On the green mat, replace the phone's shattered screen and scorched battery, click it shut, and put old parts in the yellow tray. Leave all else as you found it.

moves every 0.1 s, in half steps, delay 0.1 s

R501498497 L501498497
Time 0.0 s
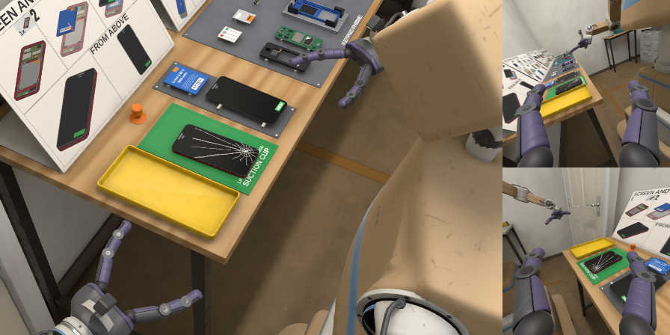C552 R542717471417507444445510583126t500426646i500574647e640703471 L475719373562507578574529439126t500575646i500426647e475682282

B500497501
B499488504
B497476508
B496464512
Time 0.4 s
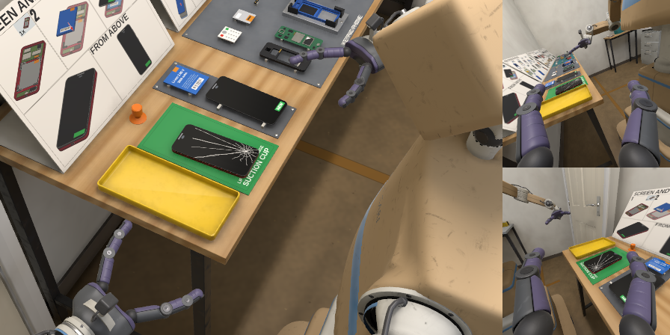C552 R543717472418507443444510582126t500426646i500574647e641703472 L476719374562507578574529439126t500575646i500426647e476682284

B495455515
R503498503 B495447518
B494442520
B494439521
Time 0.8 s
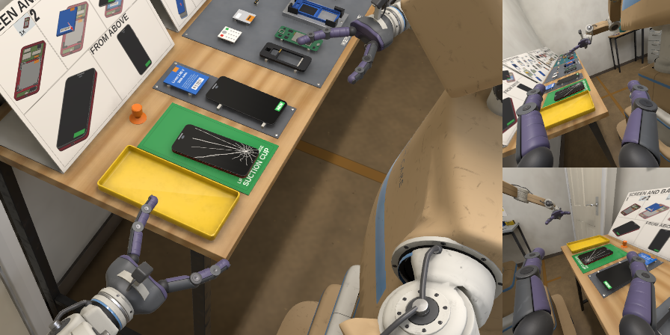C552 R548717489421507440440510580126t500426646i500574647e645703491 L486719388558507581577529443126t500575646i500426647e488682295

B494439520
B494441520
B495447518
B495455515
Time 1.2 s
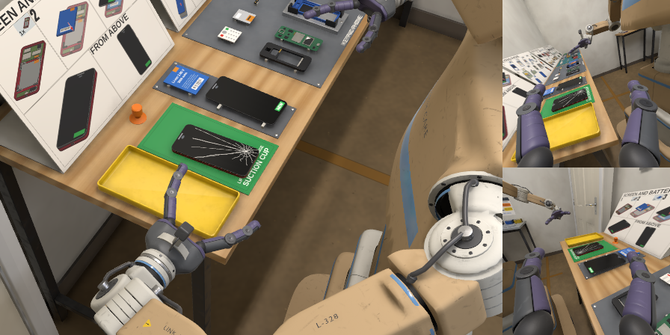C552 R553717510424507435436511576126t500426646i500574647e650703517 L497719405553507585580529447126t500575646i500426647e505682312

L500498496 B496465512
B497475508
B499488504
hold
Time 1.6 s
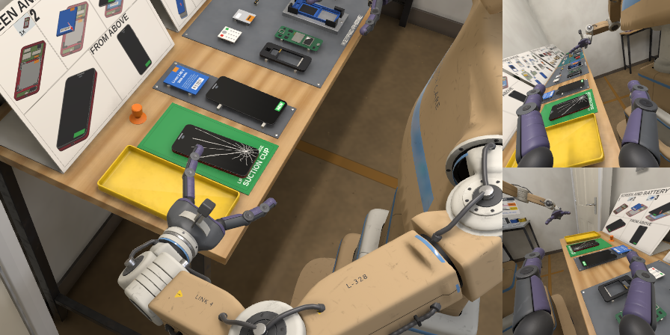C552 R555717520426507433433510574126t500426646i500574647e652703533 L503719414550507586582529450126t500575646i500426647e515682323

hold
hold
hold
hold
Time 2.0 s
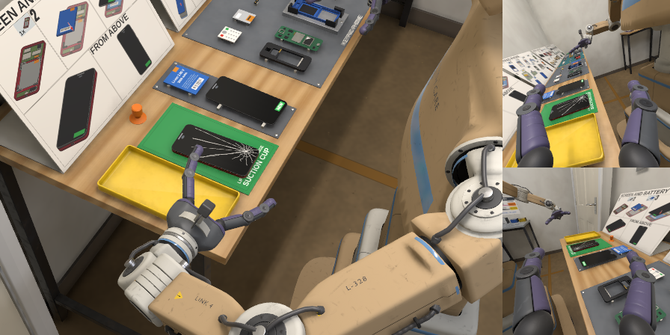C552 R555717520426507433433510574126t500426646i500574647e652703534 L502719414550507586582529450126t500575646i500426647e515682324

hold
hold
R480500489506494495500t500503500i500497500 L507506506495492502500t500497500i500504500
R456506480514490487500t500512500i500488500 L511514515489482505500t500488500i500512500
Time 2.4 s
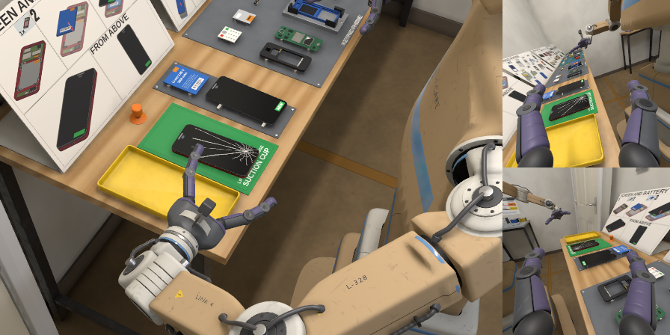C552 R555718520427507433433511574126t500426646i500574647e652703534 L503719414550508586582529450126t500574646i500426647e515682324

R429510468526486480500t500512500 L515522524483470506500t500488500i500512500
R407514458532484475500t500510499i500490499 L518528529481460506500t500492500i500506500
R394516453538488472500t500507500i500490500 L520528530483450506500t500499501i500504501
R387516452540498471500t500505500i500489500 L518526531484446503500t500502500i500502500
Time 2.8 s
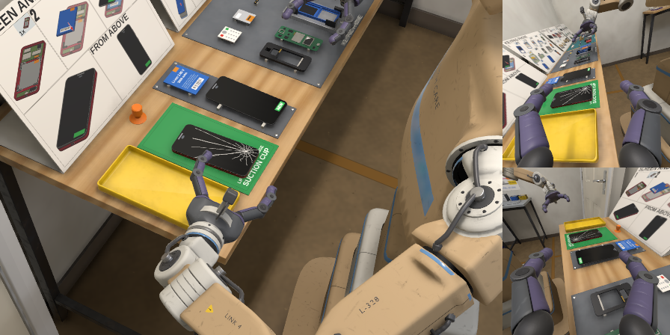C552 R538721512438531428427508567103t500440646i500560647e638701544 L505725420528520594590527467107t500562646i500438647e522686316

R385508448540512476500t500505500i500488500 L518524531487442499500t500500499
R379498445538522483500t500506500i500489500 L519524533490438498500t500497499i500501499e538538487
R373494441535536491500t500507500i500489500 L522522534493436494500t500496500i500505500
R375494440530548498500t500508500i500495500 L519522533494436492500t500498500i500500499
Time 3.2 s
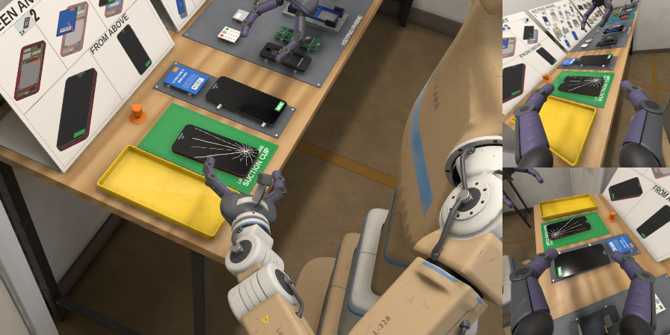C552 R513724502439558446434500575082t500447646i500546647e609700548 L508731428489529595597525504104t500561646i500441647e531693309

R376506439518554507500t500508500i500495500 L518524536492438488500i500499500
R381524439508558512500t500508500i500496500 L520526539493438485500
R386540441497556512500t500508500i500496500 L522530545493442479500
R394550444489552509500t500499500i500495500e461552397 L525534546490446472500
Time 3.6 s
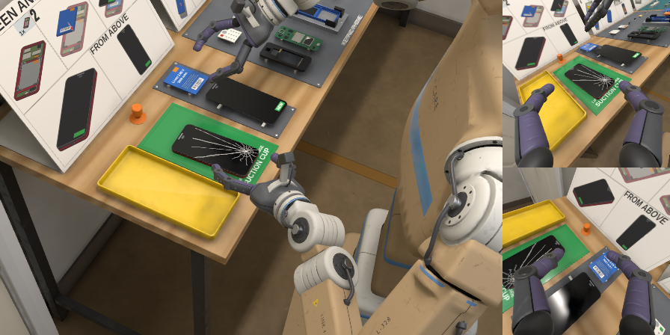C552 R486728491422559478466490594065t500458646i500540647e587708533 L510737435453536581588517544103t500560646i500441647e540710318

R410550455486542508500t500503500i500499500e462526420 L524532544488458468500
R426540467488532508500t500504499i500494499e462508440 L522528540491470469500
R451524478493520508500t500501500i500501500e471498460 L515518528494482476500
R471514484495512504500t500501500 L510510517495490485500
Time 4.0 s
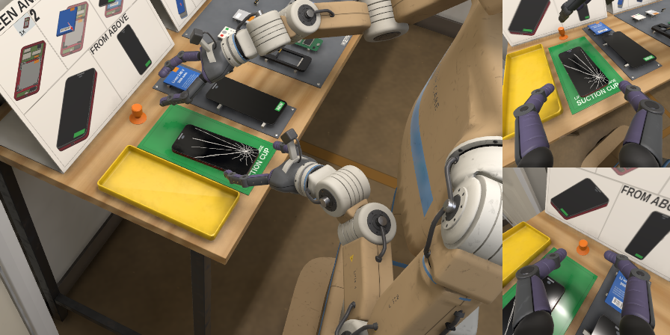C552 R467738483417555494492498600057t500462646i500535646e578714516 L514743444444552564576503565103t500560646i500441647e554726342

R488504492497506503500
L504498500499498498500
hold
L503498501
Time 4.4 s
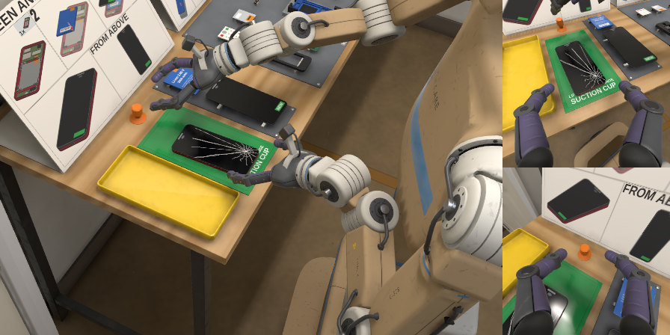C552 R465739482416553496495500600059t500462646i500537647e576714513 L514745445445556562574500567103t500560646i500441647e556727347

hold
hold
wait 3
R504496498 L504494498
R504494498 L506494499
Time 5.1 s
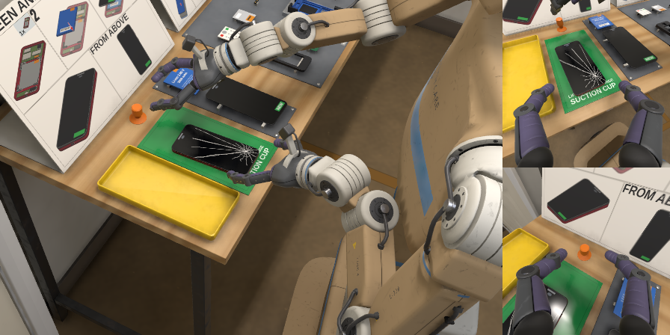C552 R465739482415553496495500600059t500462646i500538647e576714513 L514745445445556562574500567103t500560646i500441647e556728347

hold
hold
R499498498t500501500i500499500 L502496499
R487502495t500503500i500496500
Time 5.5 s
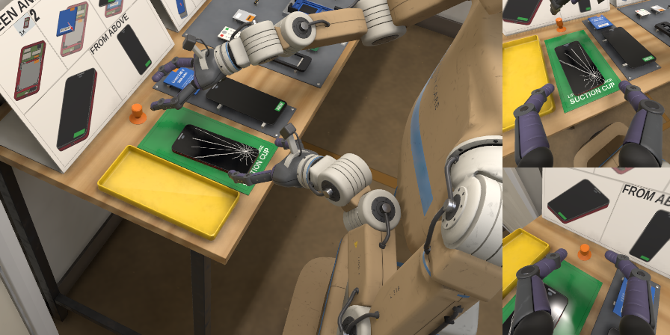C552 R465739482415553496495500600059t500462646i500538647e576714513 L515744445445556562574500567103t500560646i500441647e556728348

R471510493t500507499i500489498
R462524493t500505500i500495500
R461536496t500505500i500495500
R472538497t500504501i500497501
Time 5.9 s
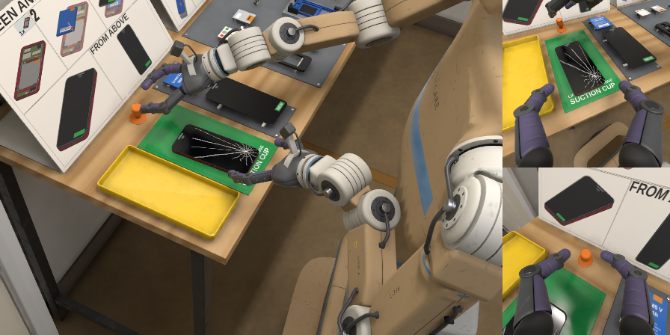C552 R458743481416553496495500600046t500468646i500531646e572712509 L515744445445556562574500567103t500560646i500441647e556728348

R486532498t500503500i500496500
R496522500t500511497i500483495
R500514500t500505500i500495500
R502506499t500503501i500497501
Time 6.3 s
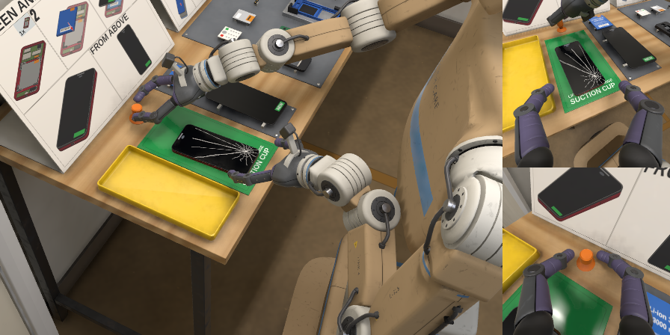C552 R455749481415553496495500600034t500473645i500524646e569711505 L515744445445556562574500567103t500560646i500441647e556728348

Rt500502501i500500502
Rt500504500i500497501
Rt500505500i500496500
Rt500505500i500495500
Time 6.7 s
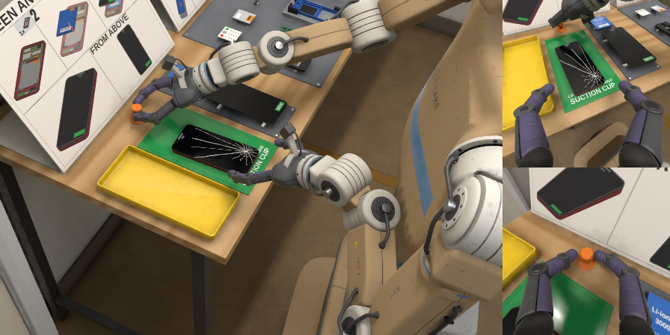C552 R455750480415553496495500600023t500479646i500519647e569711505 L515744445445556562574500567103t500560646i500441647e556728348

Rt500504500i500495500
Rt500504499i500494498
R503496501t500513494i500480491
R503488501t500522489i500468482
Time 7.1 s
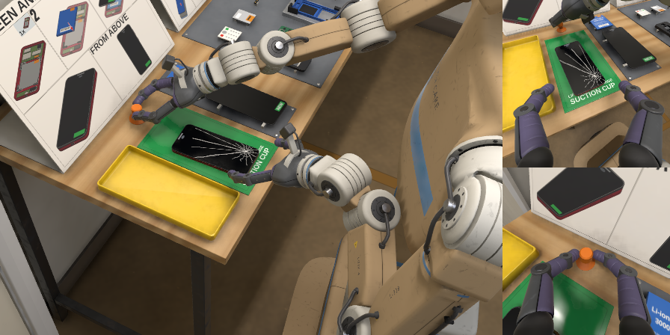C552 R455750480415553496495500600018t500482646i500517647e569711505 L515744445445556562574500567103t500560646i500441647e556728348

R502478499t500524488i500465480
R502462499i500465480e495492513
R505452498500498500500
R515454493500492500500t500523489
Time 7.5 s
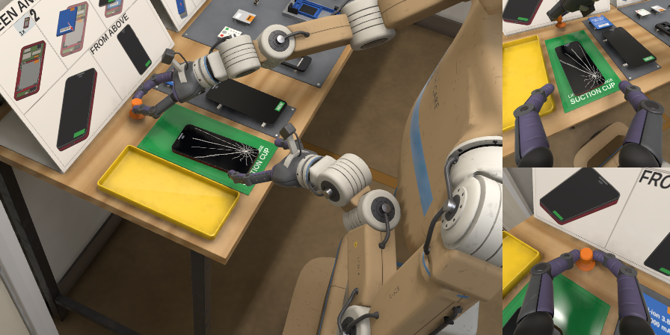C552 R455745481415553496495500600015t500484645i500516646e569711506 L515744445445556562574500567103t500560646i500441647e556728348

R529466487500484500500
R547478479500474500500
R561490470498466501500e537512538
R569498467498462501500e535508539
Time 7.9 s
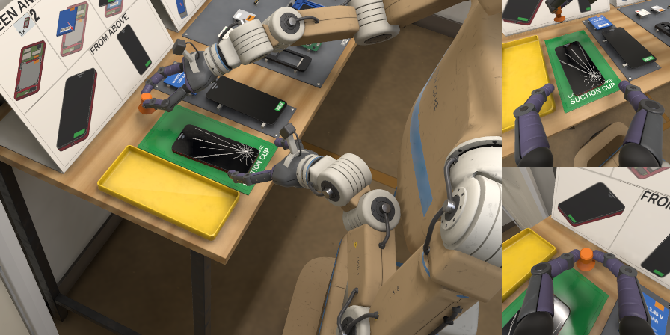C552 R462739477417553485482500598015t500484645i500516646e572712511 L515744445445556562574500567103t500560646i500441647e556728348

R572500466500460500500e532504538
R570498465500460500500
R570498465499460498500
R570498465499460498500
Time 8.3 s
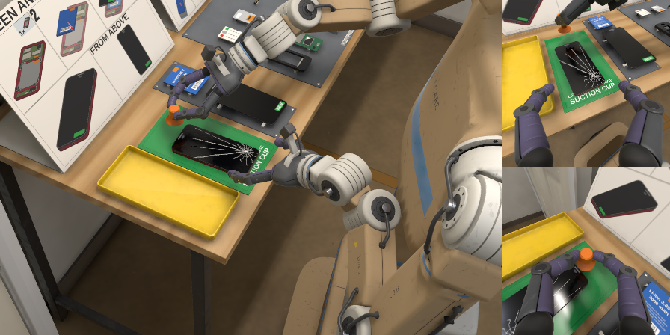C552 R477739469424553463456499590015t500484645i500516646e580714519 L515744445445556562574500567103t500560646i500441647e556728348

R568498465500462500500
R563500465500462500500
R557502470497466499500
R540502478497476499500
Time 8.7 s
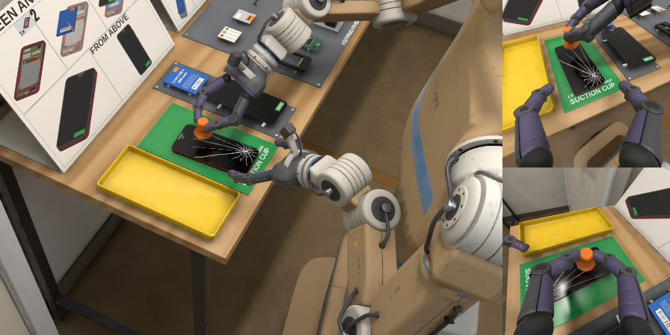C552 R490739462436553444434499575015t500484645i500516646e584713524 L515744445445556562574500567103t500560646i500441647e556728348

R523502488499486498500
R510502493
R503500497500498500500
hold
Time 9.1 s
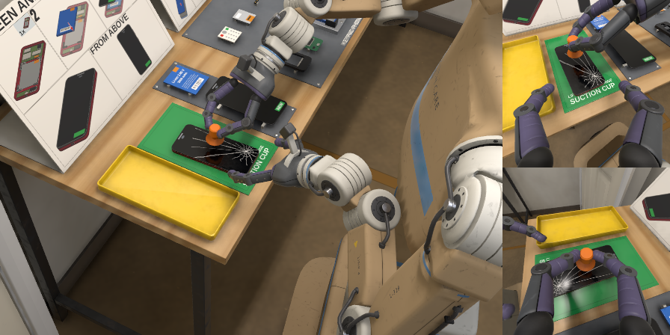C552 R495740460441553439428500569015t500484645i500516646e585713526 L515744445445556562574500567103t500560646i500441647e556728348

hold
R498506496502500499500 L494504507501492502500t500499500i500501500
R498514495504500498500 L484512518503484503500
R498520496 L471520528503478503500t500495501i500507501
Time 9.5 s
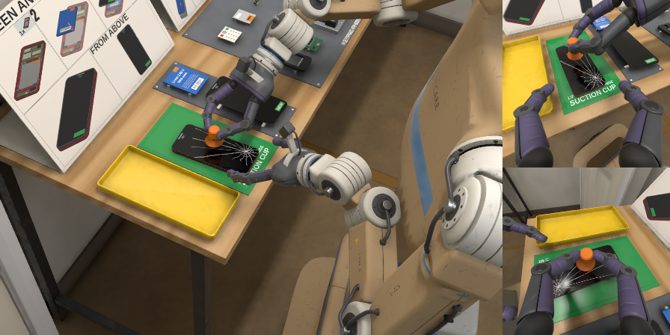C552 R494742460441553439428500569015t500484645i500516646e584713526 L514745446442555560572500570102t500559646i500441647e556728350

R502522499502500499500 L461524535504472505500t500498500i500503500e508500571
R503524501 L456524535502474505500t500497500i500505500
R502524499 L457522530503478507500t500500499i500500499
R503516497 L459518525504484505500t500498500i500505500
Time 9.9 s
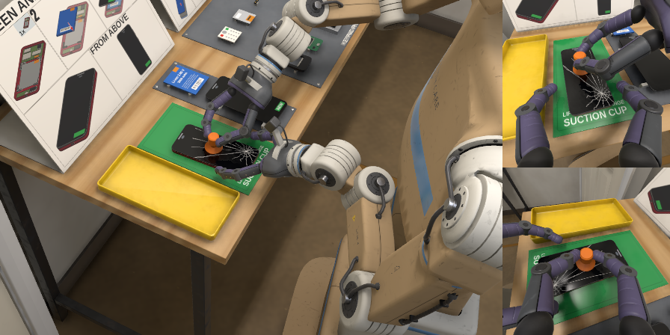C552 R494746460442554440428499569015t500484645i500516646e585714524 L506750453432552551560500580095t500556646i500445647e558728362

R504508498 L462512519504490505500t500501500i500498500
R501502497 L470508511
R501494497 L479504507501498502500t500501500
R501488497 L490500502501498502500
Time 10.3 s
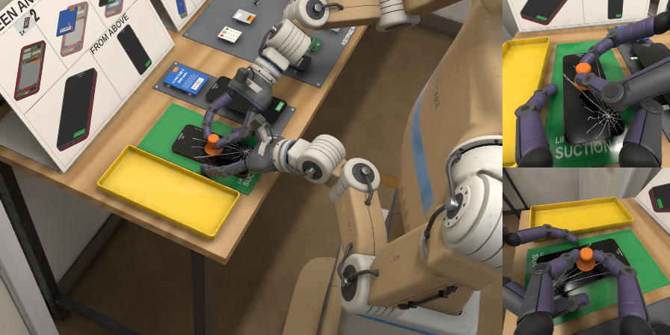C552 R494748460442554439428499569015t500484645i500516646e585714524 L498753457426549546553500585094t500556646i500446647e558727369

R501486497
R501486497
hold
hold
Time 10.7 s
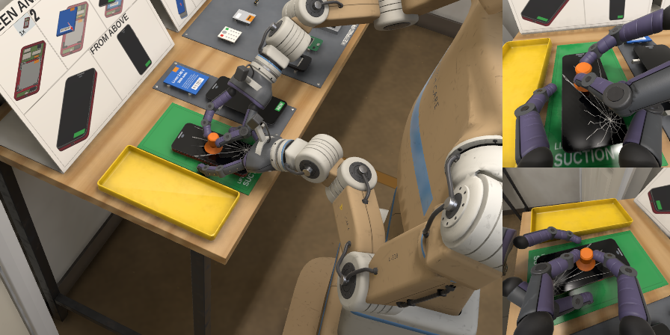C552 R494746460442555440428499569015t500484645i500516646e585714524 L496754458425548546552500585095t500556646i500445647e558727370

R502496499
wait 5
L501496497
hold
hold
hold
Ri500464479 L501498497t500494500i500504500
L500500496502500499500t500488500i500510500
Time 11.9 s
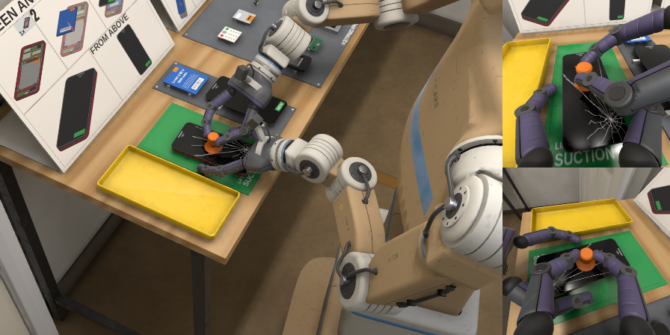C552 R494746460442554440428499569015t500484645i500516646e585714524 L496753458425548546553500585096t500556646i500445647e558727370

Lt500488500i500511500
Li500511500
Lt500506500i500501500
Lt500502500i500505500
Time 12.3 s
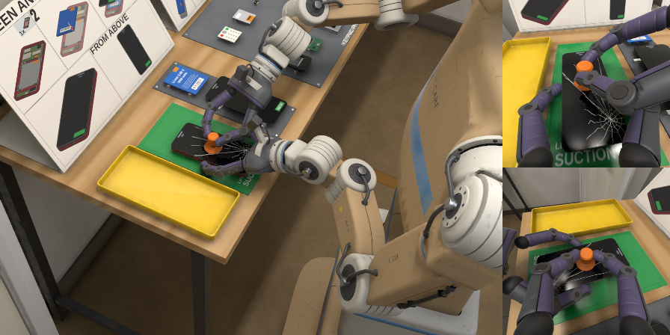C552 R494746460442554440428499569015t500484645i500516646e585714524 L496754457426548546553500585075t500546646i500455647e558727370

Lt500496500i500511499
Lt500487499i500519498
hold
Lt500487499i500518497
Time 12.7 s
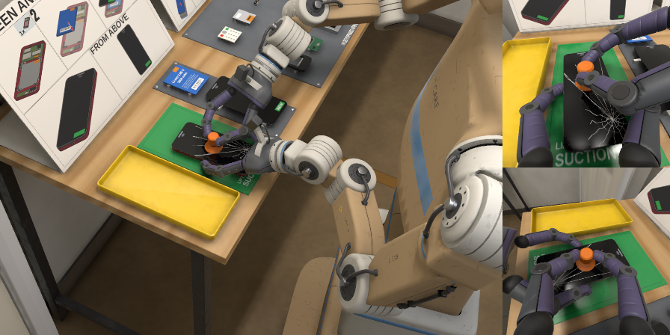C552 R494746460442554440428499569015t500484645i500516646e585714524 L496754457426548546552500585072t500547646i500458647e558727370

R503492497
R503488497 Li500519497
R501484497
R502484499e493490508
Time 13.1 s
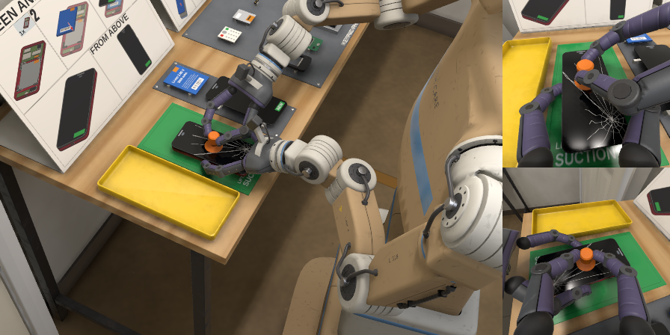C552 R494745459442554440428499569015t500484645i500516646e585714524 L496754457426548546552500585071t500546646i500459646e558727370

R502488499
hold
hold
hold
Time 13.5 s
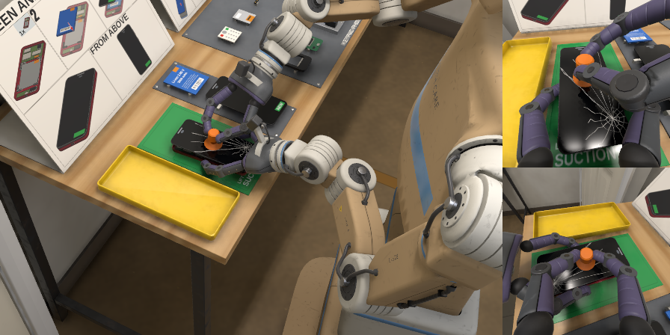C552 R494743460442554440428499569015t500484645i500516646e584713525 L496754457426548546552500585071t500546646i500459646e558727370

hold
R501494497 Lt500491500i500514499
R501492497 Lt500497500i500505500
R502492499 Lt500501500i500499500
Lt500503500i500497500
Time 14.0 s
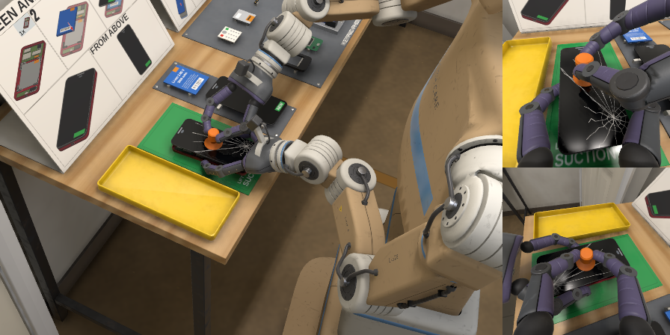C552 R494743459442554440428499569015t500484645i500516646e584712525 L496754457426548546552500585072t500547646i500458647e558727370

Lt500505500i500495500
R501496497 L504496498t500514500i500484500
R501494497 L509494496500502500500t500509500i500486500
L517492490499502498500
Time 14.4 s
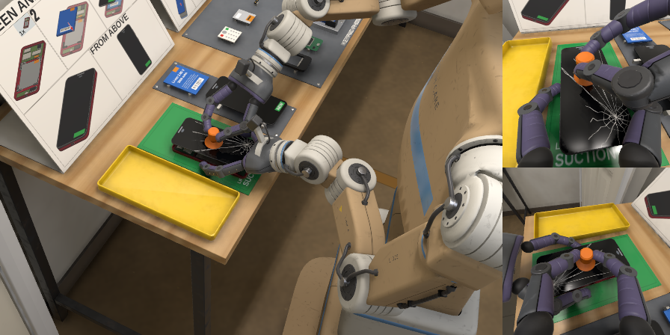C552 R494742460442554440428499569015t500484645i500516646e584712526 L496754457426548546552500585087t500554646i500451647e558727370

L529490482497504497500e499504483
R503496497 L540484478497508497500i500499500e499504472
R501494497 L552474468496516495500e497506453
R501494497 L556468459495524494500
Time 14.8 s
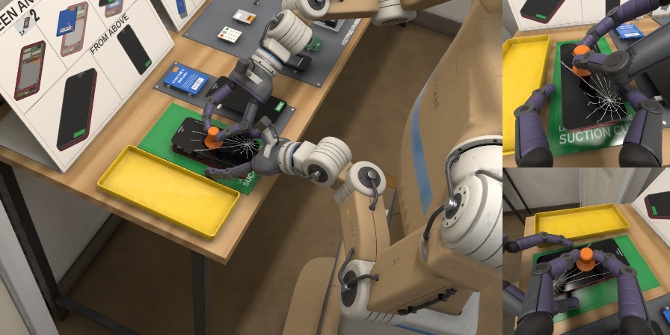C552 R494742460442554440428499569015t500484645i500516646e583712526 L501752455428550547555500584101t500559646i500442647e558728366

L551466453495530494500
R501496497 L536466449496530495500
R498496495 L505468438497518497500
R487494486 L474472428497504499500e470480419
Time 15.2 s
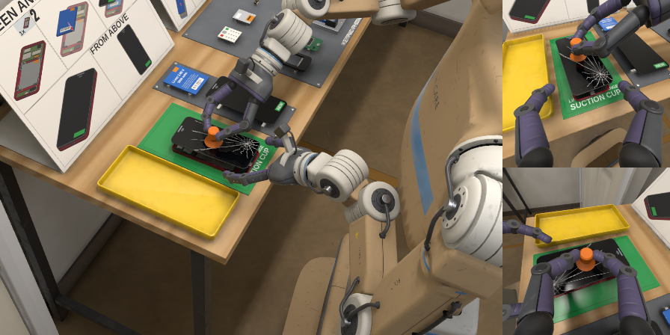C552 R494741459442554440428499569015t500484645i500516646e583712526 L511747447439555558569500573101t500559646i500441647e556728350

R464494468502502499500 L450476422499490498500e470478428
R441496447504504500500 L437480418499482498500e475476434
R428496436506504499500 L435482417499480498500e479474439
R423494431508504499500 L433482418499480498500e481470438
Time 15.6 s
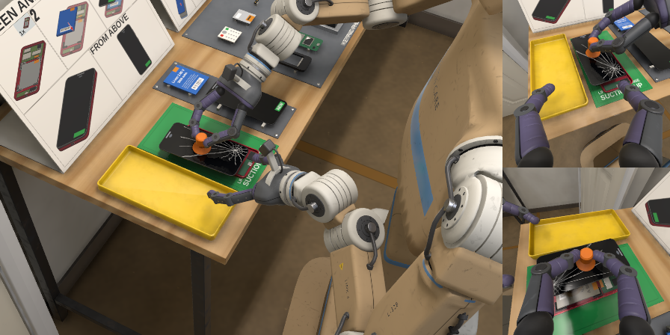C552 R488741455442555440428499570015t500484645i500516646e576711520 L505742432440556557569500572101t500559646i500441647e551724335

R424494433508506499500 L433482418499478498500e485468441
R428494438506506499500 L433480418499478498500e487468447
R450498457 L436480421499480498500e489472457
R472498475 L436484421499480498500e488476468
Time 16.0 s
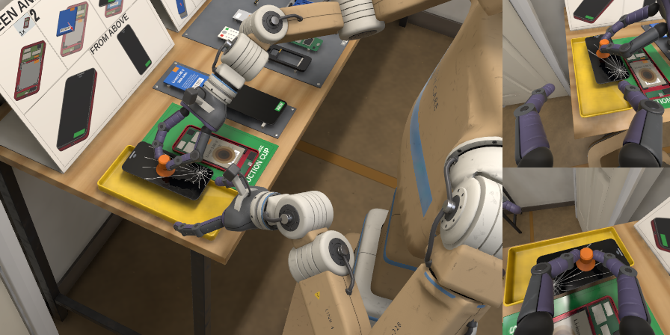C552 R470741439441559445430496572015t500484645i500516646e561704504 L488738412432558545555500583101t500559646i500441647e548717322

R488496492 L436484421499480498500e494488483
R499498498502502499500 L438484425497480499500e504506505
L452488441497484499500e509516520
L467492460499488498500e506516524
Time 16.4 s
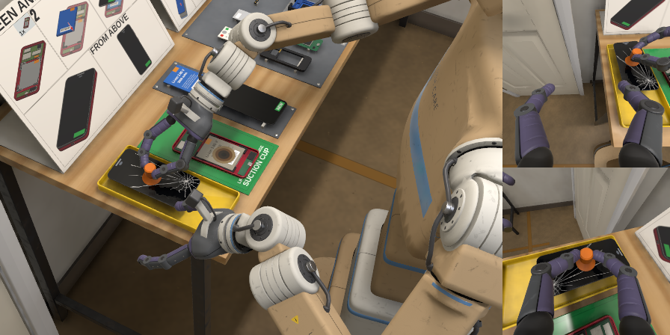C552 R466742436440559446431496572015t500484645i500516646e558701499 L475735397427558536544500590101t500559646i500441647e548715318

L484494479e503510516
hold
hold
hold
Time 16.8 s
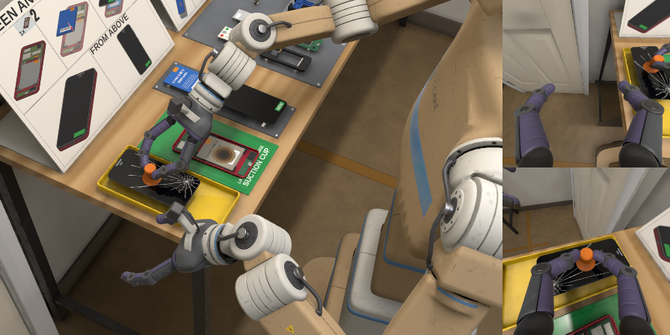C552 R466742436440560447431496572015t500484645i500516646e558701499 L468734389425559531538500593101t500559646i500441647e549717320

hold
hold
R502496504 L502496505
hold
hold
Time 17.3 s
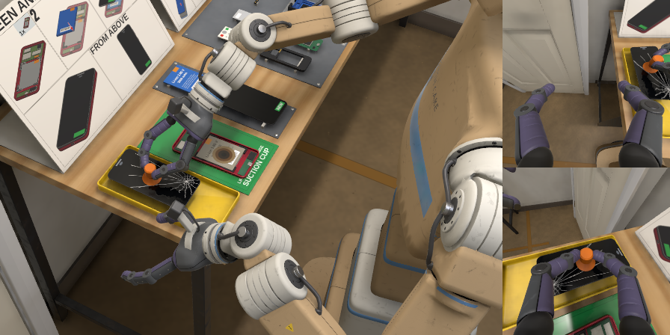C552 R466742436440560447431496572015t500484645i500516646e558701499 L468734389425559531538500593101t500559646i500441647e549717321

hold
R502506505493500503500t500522490i500464478
R502516510487500506500
R502520510491500504500 L503498503
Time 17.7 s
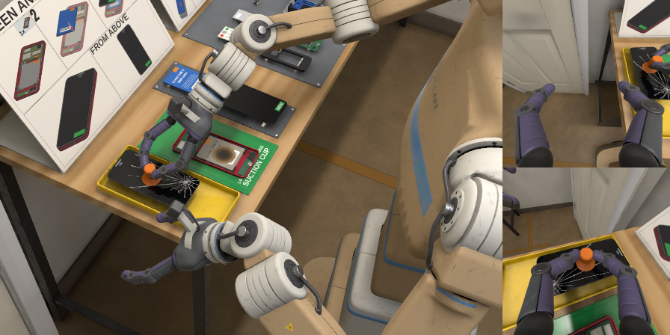C552 R466743436440558445431497572015t500484645i500516646e558702499 L468734389425559531538500593101t500559646i500441647e549717321

R502520505495500502500
R503518501
R503518501
R503516503
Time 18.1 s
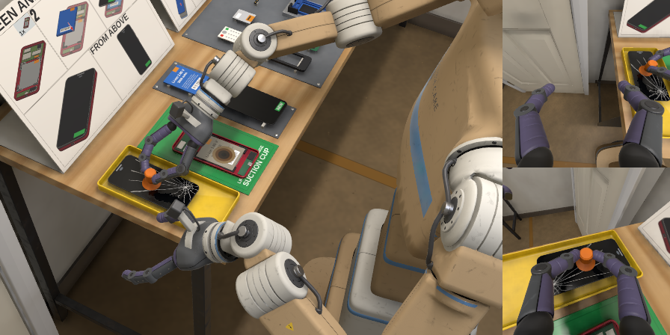C552 R465747437439555443431499572015t500484645i500516646e560704499 L469734390425559531538500593101t500559646i500441647e549717321

R505512502503500501500
R508508499513502510500 L503496501
R511506495524504520500
R514506492531506526500
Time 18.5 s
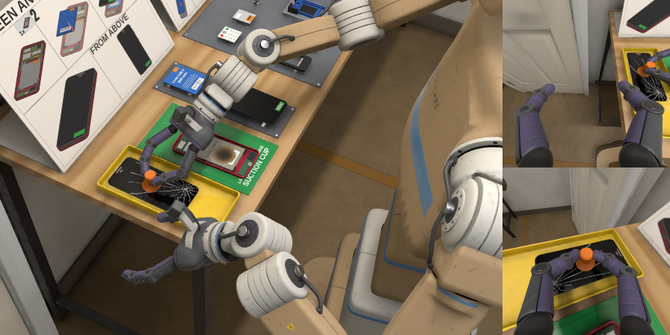C552 R465749437435554446432491573015t500484645i500516646e561705499 L469734390425559531538500593101t500559646i500441647e549717321

R516506491531506526500
R517506490531506526500
R516508491531504526500e513512494
R514508492528504523500t500519491e506506493
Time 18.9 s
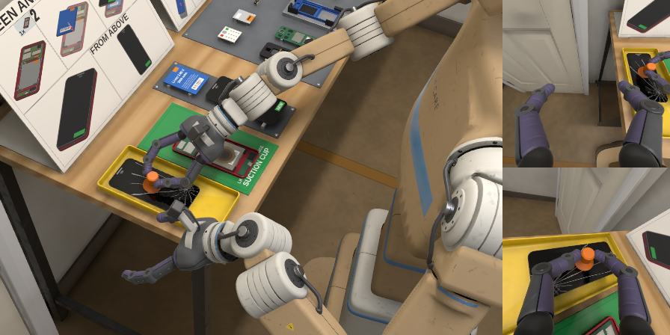C552 R467749435423551460439464571015t500486644i500518646e566711499 L469734390425559531538500593101t500559646i500441647e549717321

R511508495523504516500e502506490
R508508499515502509500
R505508502
R503500503
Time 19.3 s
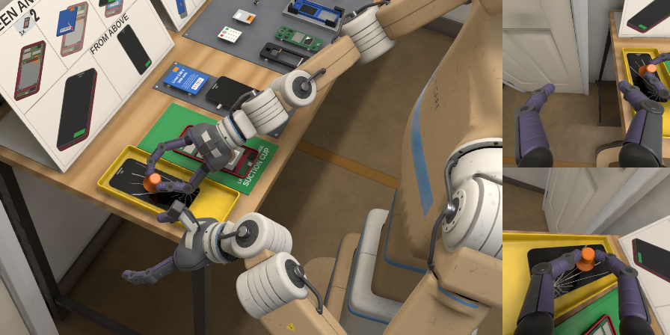C552 R468748434418547468445449566015t500486644i500518646e567712498 L469734390425559531538500593101t500559646i500441647e549717321

R504490505
R504470505
R507452506497502499500i500462476
R522456514491508495500
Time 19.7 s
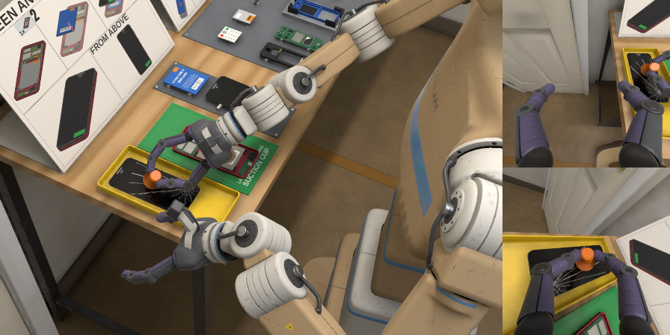C552 R468744434418547468445449566015t500485645i500517646e567712499 L468734390425559531538500593101t500559646i500441647e549717321

R538472527485514491500
R552486538477518488500
R560494546472520486500t500521490i500463478e549526537
R561498549472522486500
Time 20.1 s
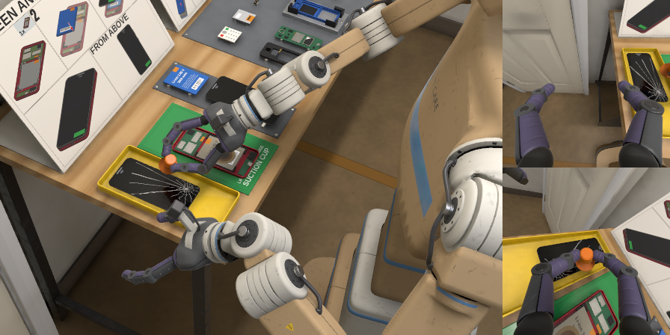C552 R477740441418550471449462577015t500484645i500516645e572715504 L469734390425559531538500593101t500559646i500441647e549717321

R561498549474524485500
R564498550471524484500
R563498548471522484500
R559502544474522485500e555516521
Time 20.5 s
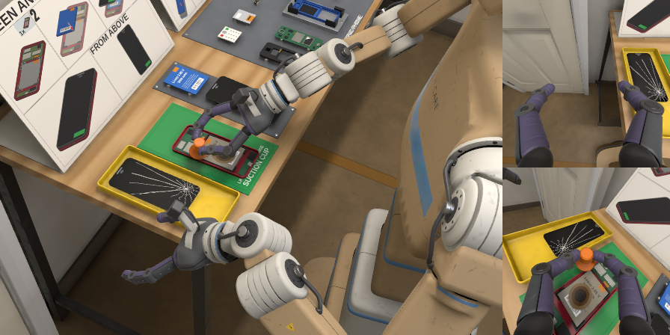C552 R489740451419553473460484590015t500484645i500516645e585720511 L469734390425559531538500593101t500559646i500441647e549717321

R550504539477520488500
R533506525486512493500
R516508512494506496500
hold
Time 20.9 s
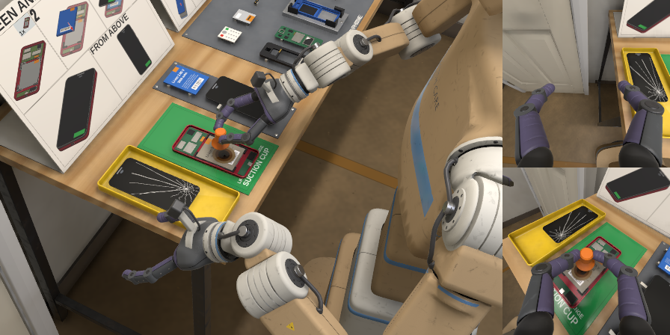C552 R498741458420555475470499595015t500484645i500516645e595723515 L469734390425559531538500593101t500559646i500441647e549717321

hold
hold
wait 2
R502506499504498498500
R500514500506496499500
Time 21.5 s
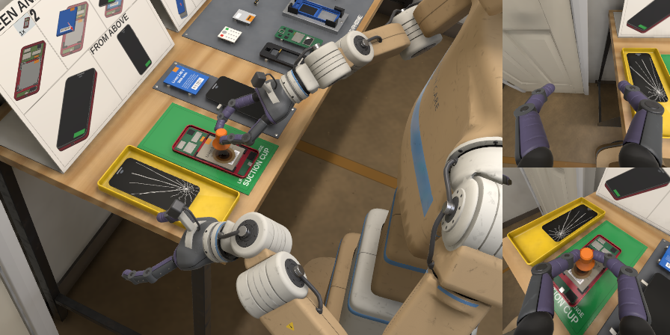C552 R498741458420555475470499595015t500484645i500516645e596723515 L469734390425559531538500593101t500559646i500441647e549717321

R500520500504496500500
R503524501502498499500
R504526500
R503522501
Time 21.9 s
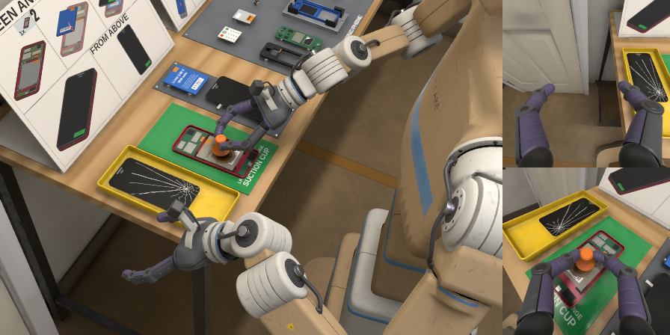C552 R498747458422557475468497595015t500484645i500516645e596723515 L469734390425559531538500593101t500559646i500441647e549717321

R503518501
R503510501
R503502501
R503490501
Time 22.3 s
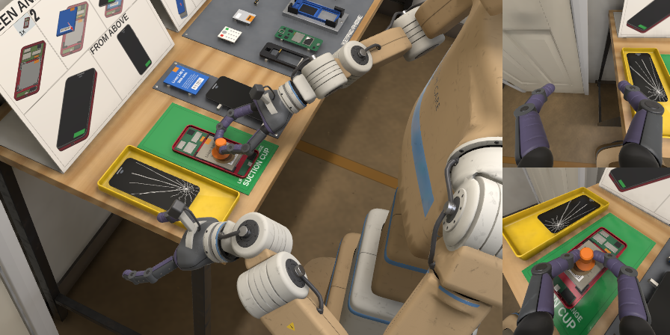C552 R498749458421556475468497595015t500484645i500516645e597724514 L469734390425559531538500593101t500559646i500441647e549717321

R502470499e486496504
R500454489e479494498
R494458463e468498477
R487472431500502500500e455498454
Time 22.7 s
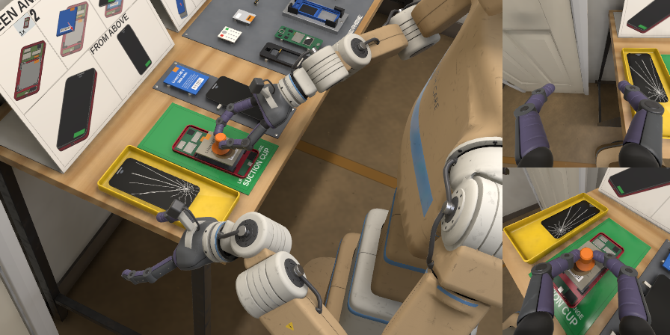C552 R498743456421557475468497595015t500484645i500516645e595723515 L469734390425559531538500593101t500559646i500441647e549717321

R482486405e438494440
R479494393501504502500
R479498393
R482498405500502500500
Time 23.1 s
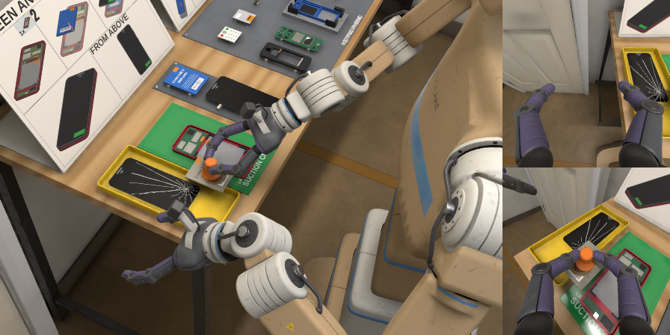C552 R493741436421557477470497595015t500484645i500516645e583722503 L469734390425559531538500593101t500559646i500441647e549717321

R490500434
R496502467e481490473
Re490494491
R504498498
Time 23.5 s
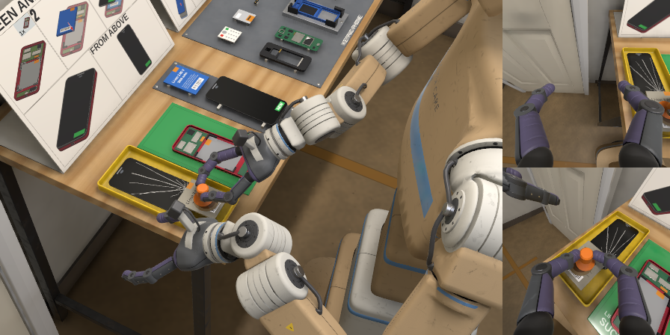C552 R490742424421557478471497596015t500484645i500516645e575719492 L469734390425559531538500593101t500559646i500441647e549717321

hold
Ri500464479
R503498501501500502500
R503506503502500505500
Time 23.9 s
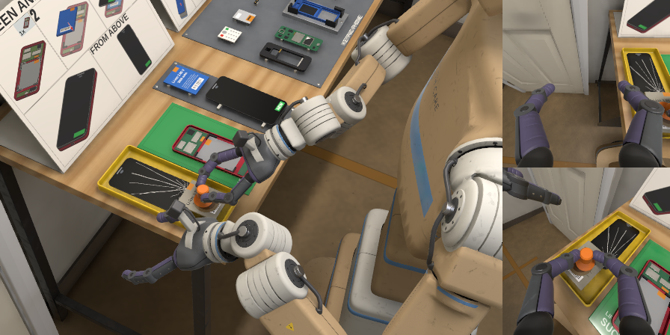C552 R491742424421557477470497595015t500484645i500516645e575719492 L469734390425559531538500593101t500559646i500441647e549717321

R503512503501500508500
R503518503501500506500
R503520503
R503518501
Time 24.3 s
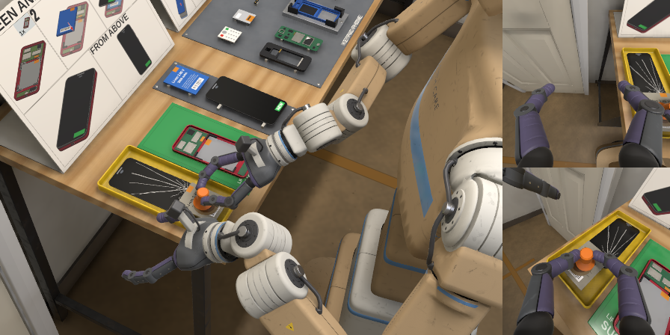C552 R491745424419554478471495595015t500484645i500516645e575719493 L469734390425559531538500593101t500559646i500441647e549717321

R503518501
R504514500
R505512502498500501500
R503508507485498496500
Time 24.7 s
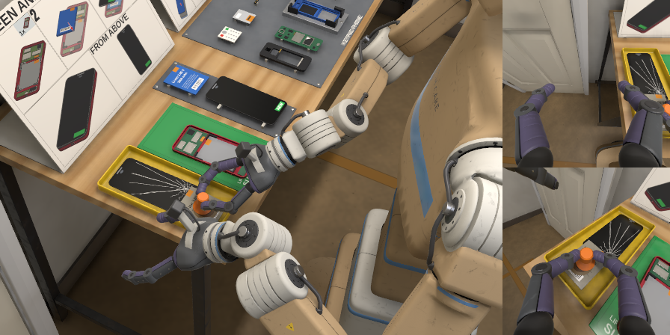C552 R491748424418553478471495595015t500484645i500516645e576720492 L469734390425559531538500593101t500559646i500441647e549717321

R501506513472496491500
R500506515464494488500e535518524
R501506517461494487500t500523489i500466481e530514524
R499506518460494485500e524510520
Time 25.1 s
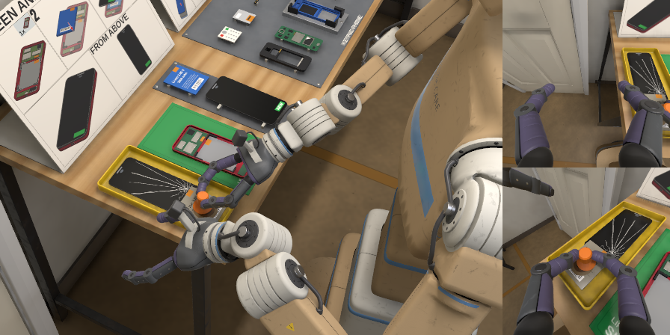C552 R490748426422552465468515593015t500482646i500514644e582722495 L469734390425559531538500593101t500559646i500441647e549717321

R499506518463496486500e516506517
R501508517467496486500t500526488i500469483
R502508514473496488500
R504508509483498492500t500527487i500471484
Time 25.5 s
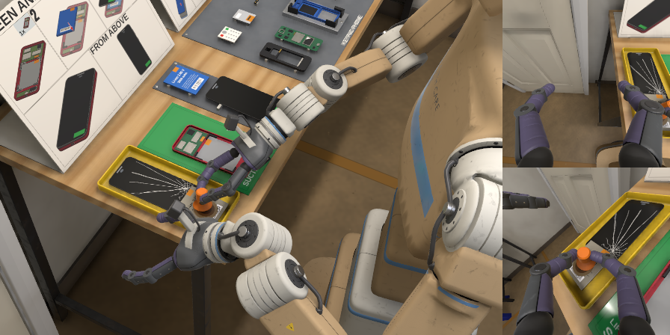C552 R490748428427547450467540586015t500481646i500512644e585724499 L469734390425559531538500593101t500559646i500441647e549717321

R502508505
R503500503
R503488503
R502470504
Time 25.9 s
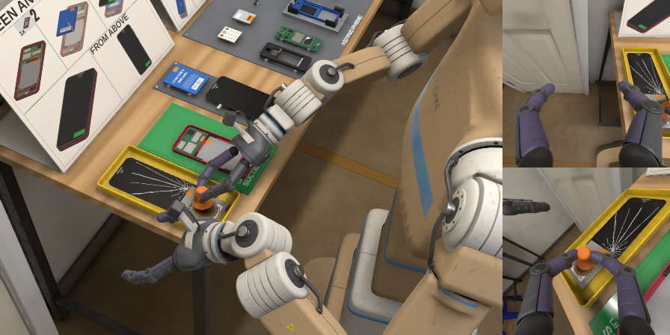C552 R490748428429546448468545583015t500481646i500512644e586724499 L469734390425559531538500593101t500559646i500441647e549717321

R501452508t500527486
R500456529505502502500
R495468557512506501500
R490482586516510502500t500525488i500468482e495486544
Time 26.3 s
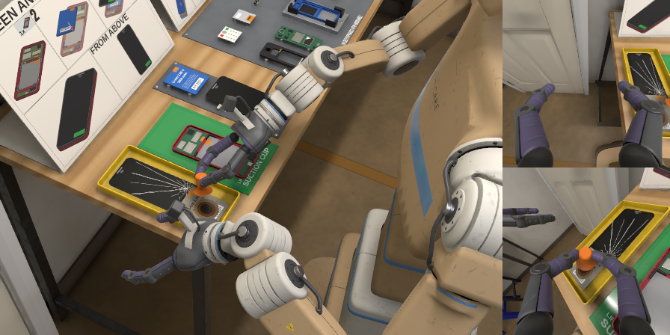C552 R489740432428548450469542585015t500483645i500514645e585723501 L469734390425559531538500593101t500559646i500441647e549717321

R487492602518514501500e499484551
R486496607521514502500e503484551
R486496611521514502500e504484549
R487496609521514502500e503484547
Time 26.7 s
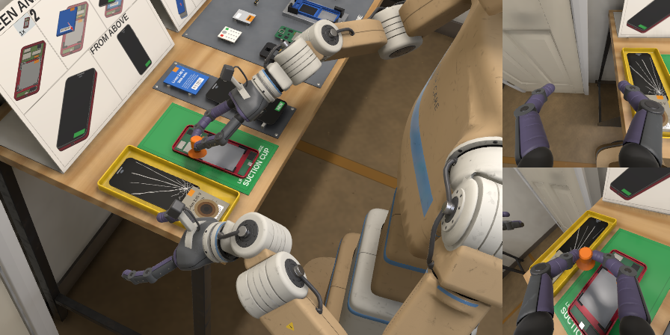C552 R486739451424552462476532592015t500483645i500514645e585720511 L469734390425559531538500593101t500559646i500441647e549717321

R486498611521514502500e504482544
R486498607520514500500e503480540
R486496607520514500500
R486496607521514502500
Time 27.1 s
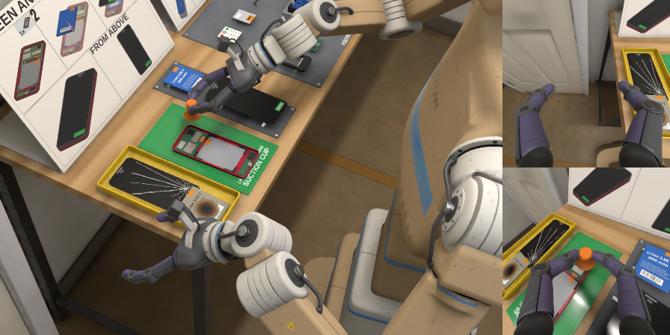C552 R483739477420557479486516598015t500483645i500514645e586717521 L469734390425559531538500593101t500559646i500441647e549717321

R485496609521514502500
R486498607521514502500e502478534
R489500593518514501500e502480530
R494502564513510501500
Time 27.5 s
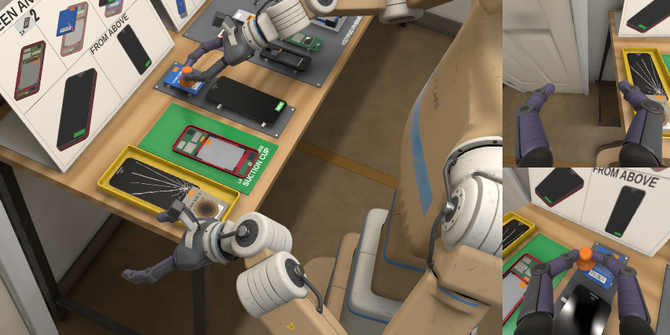C552 R479739500418558495495502600015t500483645i500514645e588713528 L469734390425559531538500593101t500559646i500441647e549717321

R497502532507504501500
R500500511503502501500
hold
R502498499
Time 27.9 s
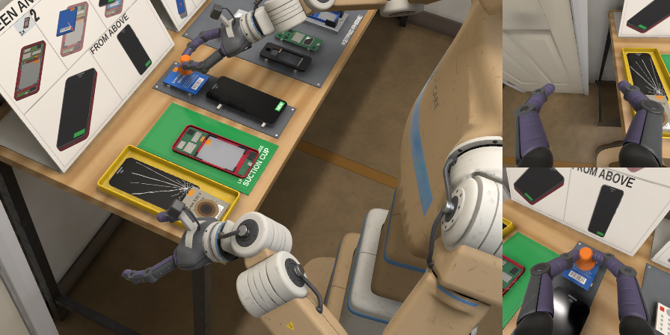C552 R478740507418557501499497600015t500483645i500514645e588711531 L469734390425559531538500593101t500559646i500441647e549717321

R502498499
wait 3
R503498497
hold
hold
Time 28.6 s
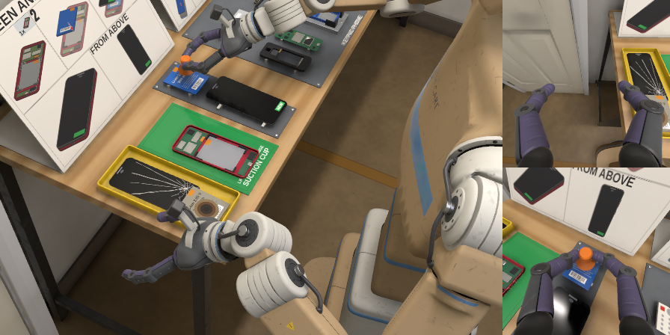C552 R478740506418557501499497600015t500483645i500514645e589711531 L469734390425559531538500593101t500559646i500441647e549717321

hold
R500506500496504500500
R500514500490508498500
R500520500490506498500
R503522501
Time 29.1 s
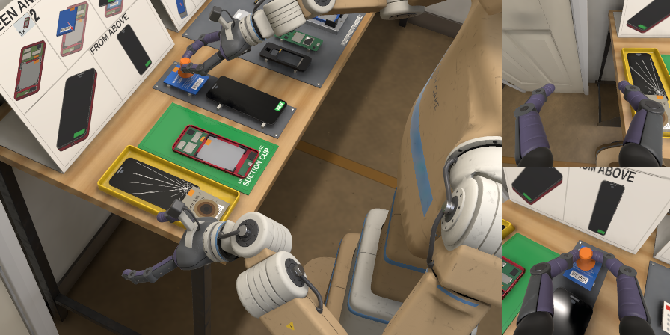C552 R478742506419558501502501600015t500483645i500514645e588712530 L469734390425559531538500593101t500559646i500441647e549717321

R503524501
R503522501
R504516500
R504510498
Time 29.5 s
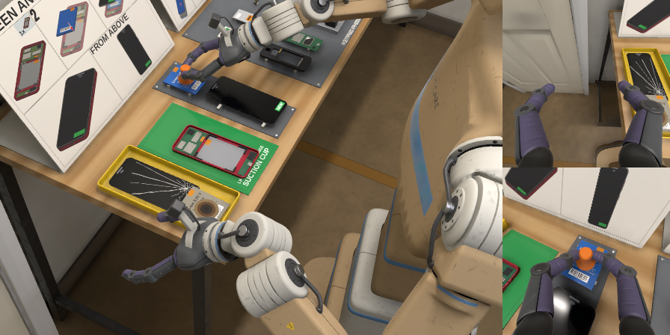C552 R478747507419558501503503600015t500483645i500514645e589713528 L469734390425559531538500593101t500559646i500441647e549717321

R504502498
R505494498
R508480488
R513468475e496498500
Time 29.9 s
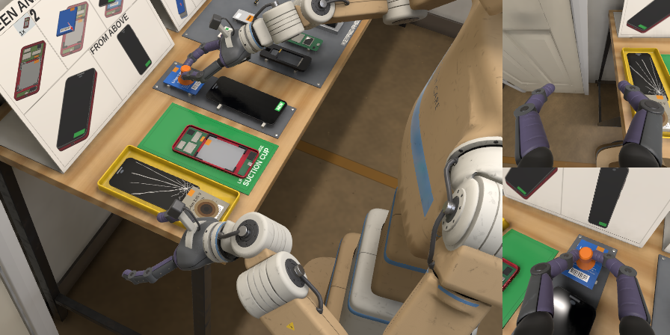C552 R478747506419558501503502600015t500483645i500515645e590714528 L469734390425559531538500593101t500559646i500441647e549717321

R523472448e497504493
R533484422e501512482
R538494409500498500500e502518475
R540498403e496514476
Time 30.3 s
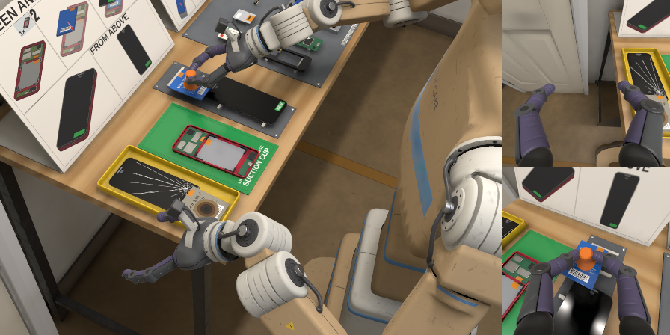C552 R482743499419558501503502600015t500483645i500515645e590715527 L469734390425559531538500593101t500559646i500441647e549717321

R539498401e485508476
R539496401e469498479
R540498403500498500500e452486482
R540498403
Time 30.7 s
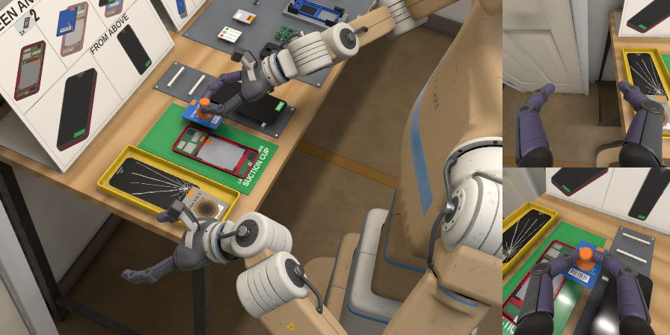C552 R490743476419559500502503600015t500483645i500515645e587716522 L469734390425559531538500593101t500559646i500441647e549717321

R533502422
R529508441500500500500
R518510468
R510508487
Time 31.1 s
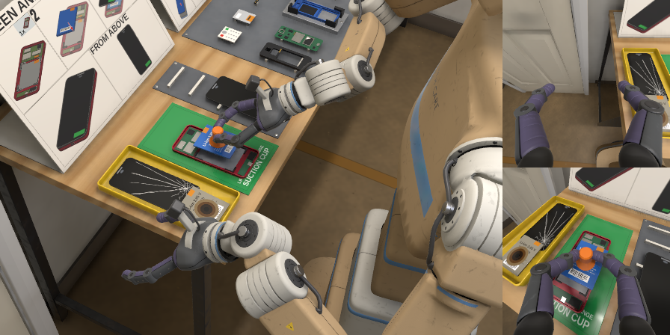C552 R497743459419558499500503600015t500483645i500515645e574710517 L469734390425559531538500593101t500559646i500441647e549717321

hold
hold
hold
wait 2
R505498502
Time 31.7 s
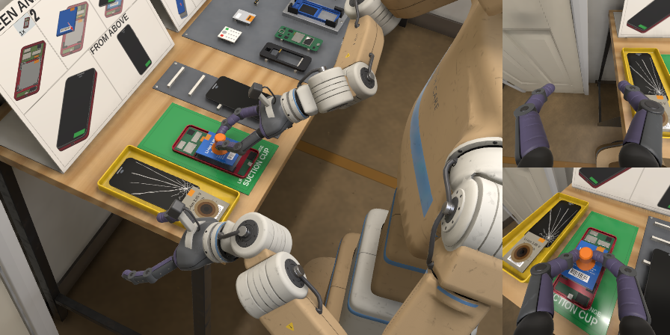C552 R498745457419559499501503600015t500483645i500515645e572710516 L469734390425559531538500593101t500559646i500441647e549717321

hold
hold
R503496501
hold
hold
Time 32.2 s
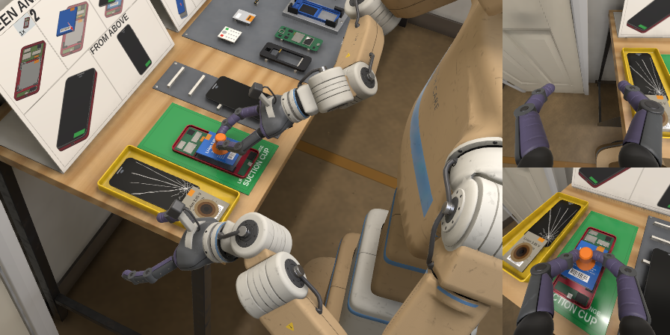C552 R498745458419559499501503600015t500483645i500515645e573710516 L469734390425559531538500593101t500559646i500441647e549717321

R505504498502500504500
R506512499503502507500
R504516500
R504516500
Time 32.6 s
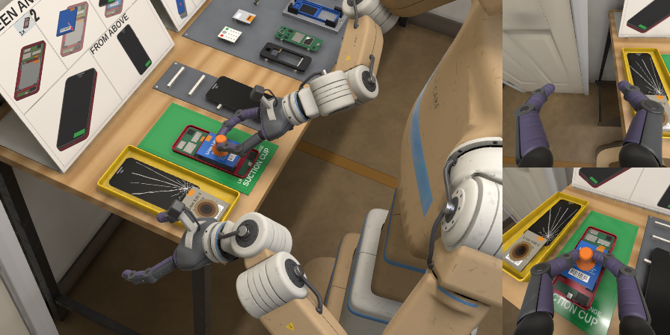C552 R498746457418557500501502600015t500483645i500515645e570709516 L469734390425559531538500593101t500559646i500441647e549717321

R504514500
R504512500
hold
hold
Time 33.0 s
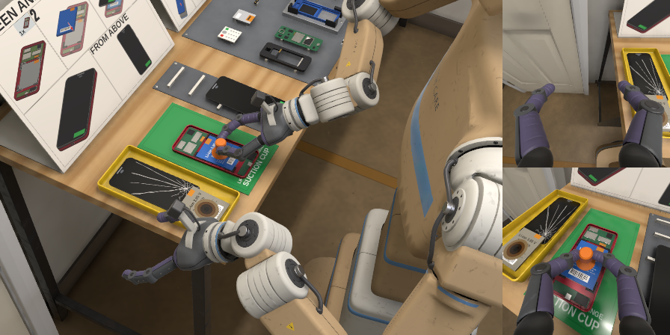C552 R498749457417556500501502600015t500484645i500515645e571710515 L469733390425559531538500593101t500559646i500441647e549717321

R505508502
hold
R504508500504500498500
R505506496517502499500
R505506491532504499500
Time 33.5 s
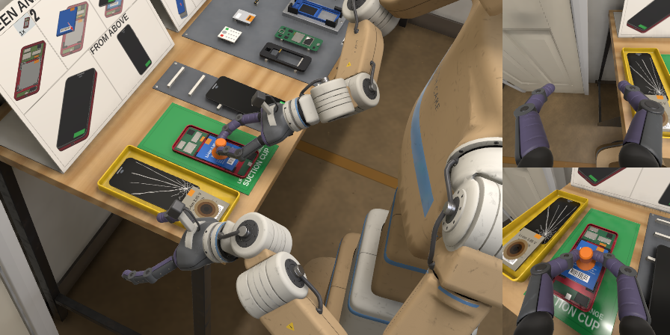C552 R498749457417555500501502600015t500484645i500515645e571709514 L469734390425559531538500593101t500559646i500441647e549717321

R505504487540504497500
R505504487542506496500
R505504487542506496500t500521490i500464481
R506504489541506495500
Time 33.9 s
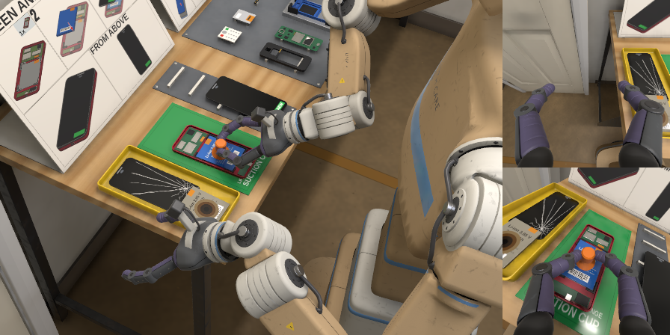C552 R498749456417553516504477597015t500487644i500518646e557700500 L469734390425559531538500593101t500559646i500441647e549717321

R504502489535504495500t500517492i500461479
R505502491529504496500
R505504498516502497500
hold
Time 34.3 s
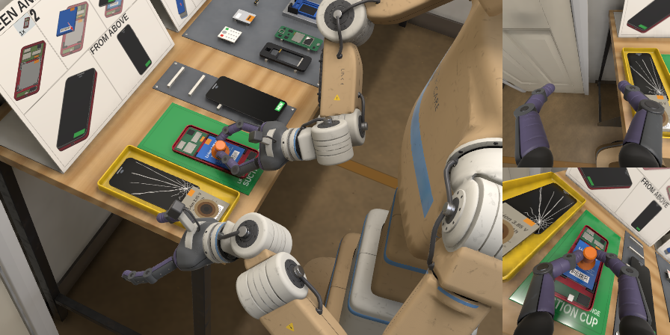C552 R498749454419549532507454588014t500489643i500520647e553696488 L469734390425559531538500593101t500559646i500441647e549717321

R505496502e500498511
R505484502e493488514
R504466505i500459475e486476517
R506452508e483464525
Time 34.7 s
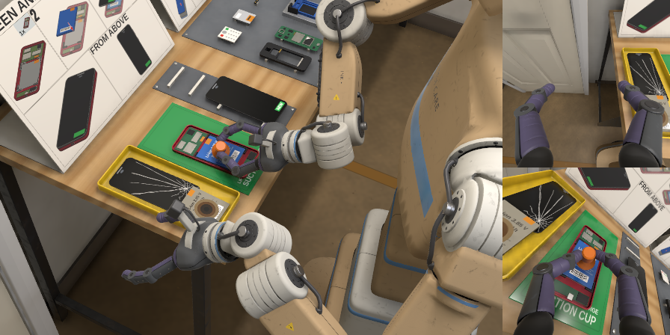C552 R498748453419548533507451587015t500487644i500518647e553695489 L469734390425559531538500593101t500559646i500441647e549717321

R513454529489500500500t500520490i500462477e485462555
R521468556478498501500e495464588
R526486583470496500500e507464613
R531494600464496498500e523464625
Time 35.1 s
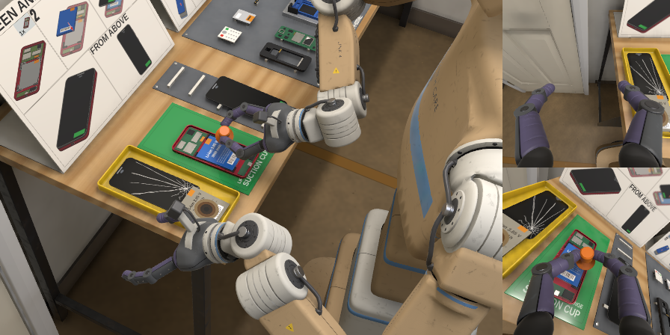C552 R500740459419551529506458590015t500485645i500516646e549687500 L469734390425559531538500593101t500559646i500441647e549717321

R536498605462496497500
R536498600460496498500
R531500578465498500500e632554643
R524498564475498502500e662568618
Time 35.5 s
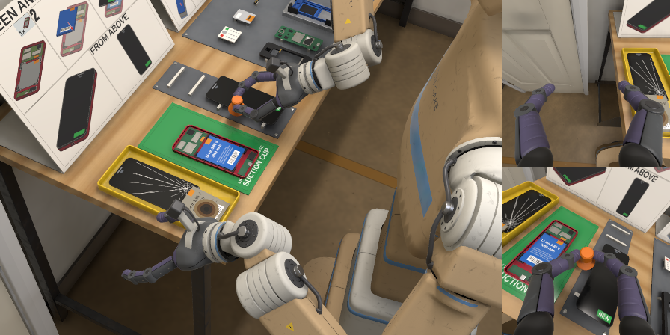C552 R506739479419558511502484599015t500485645i500516646e560682528 L469734390425559531538500593101t500559646i500441647e549717321

R521498561479496503500e660544593
R519502553486496502500e617514561
R515506533489498500500e564498531
R508506514e530500513
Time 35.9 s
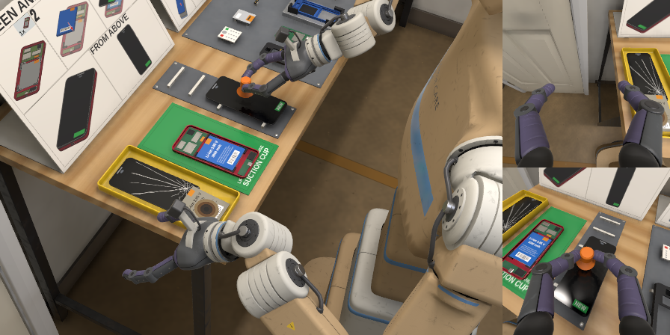C552 R510739491418558501501500600015t500485645i500516646e588691548 L469733390425559531538500593101t500559646i500441647e549717321

hold
R504500498500498500500
hold
hold
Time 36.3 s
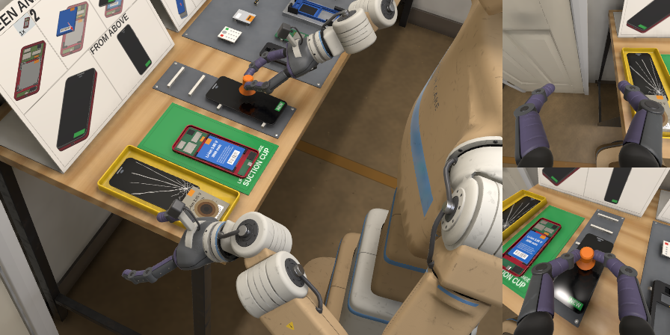C552 R511740493419558499501503600015t500485645i500516646e592691550 L469734390425559531538500593101t500559646i500441647e549717321

hold
hold
hold
R501500497
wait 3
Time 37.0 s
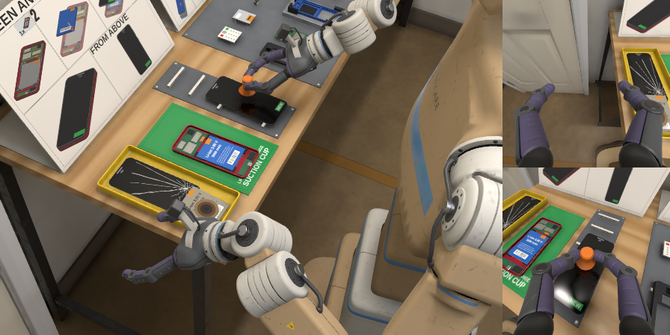C552 R511741493419558499501503600015t500485645i500516646e592691550 L469734390425559531538500593101t500559646i500441647e549717321

R502506499506496499500
R501516497512492501500
R500522496509492500500
R501522497504496500500
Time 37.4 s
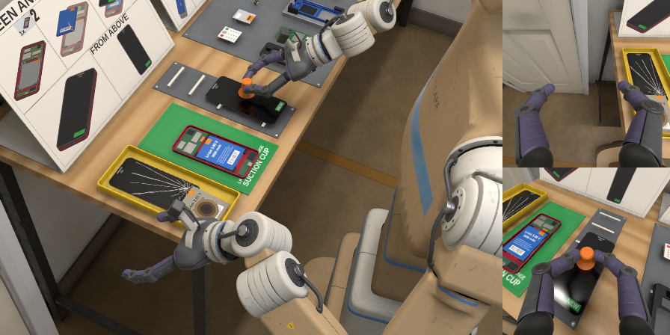C552 R511743493419558499497498600015t500485645i500516646e592692549 L469734390425559531538500593101t500559646i500441647e549717321

R502524499
R504522498
R504518498
hold
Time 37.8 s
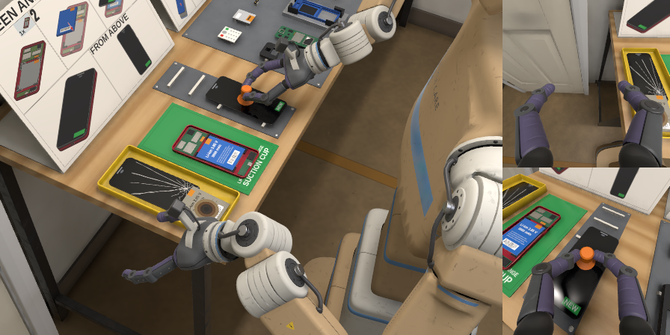C552 R511747493418558499496497600015t500485645i500516646e592694547 L469733390425559531538500593101t500559646i500441647e549717321

R504504500i500464480
R503494497
R495480485
R486470464500498500500e468496488
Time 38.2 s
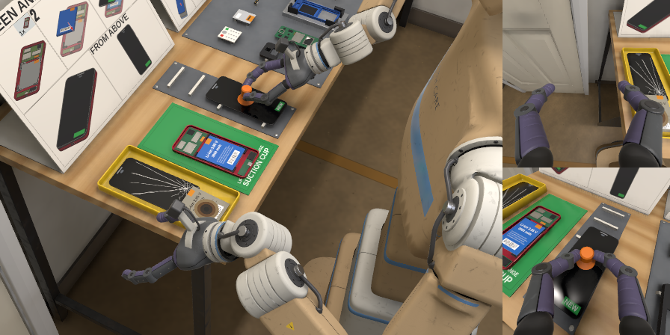C552 R511747492419558499496496600015t500485645i500516646e592695547 L469734390425559531538500593101t500559646i500441647e549717321

R472474433500496500500
R464488409500496500500e443538440
R456494397500496500500e447558421
R459498398e453556414
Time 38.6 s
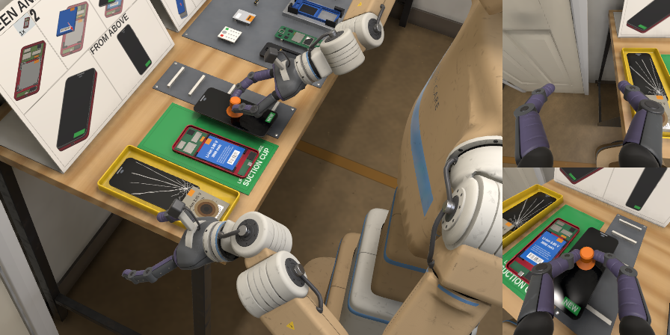C552 R504743477419558497494497600015t500485645i500516646e583698540 L469734390425559530538500593101t500559646i500441647e549717321

R464500411498498501500
R470502424498498501500
R482504451
R495504478501498502500
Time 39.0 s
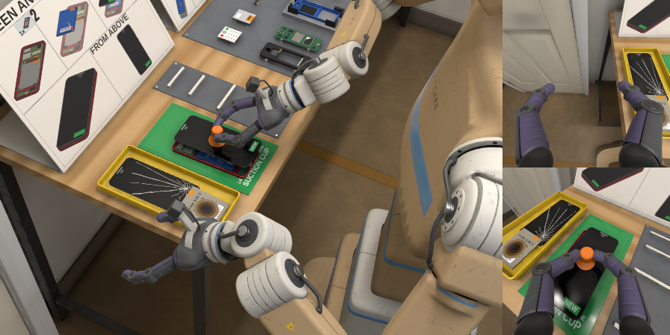C552 R496744459419558495492497600015t500485645i500516646e574706524 L469734390425559531538500593101t500559646i500441647e549717321

R501502497
hold
hold
Ri500464479
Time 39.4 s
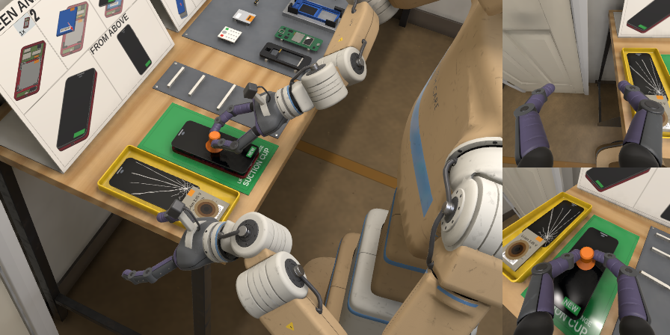C552 R495745458419558495492497600015t500485645i500516646e572707521 L469734390425559531538500593101t500559646i500441647e549717321

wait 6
R505502502501498502500
R505508502499498503500
R505512502499498503500
R504512500t500516493i500471486
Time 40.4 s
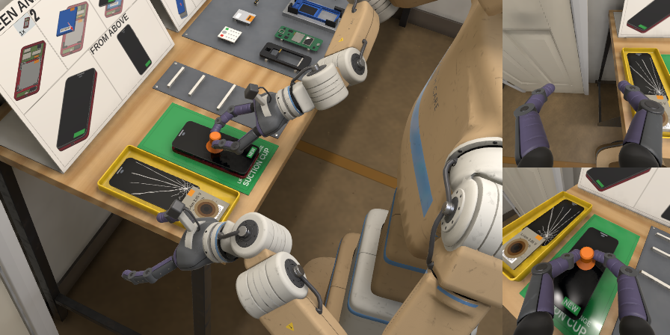C552 R495746459418557494491497600015t500485645i500516646e572706522 L469734390425559531538500593101t500559646i500441647e549717321

R503508501t500506498i500489496
R503504501t500499500i500501500
R505506502497502499500t500497500i500503500
R505508502493504499500t500496500i500505500
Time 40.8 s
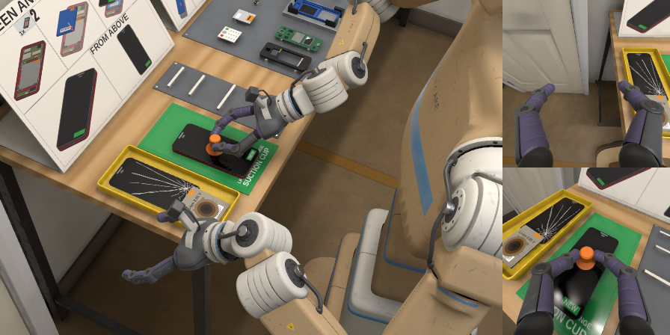C552 R495748459418556494490497599017t500483645i500517646e572706522 L469734390425559531538500593101t500559646i500441647e549717321

R503506501t500488500i500511500
R503506501498502501500
R504508500t500493500i500506500
R504510500e497498499
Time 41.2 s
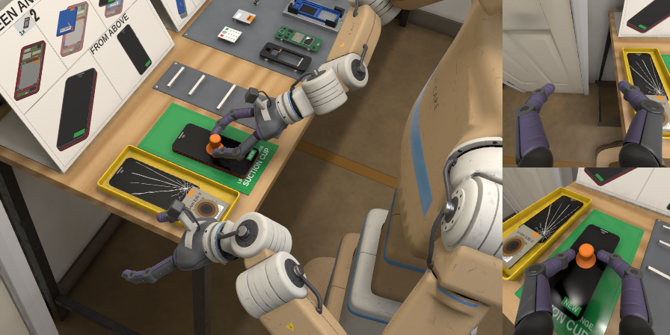C552 R495750459418557493492500600033t500475646i500525646e573708522 L469734390425559531538500593101t500559646i500441647e549717321

R504512500
R503512501
R504514500
R505518502
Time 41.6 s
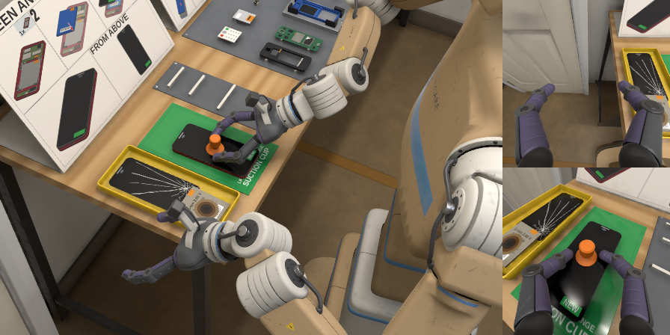C552 R496752459417556494492500600041t500471645i500529646e573707521 L469734390425559531538500593101t500559646i500441647e549717321

R505518502t500503500i500494499
Rt500505500i500492499
R503504503t500503500i500494500
R503492503t500504501i500496501
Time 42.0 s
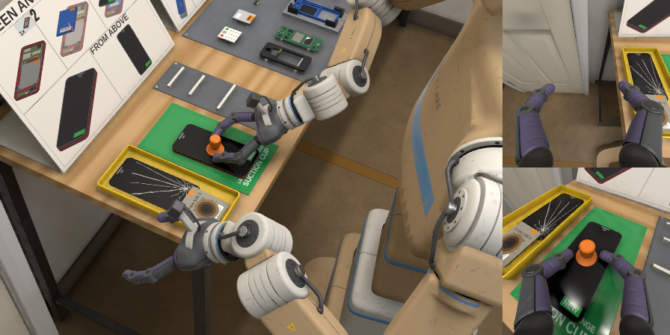C552 R496752459417555493492500600041t500472645i500529646e573707521 L469734390425559531538500593101t500559646i500441647e549717321

R502480504i500497501
R503472501t500504500i500496500
R504474500t500505500i500495500
R503482501t500505500i500495500e497494503
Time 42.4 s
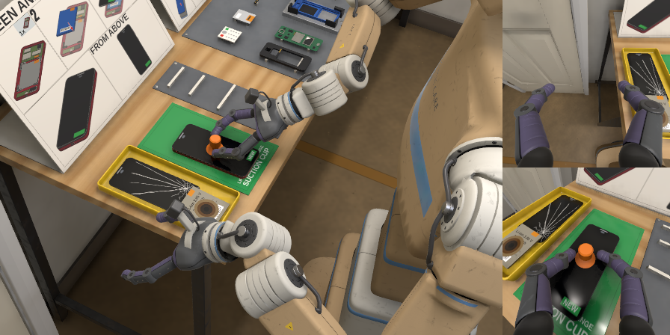C552 R496749459418557494492500600032t500476646i500524647e573707522 L469734390425559531538500593101t500559646i500441647e549717321

R502488499t500505500i500496500
Rt500505500i500495500
Rt500505500i500495500
Rt500501500i500495500
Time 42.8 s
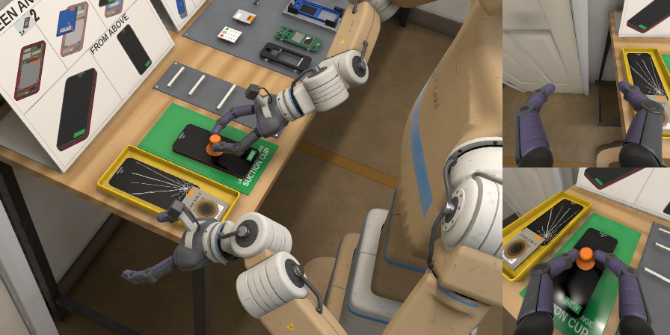C552 R496747459418557494492500600020t500482646i500518646e572706522 L469734390425559531538500593101t500559646i500441647e549717321

Rt500509496i500487495
Rt500519491i500474487
Rt500526486i500465479
Rt500525487i500466480
R504494500t500525487i500465480
R504492500t500525488
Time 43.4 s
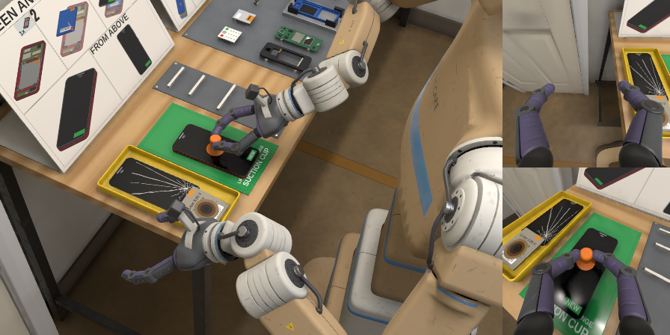C552 R496747459418557494493500600015t500484645i500516646e572706522 L469734390425559531538500593101t500559646i500441647e549717321

R503490501
R503488501
hold
hold
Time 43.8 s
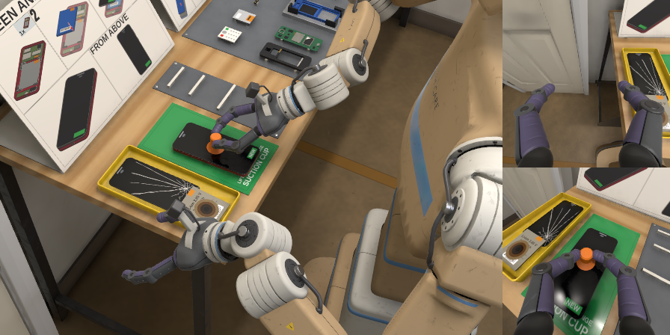C552 R496746459418557494492500600015t500485645i500516646e572706522 L469734390425559531538500593101t500559646i500441647e549717321

R503496501
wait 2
R504504500
R504512500
R504514500
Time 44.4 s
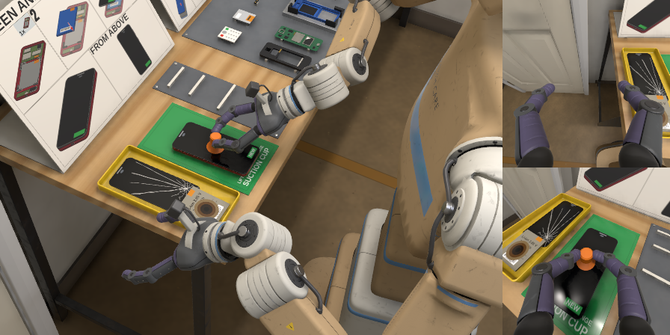C552 R496746459418557494492500600015t500485645i500516646e572706522 L469734390425559531538500593101t500559646i500441647e549717321

R504512498503500501500
R504510494515502500500
R506508489530504500500
R505508487539504500500
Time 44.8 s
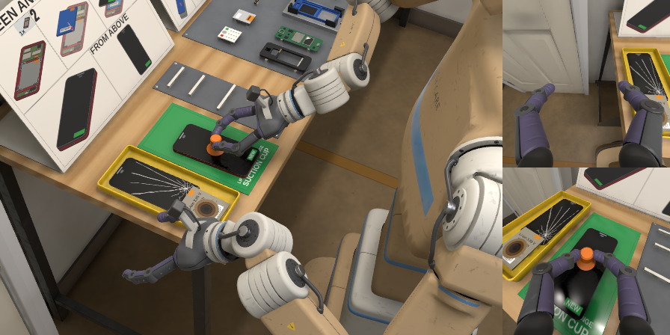C552 R496747459417556496493497600014t500485645i500516646e570705521 L469733390425559531538500593101t500559646i500441647e549717321

R505508487542504501500t500522489
R507508486544506500500
R506508484541506499500t500519491i500461479
R505506487537504499500
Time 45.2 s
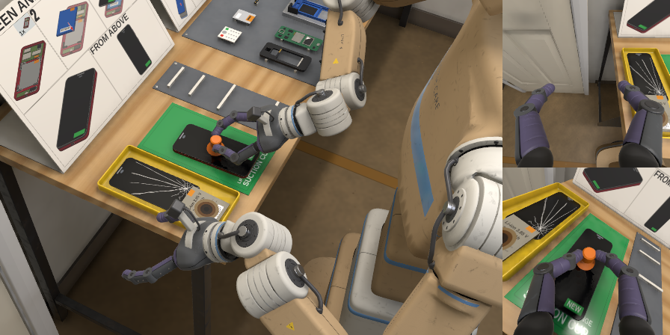C552 R496748457417553515497469595015t500489644i500520647e557696507 L469734390425559531538500593101t500559646i500441647e549717321

R505506491528502499500
R505508496517502499500
R504506500t500516492i500459477
R504498500
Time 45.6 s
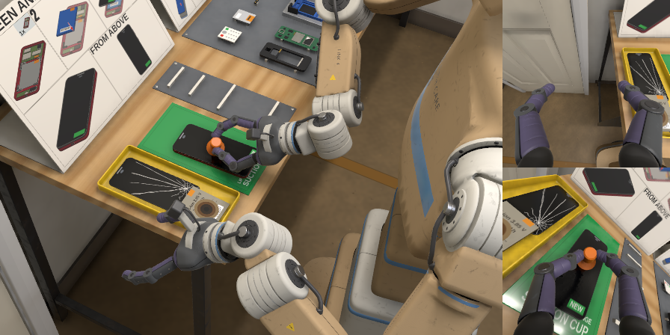C552 R496747455417548527500451587014t500490644i500521647e553695498 L469734390425559531538500593101t500559646i500441647e549717321

R504486500
R503466503
R496452506497500499500t500520490i500460476
R476458520490498498500t500522489i500462477
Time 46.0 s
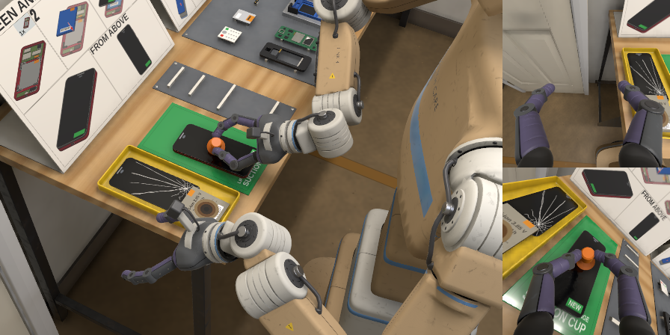C552 R496744455417549528499450587015t500486645i500517646e552693499 L468734390425559531538500593101t500559646i500441647e549717321

R452472535482498499500
R428484550471498500500
R412490559466498502500e579586546
R404494569466498502500e580582521
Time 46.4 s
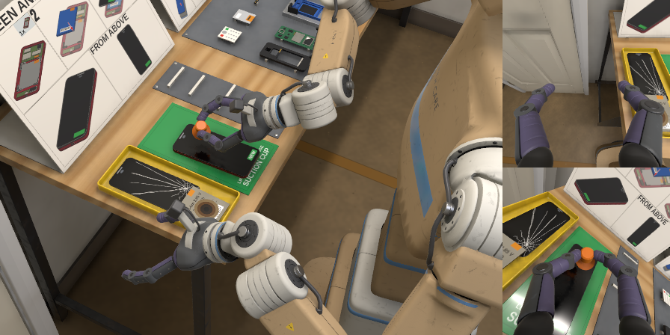C552 R486738460418554520498462592015t500486645i500517646e558699508 L469734390425559531538500593101t500559646i500441647e549717321

R403498572464496503500e560562493
R407502572464496503500e530536478
R416504566466496502500e499508478
R436510548471496500500
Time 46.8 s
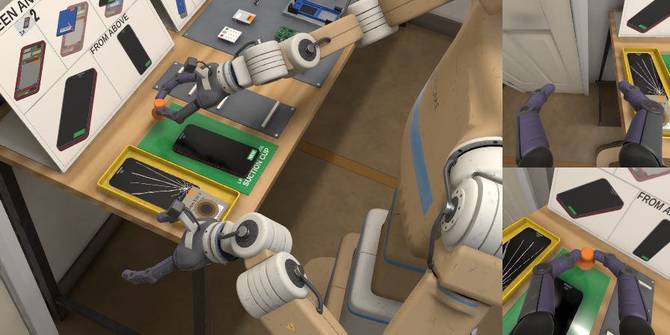C552 R465738474418556506497486599015t500485645i500517646e570712508 L469734390425559531538500593101t500559646i500441647e549717321

R460514529480496500500
R482520513
R497524503
R504520500
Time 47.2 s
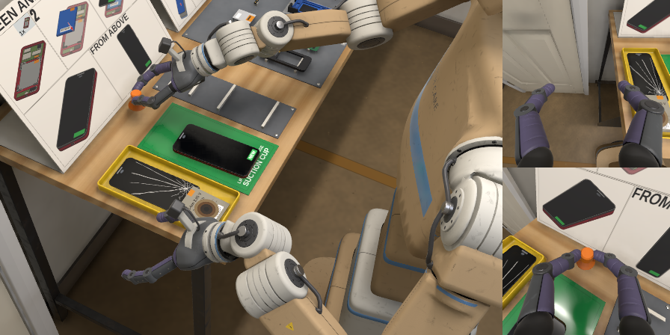C552 R455741481418557496495500600015t500485645i500517646e568710506 L469734390425559531538500593101t500559646i500441647e549717321

R504512500
R503504501
hold
hold
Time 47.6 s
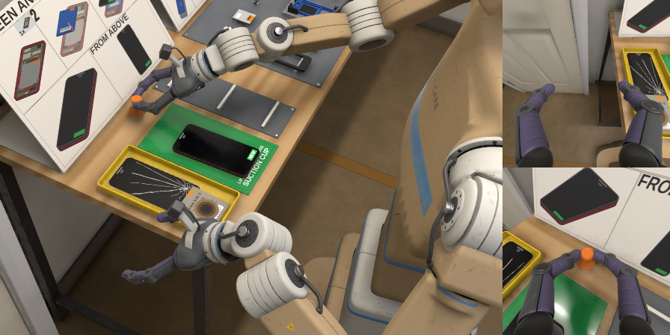C552 R455745481418557496495500600015t500485645i500517646e568711505 L469734390425559531538500593101t500559646i500441647e549717321

hold
hold
R502504499504498498500
R499510498506496495500
R499516498506496495500
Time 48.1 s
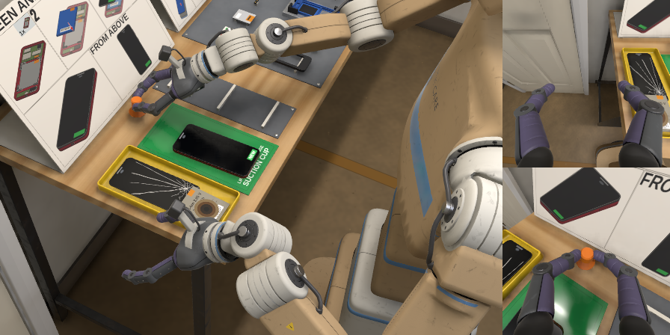C552 R455745481418557496494499600015t500485645i500517646e568711505 L469734390425559531538500593101t500559646i500441647e549717321

R502518499
R504516500
R505510502
R503508501
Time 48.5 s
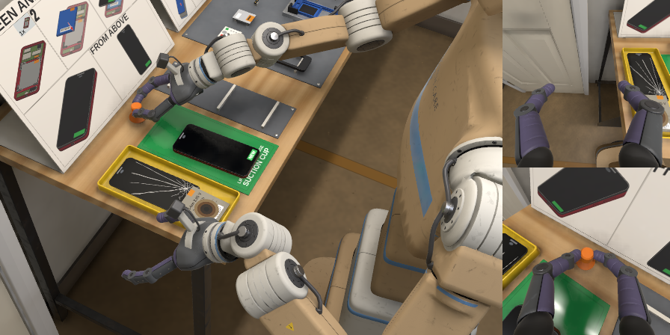C552 R455749480419559496493496600015t500485645i500517646e567710504 L469734390425559531538500593101t500559646i500441647e549717321

R503506501t500517493i500470485
Rt500506498i500489496
Rt500499500i500501500
Rt500497499i500503500
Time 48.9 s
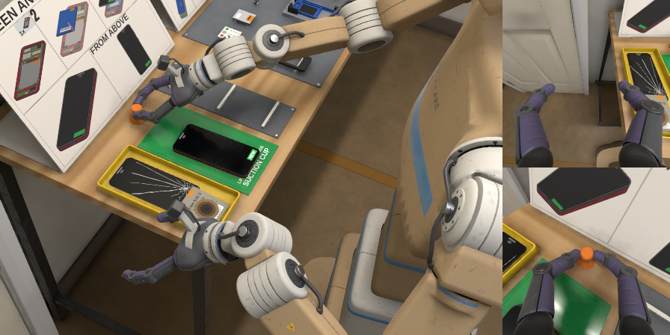C552 R455750480419559496493496600016t500484646i500517646e567710503 L469734390425559531538500593101t500559646i500441647e549717321

Rt500496499i500505500
Rt500497500
Rt500497500i500502500
Rt500497501i500501500
Rt500492500i500506500
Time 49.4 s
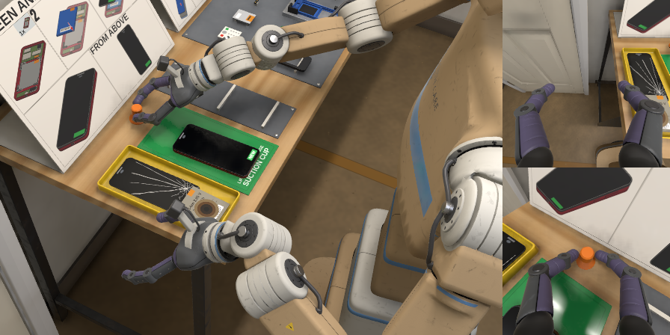C552 R455751480419559496492496600026t500480645i500522646e567710503 L469734390425559531538500593101t500559646i500441647e549717321

R505490502t500482500i500517500
R512482501t500494500i500505500
R519470503t500488500i500512500
R526456504t500495500i500506500e512504523
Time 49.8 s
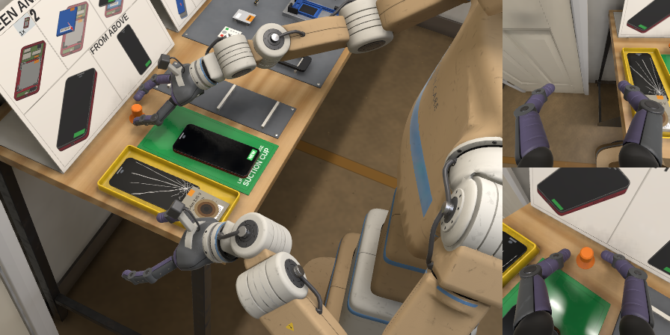C552 R456749480419559496493496600049t500466646i500532647e568711504 L469734390425559531538500593101t500559646i500441647e549717321

R538442503t500492500i500508500
R552434503
R547442503i500503500
R535456504
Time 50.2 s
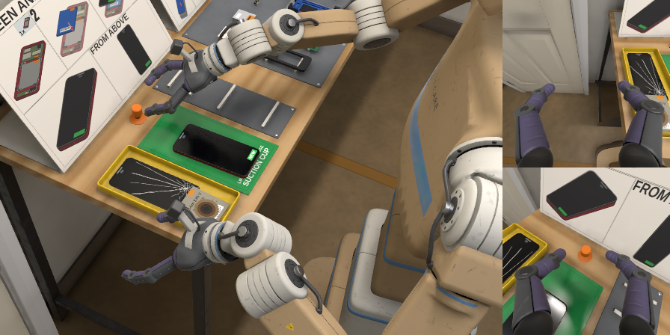C552 R463739481419559496493496600064t500459646i500539647e572713509 L469734390425559531538500593101t500559646i500441647e549717321

R516478502
R507490501
hold
hold
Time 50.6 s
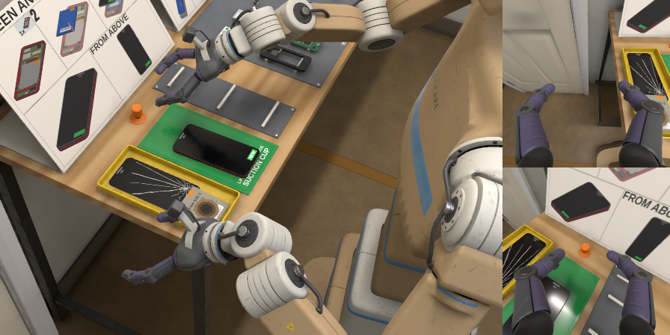C552 R467733481419559496493496600066t500458646i500541647e575715510 L469734390425559531538500593101t500559646i500441647e549717321

hold
hold
hold
hold
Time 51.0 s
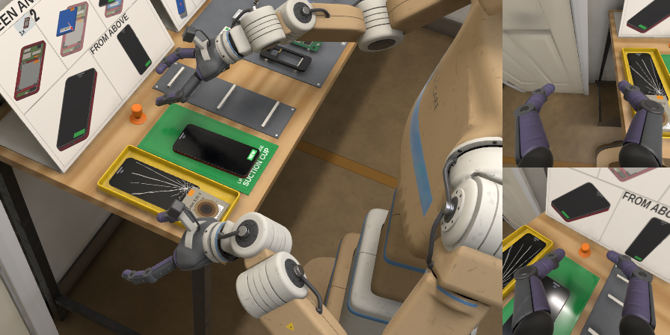C552 R467733481419559496493496600066t500458646i500541647e575715510 L469734390425559531538500593101t500559646i500441647e549717321

hold
hold
hold
hold
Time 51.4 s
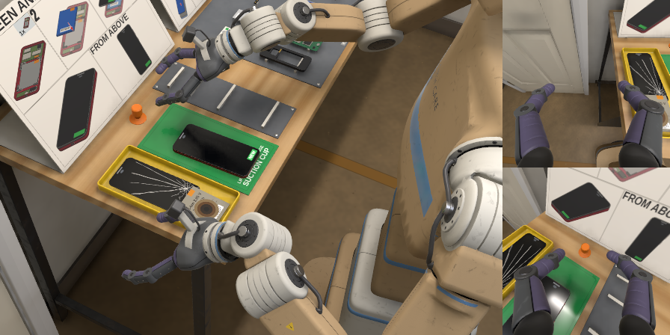C552 R467733481419559496493496600066t500458646i500541647e575715510 L469734390425559531538500593101t500559646i500441647e549717321

done
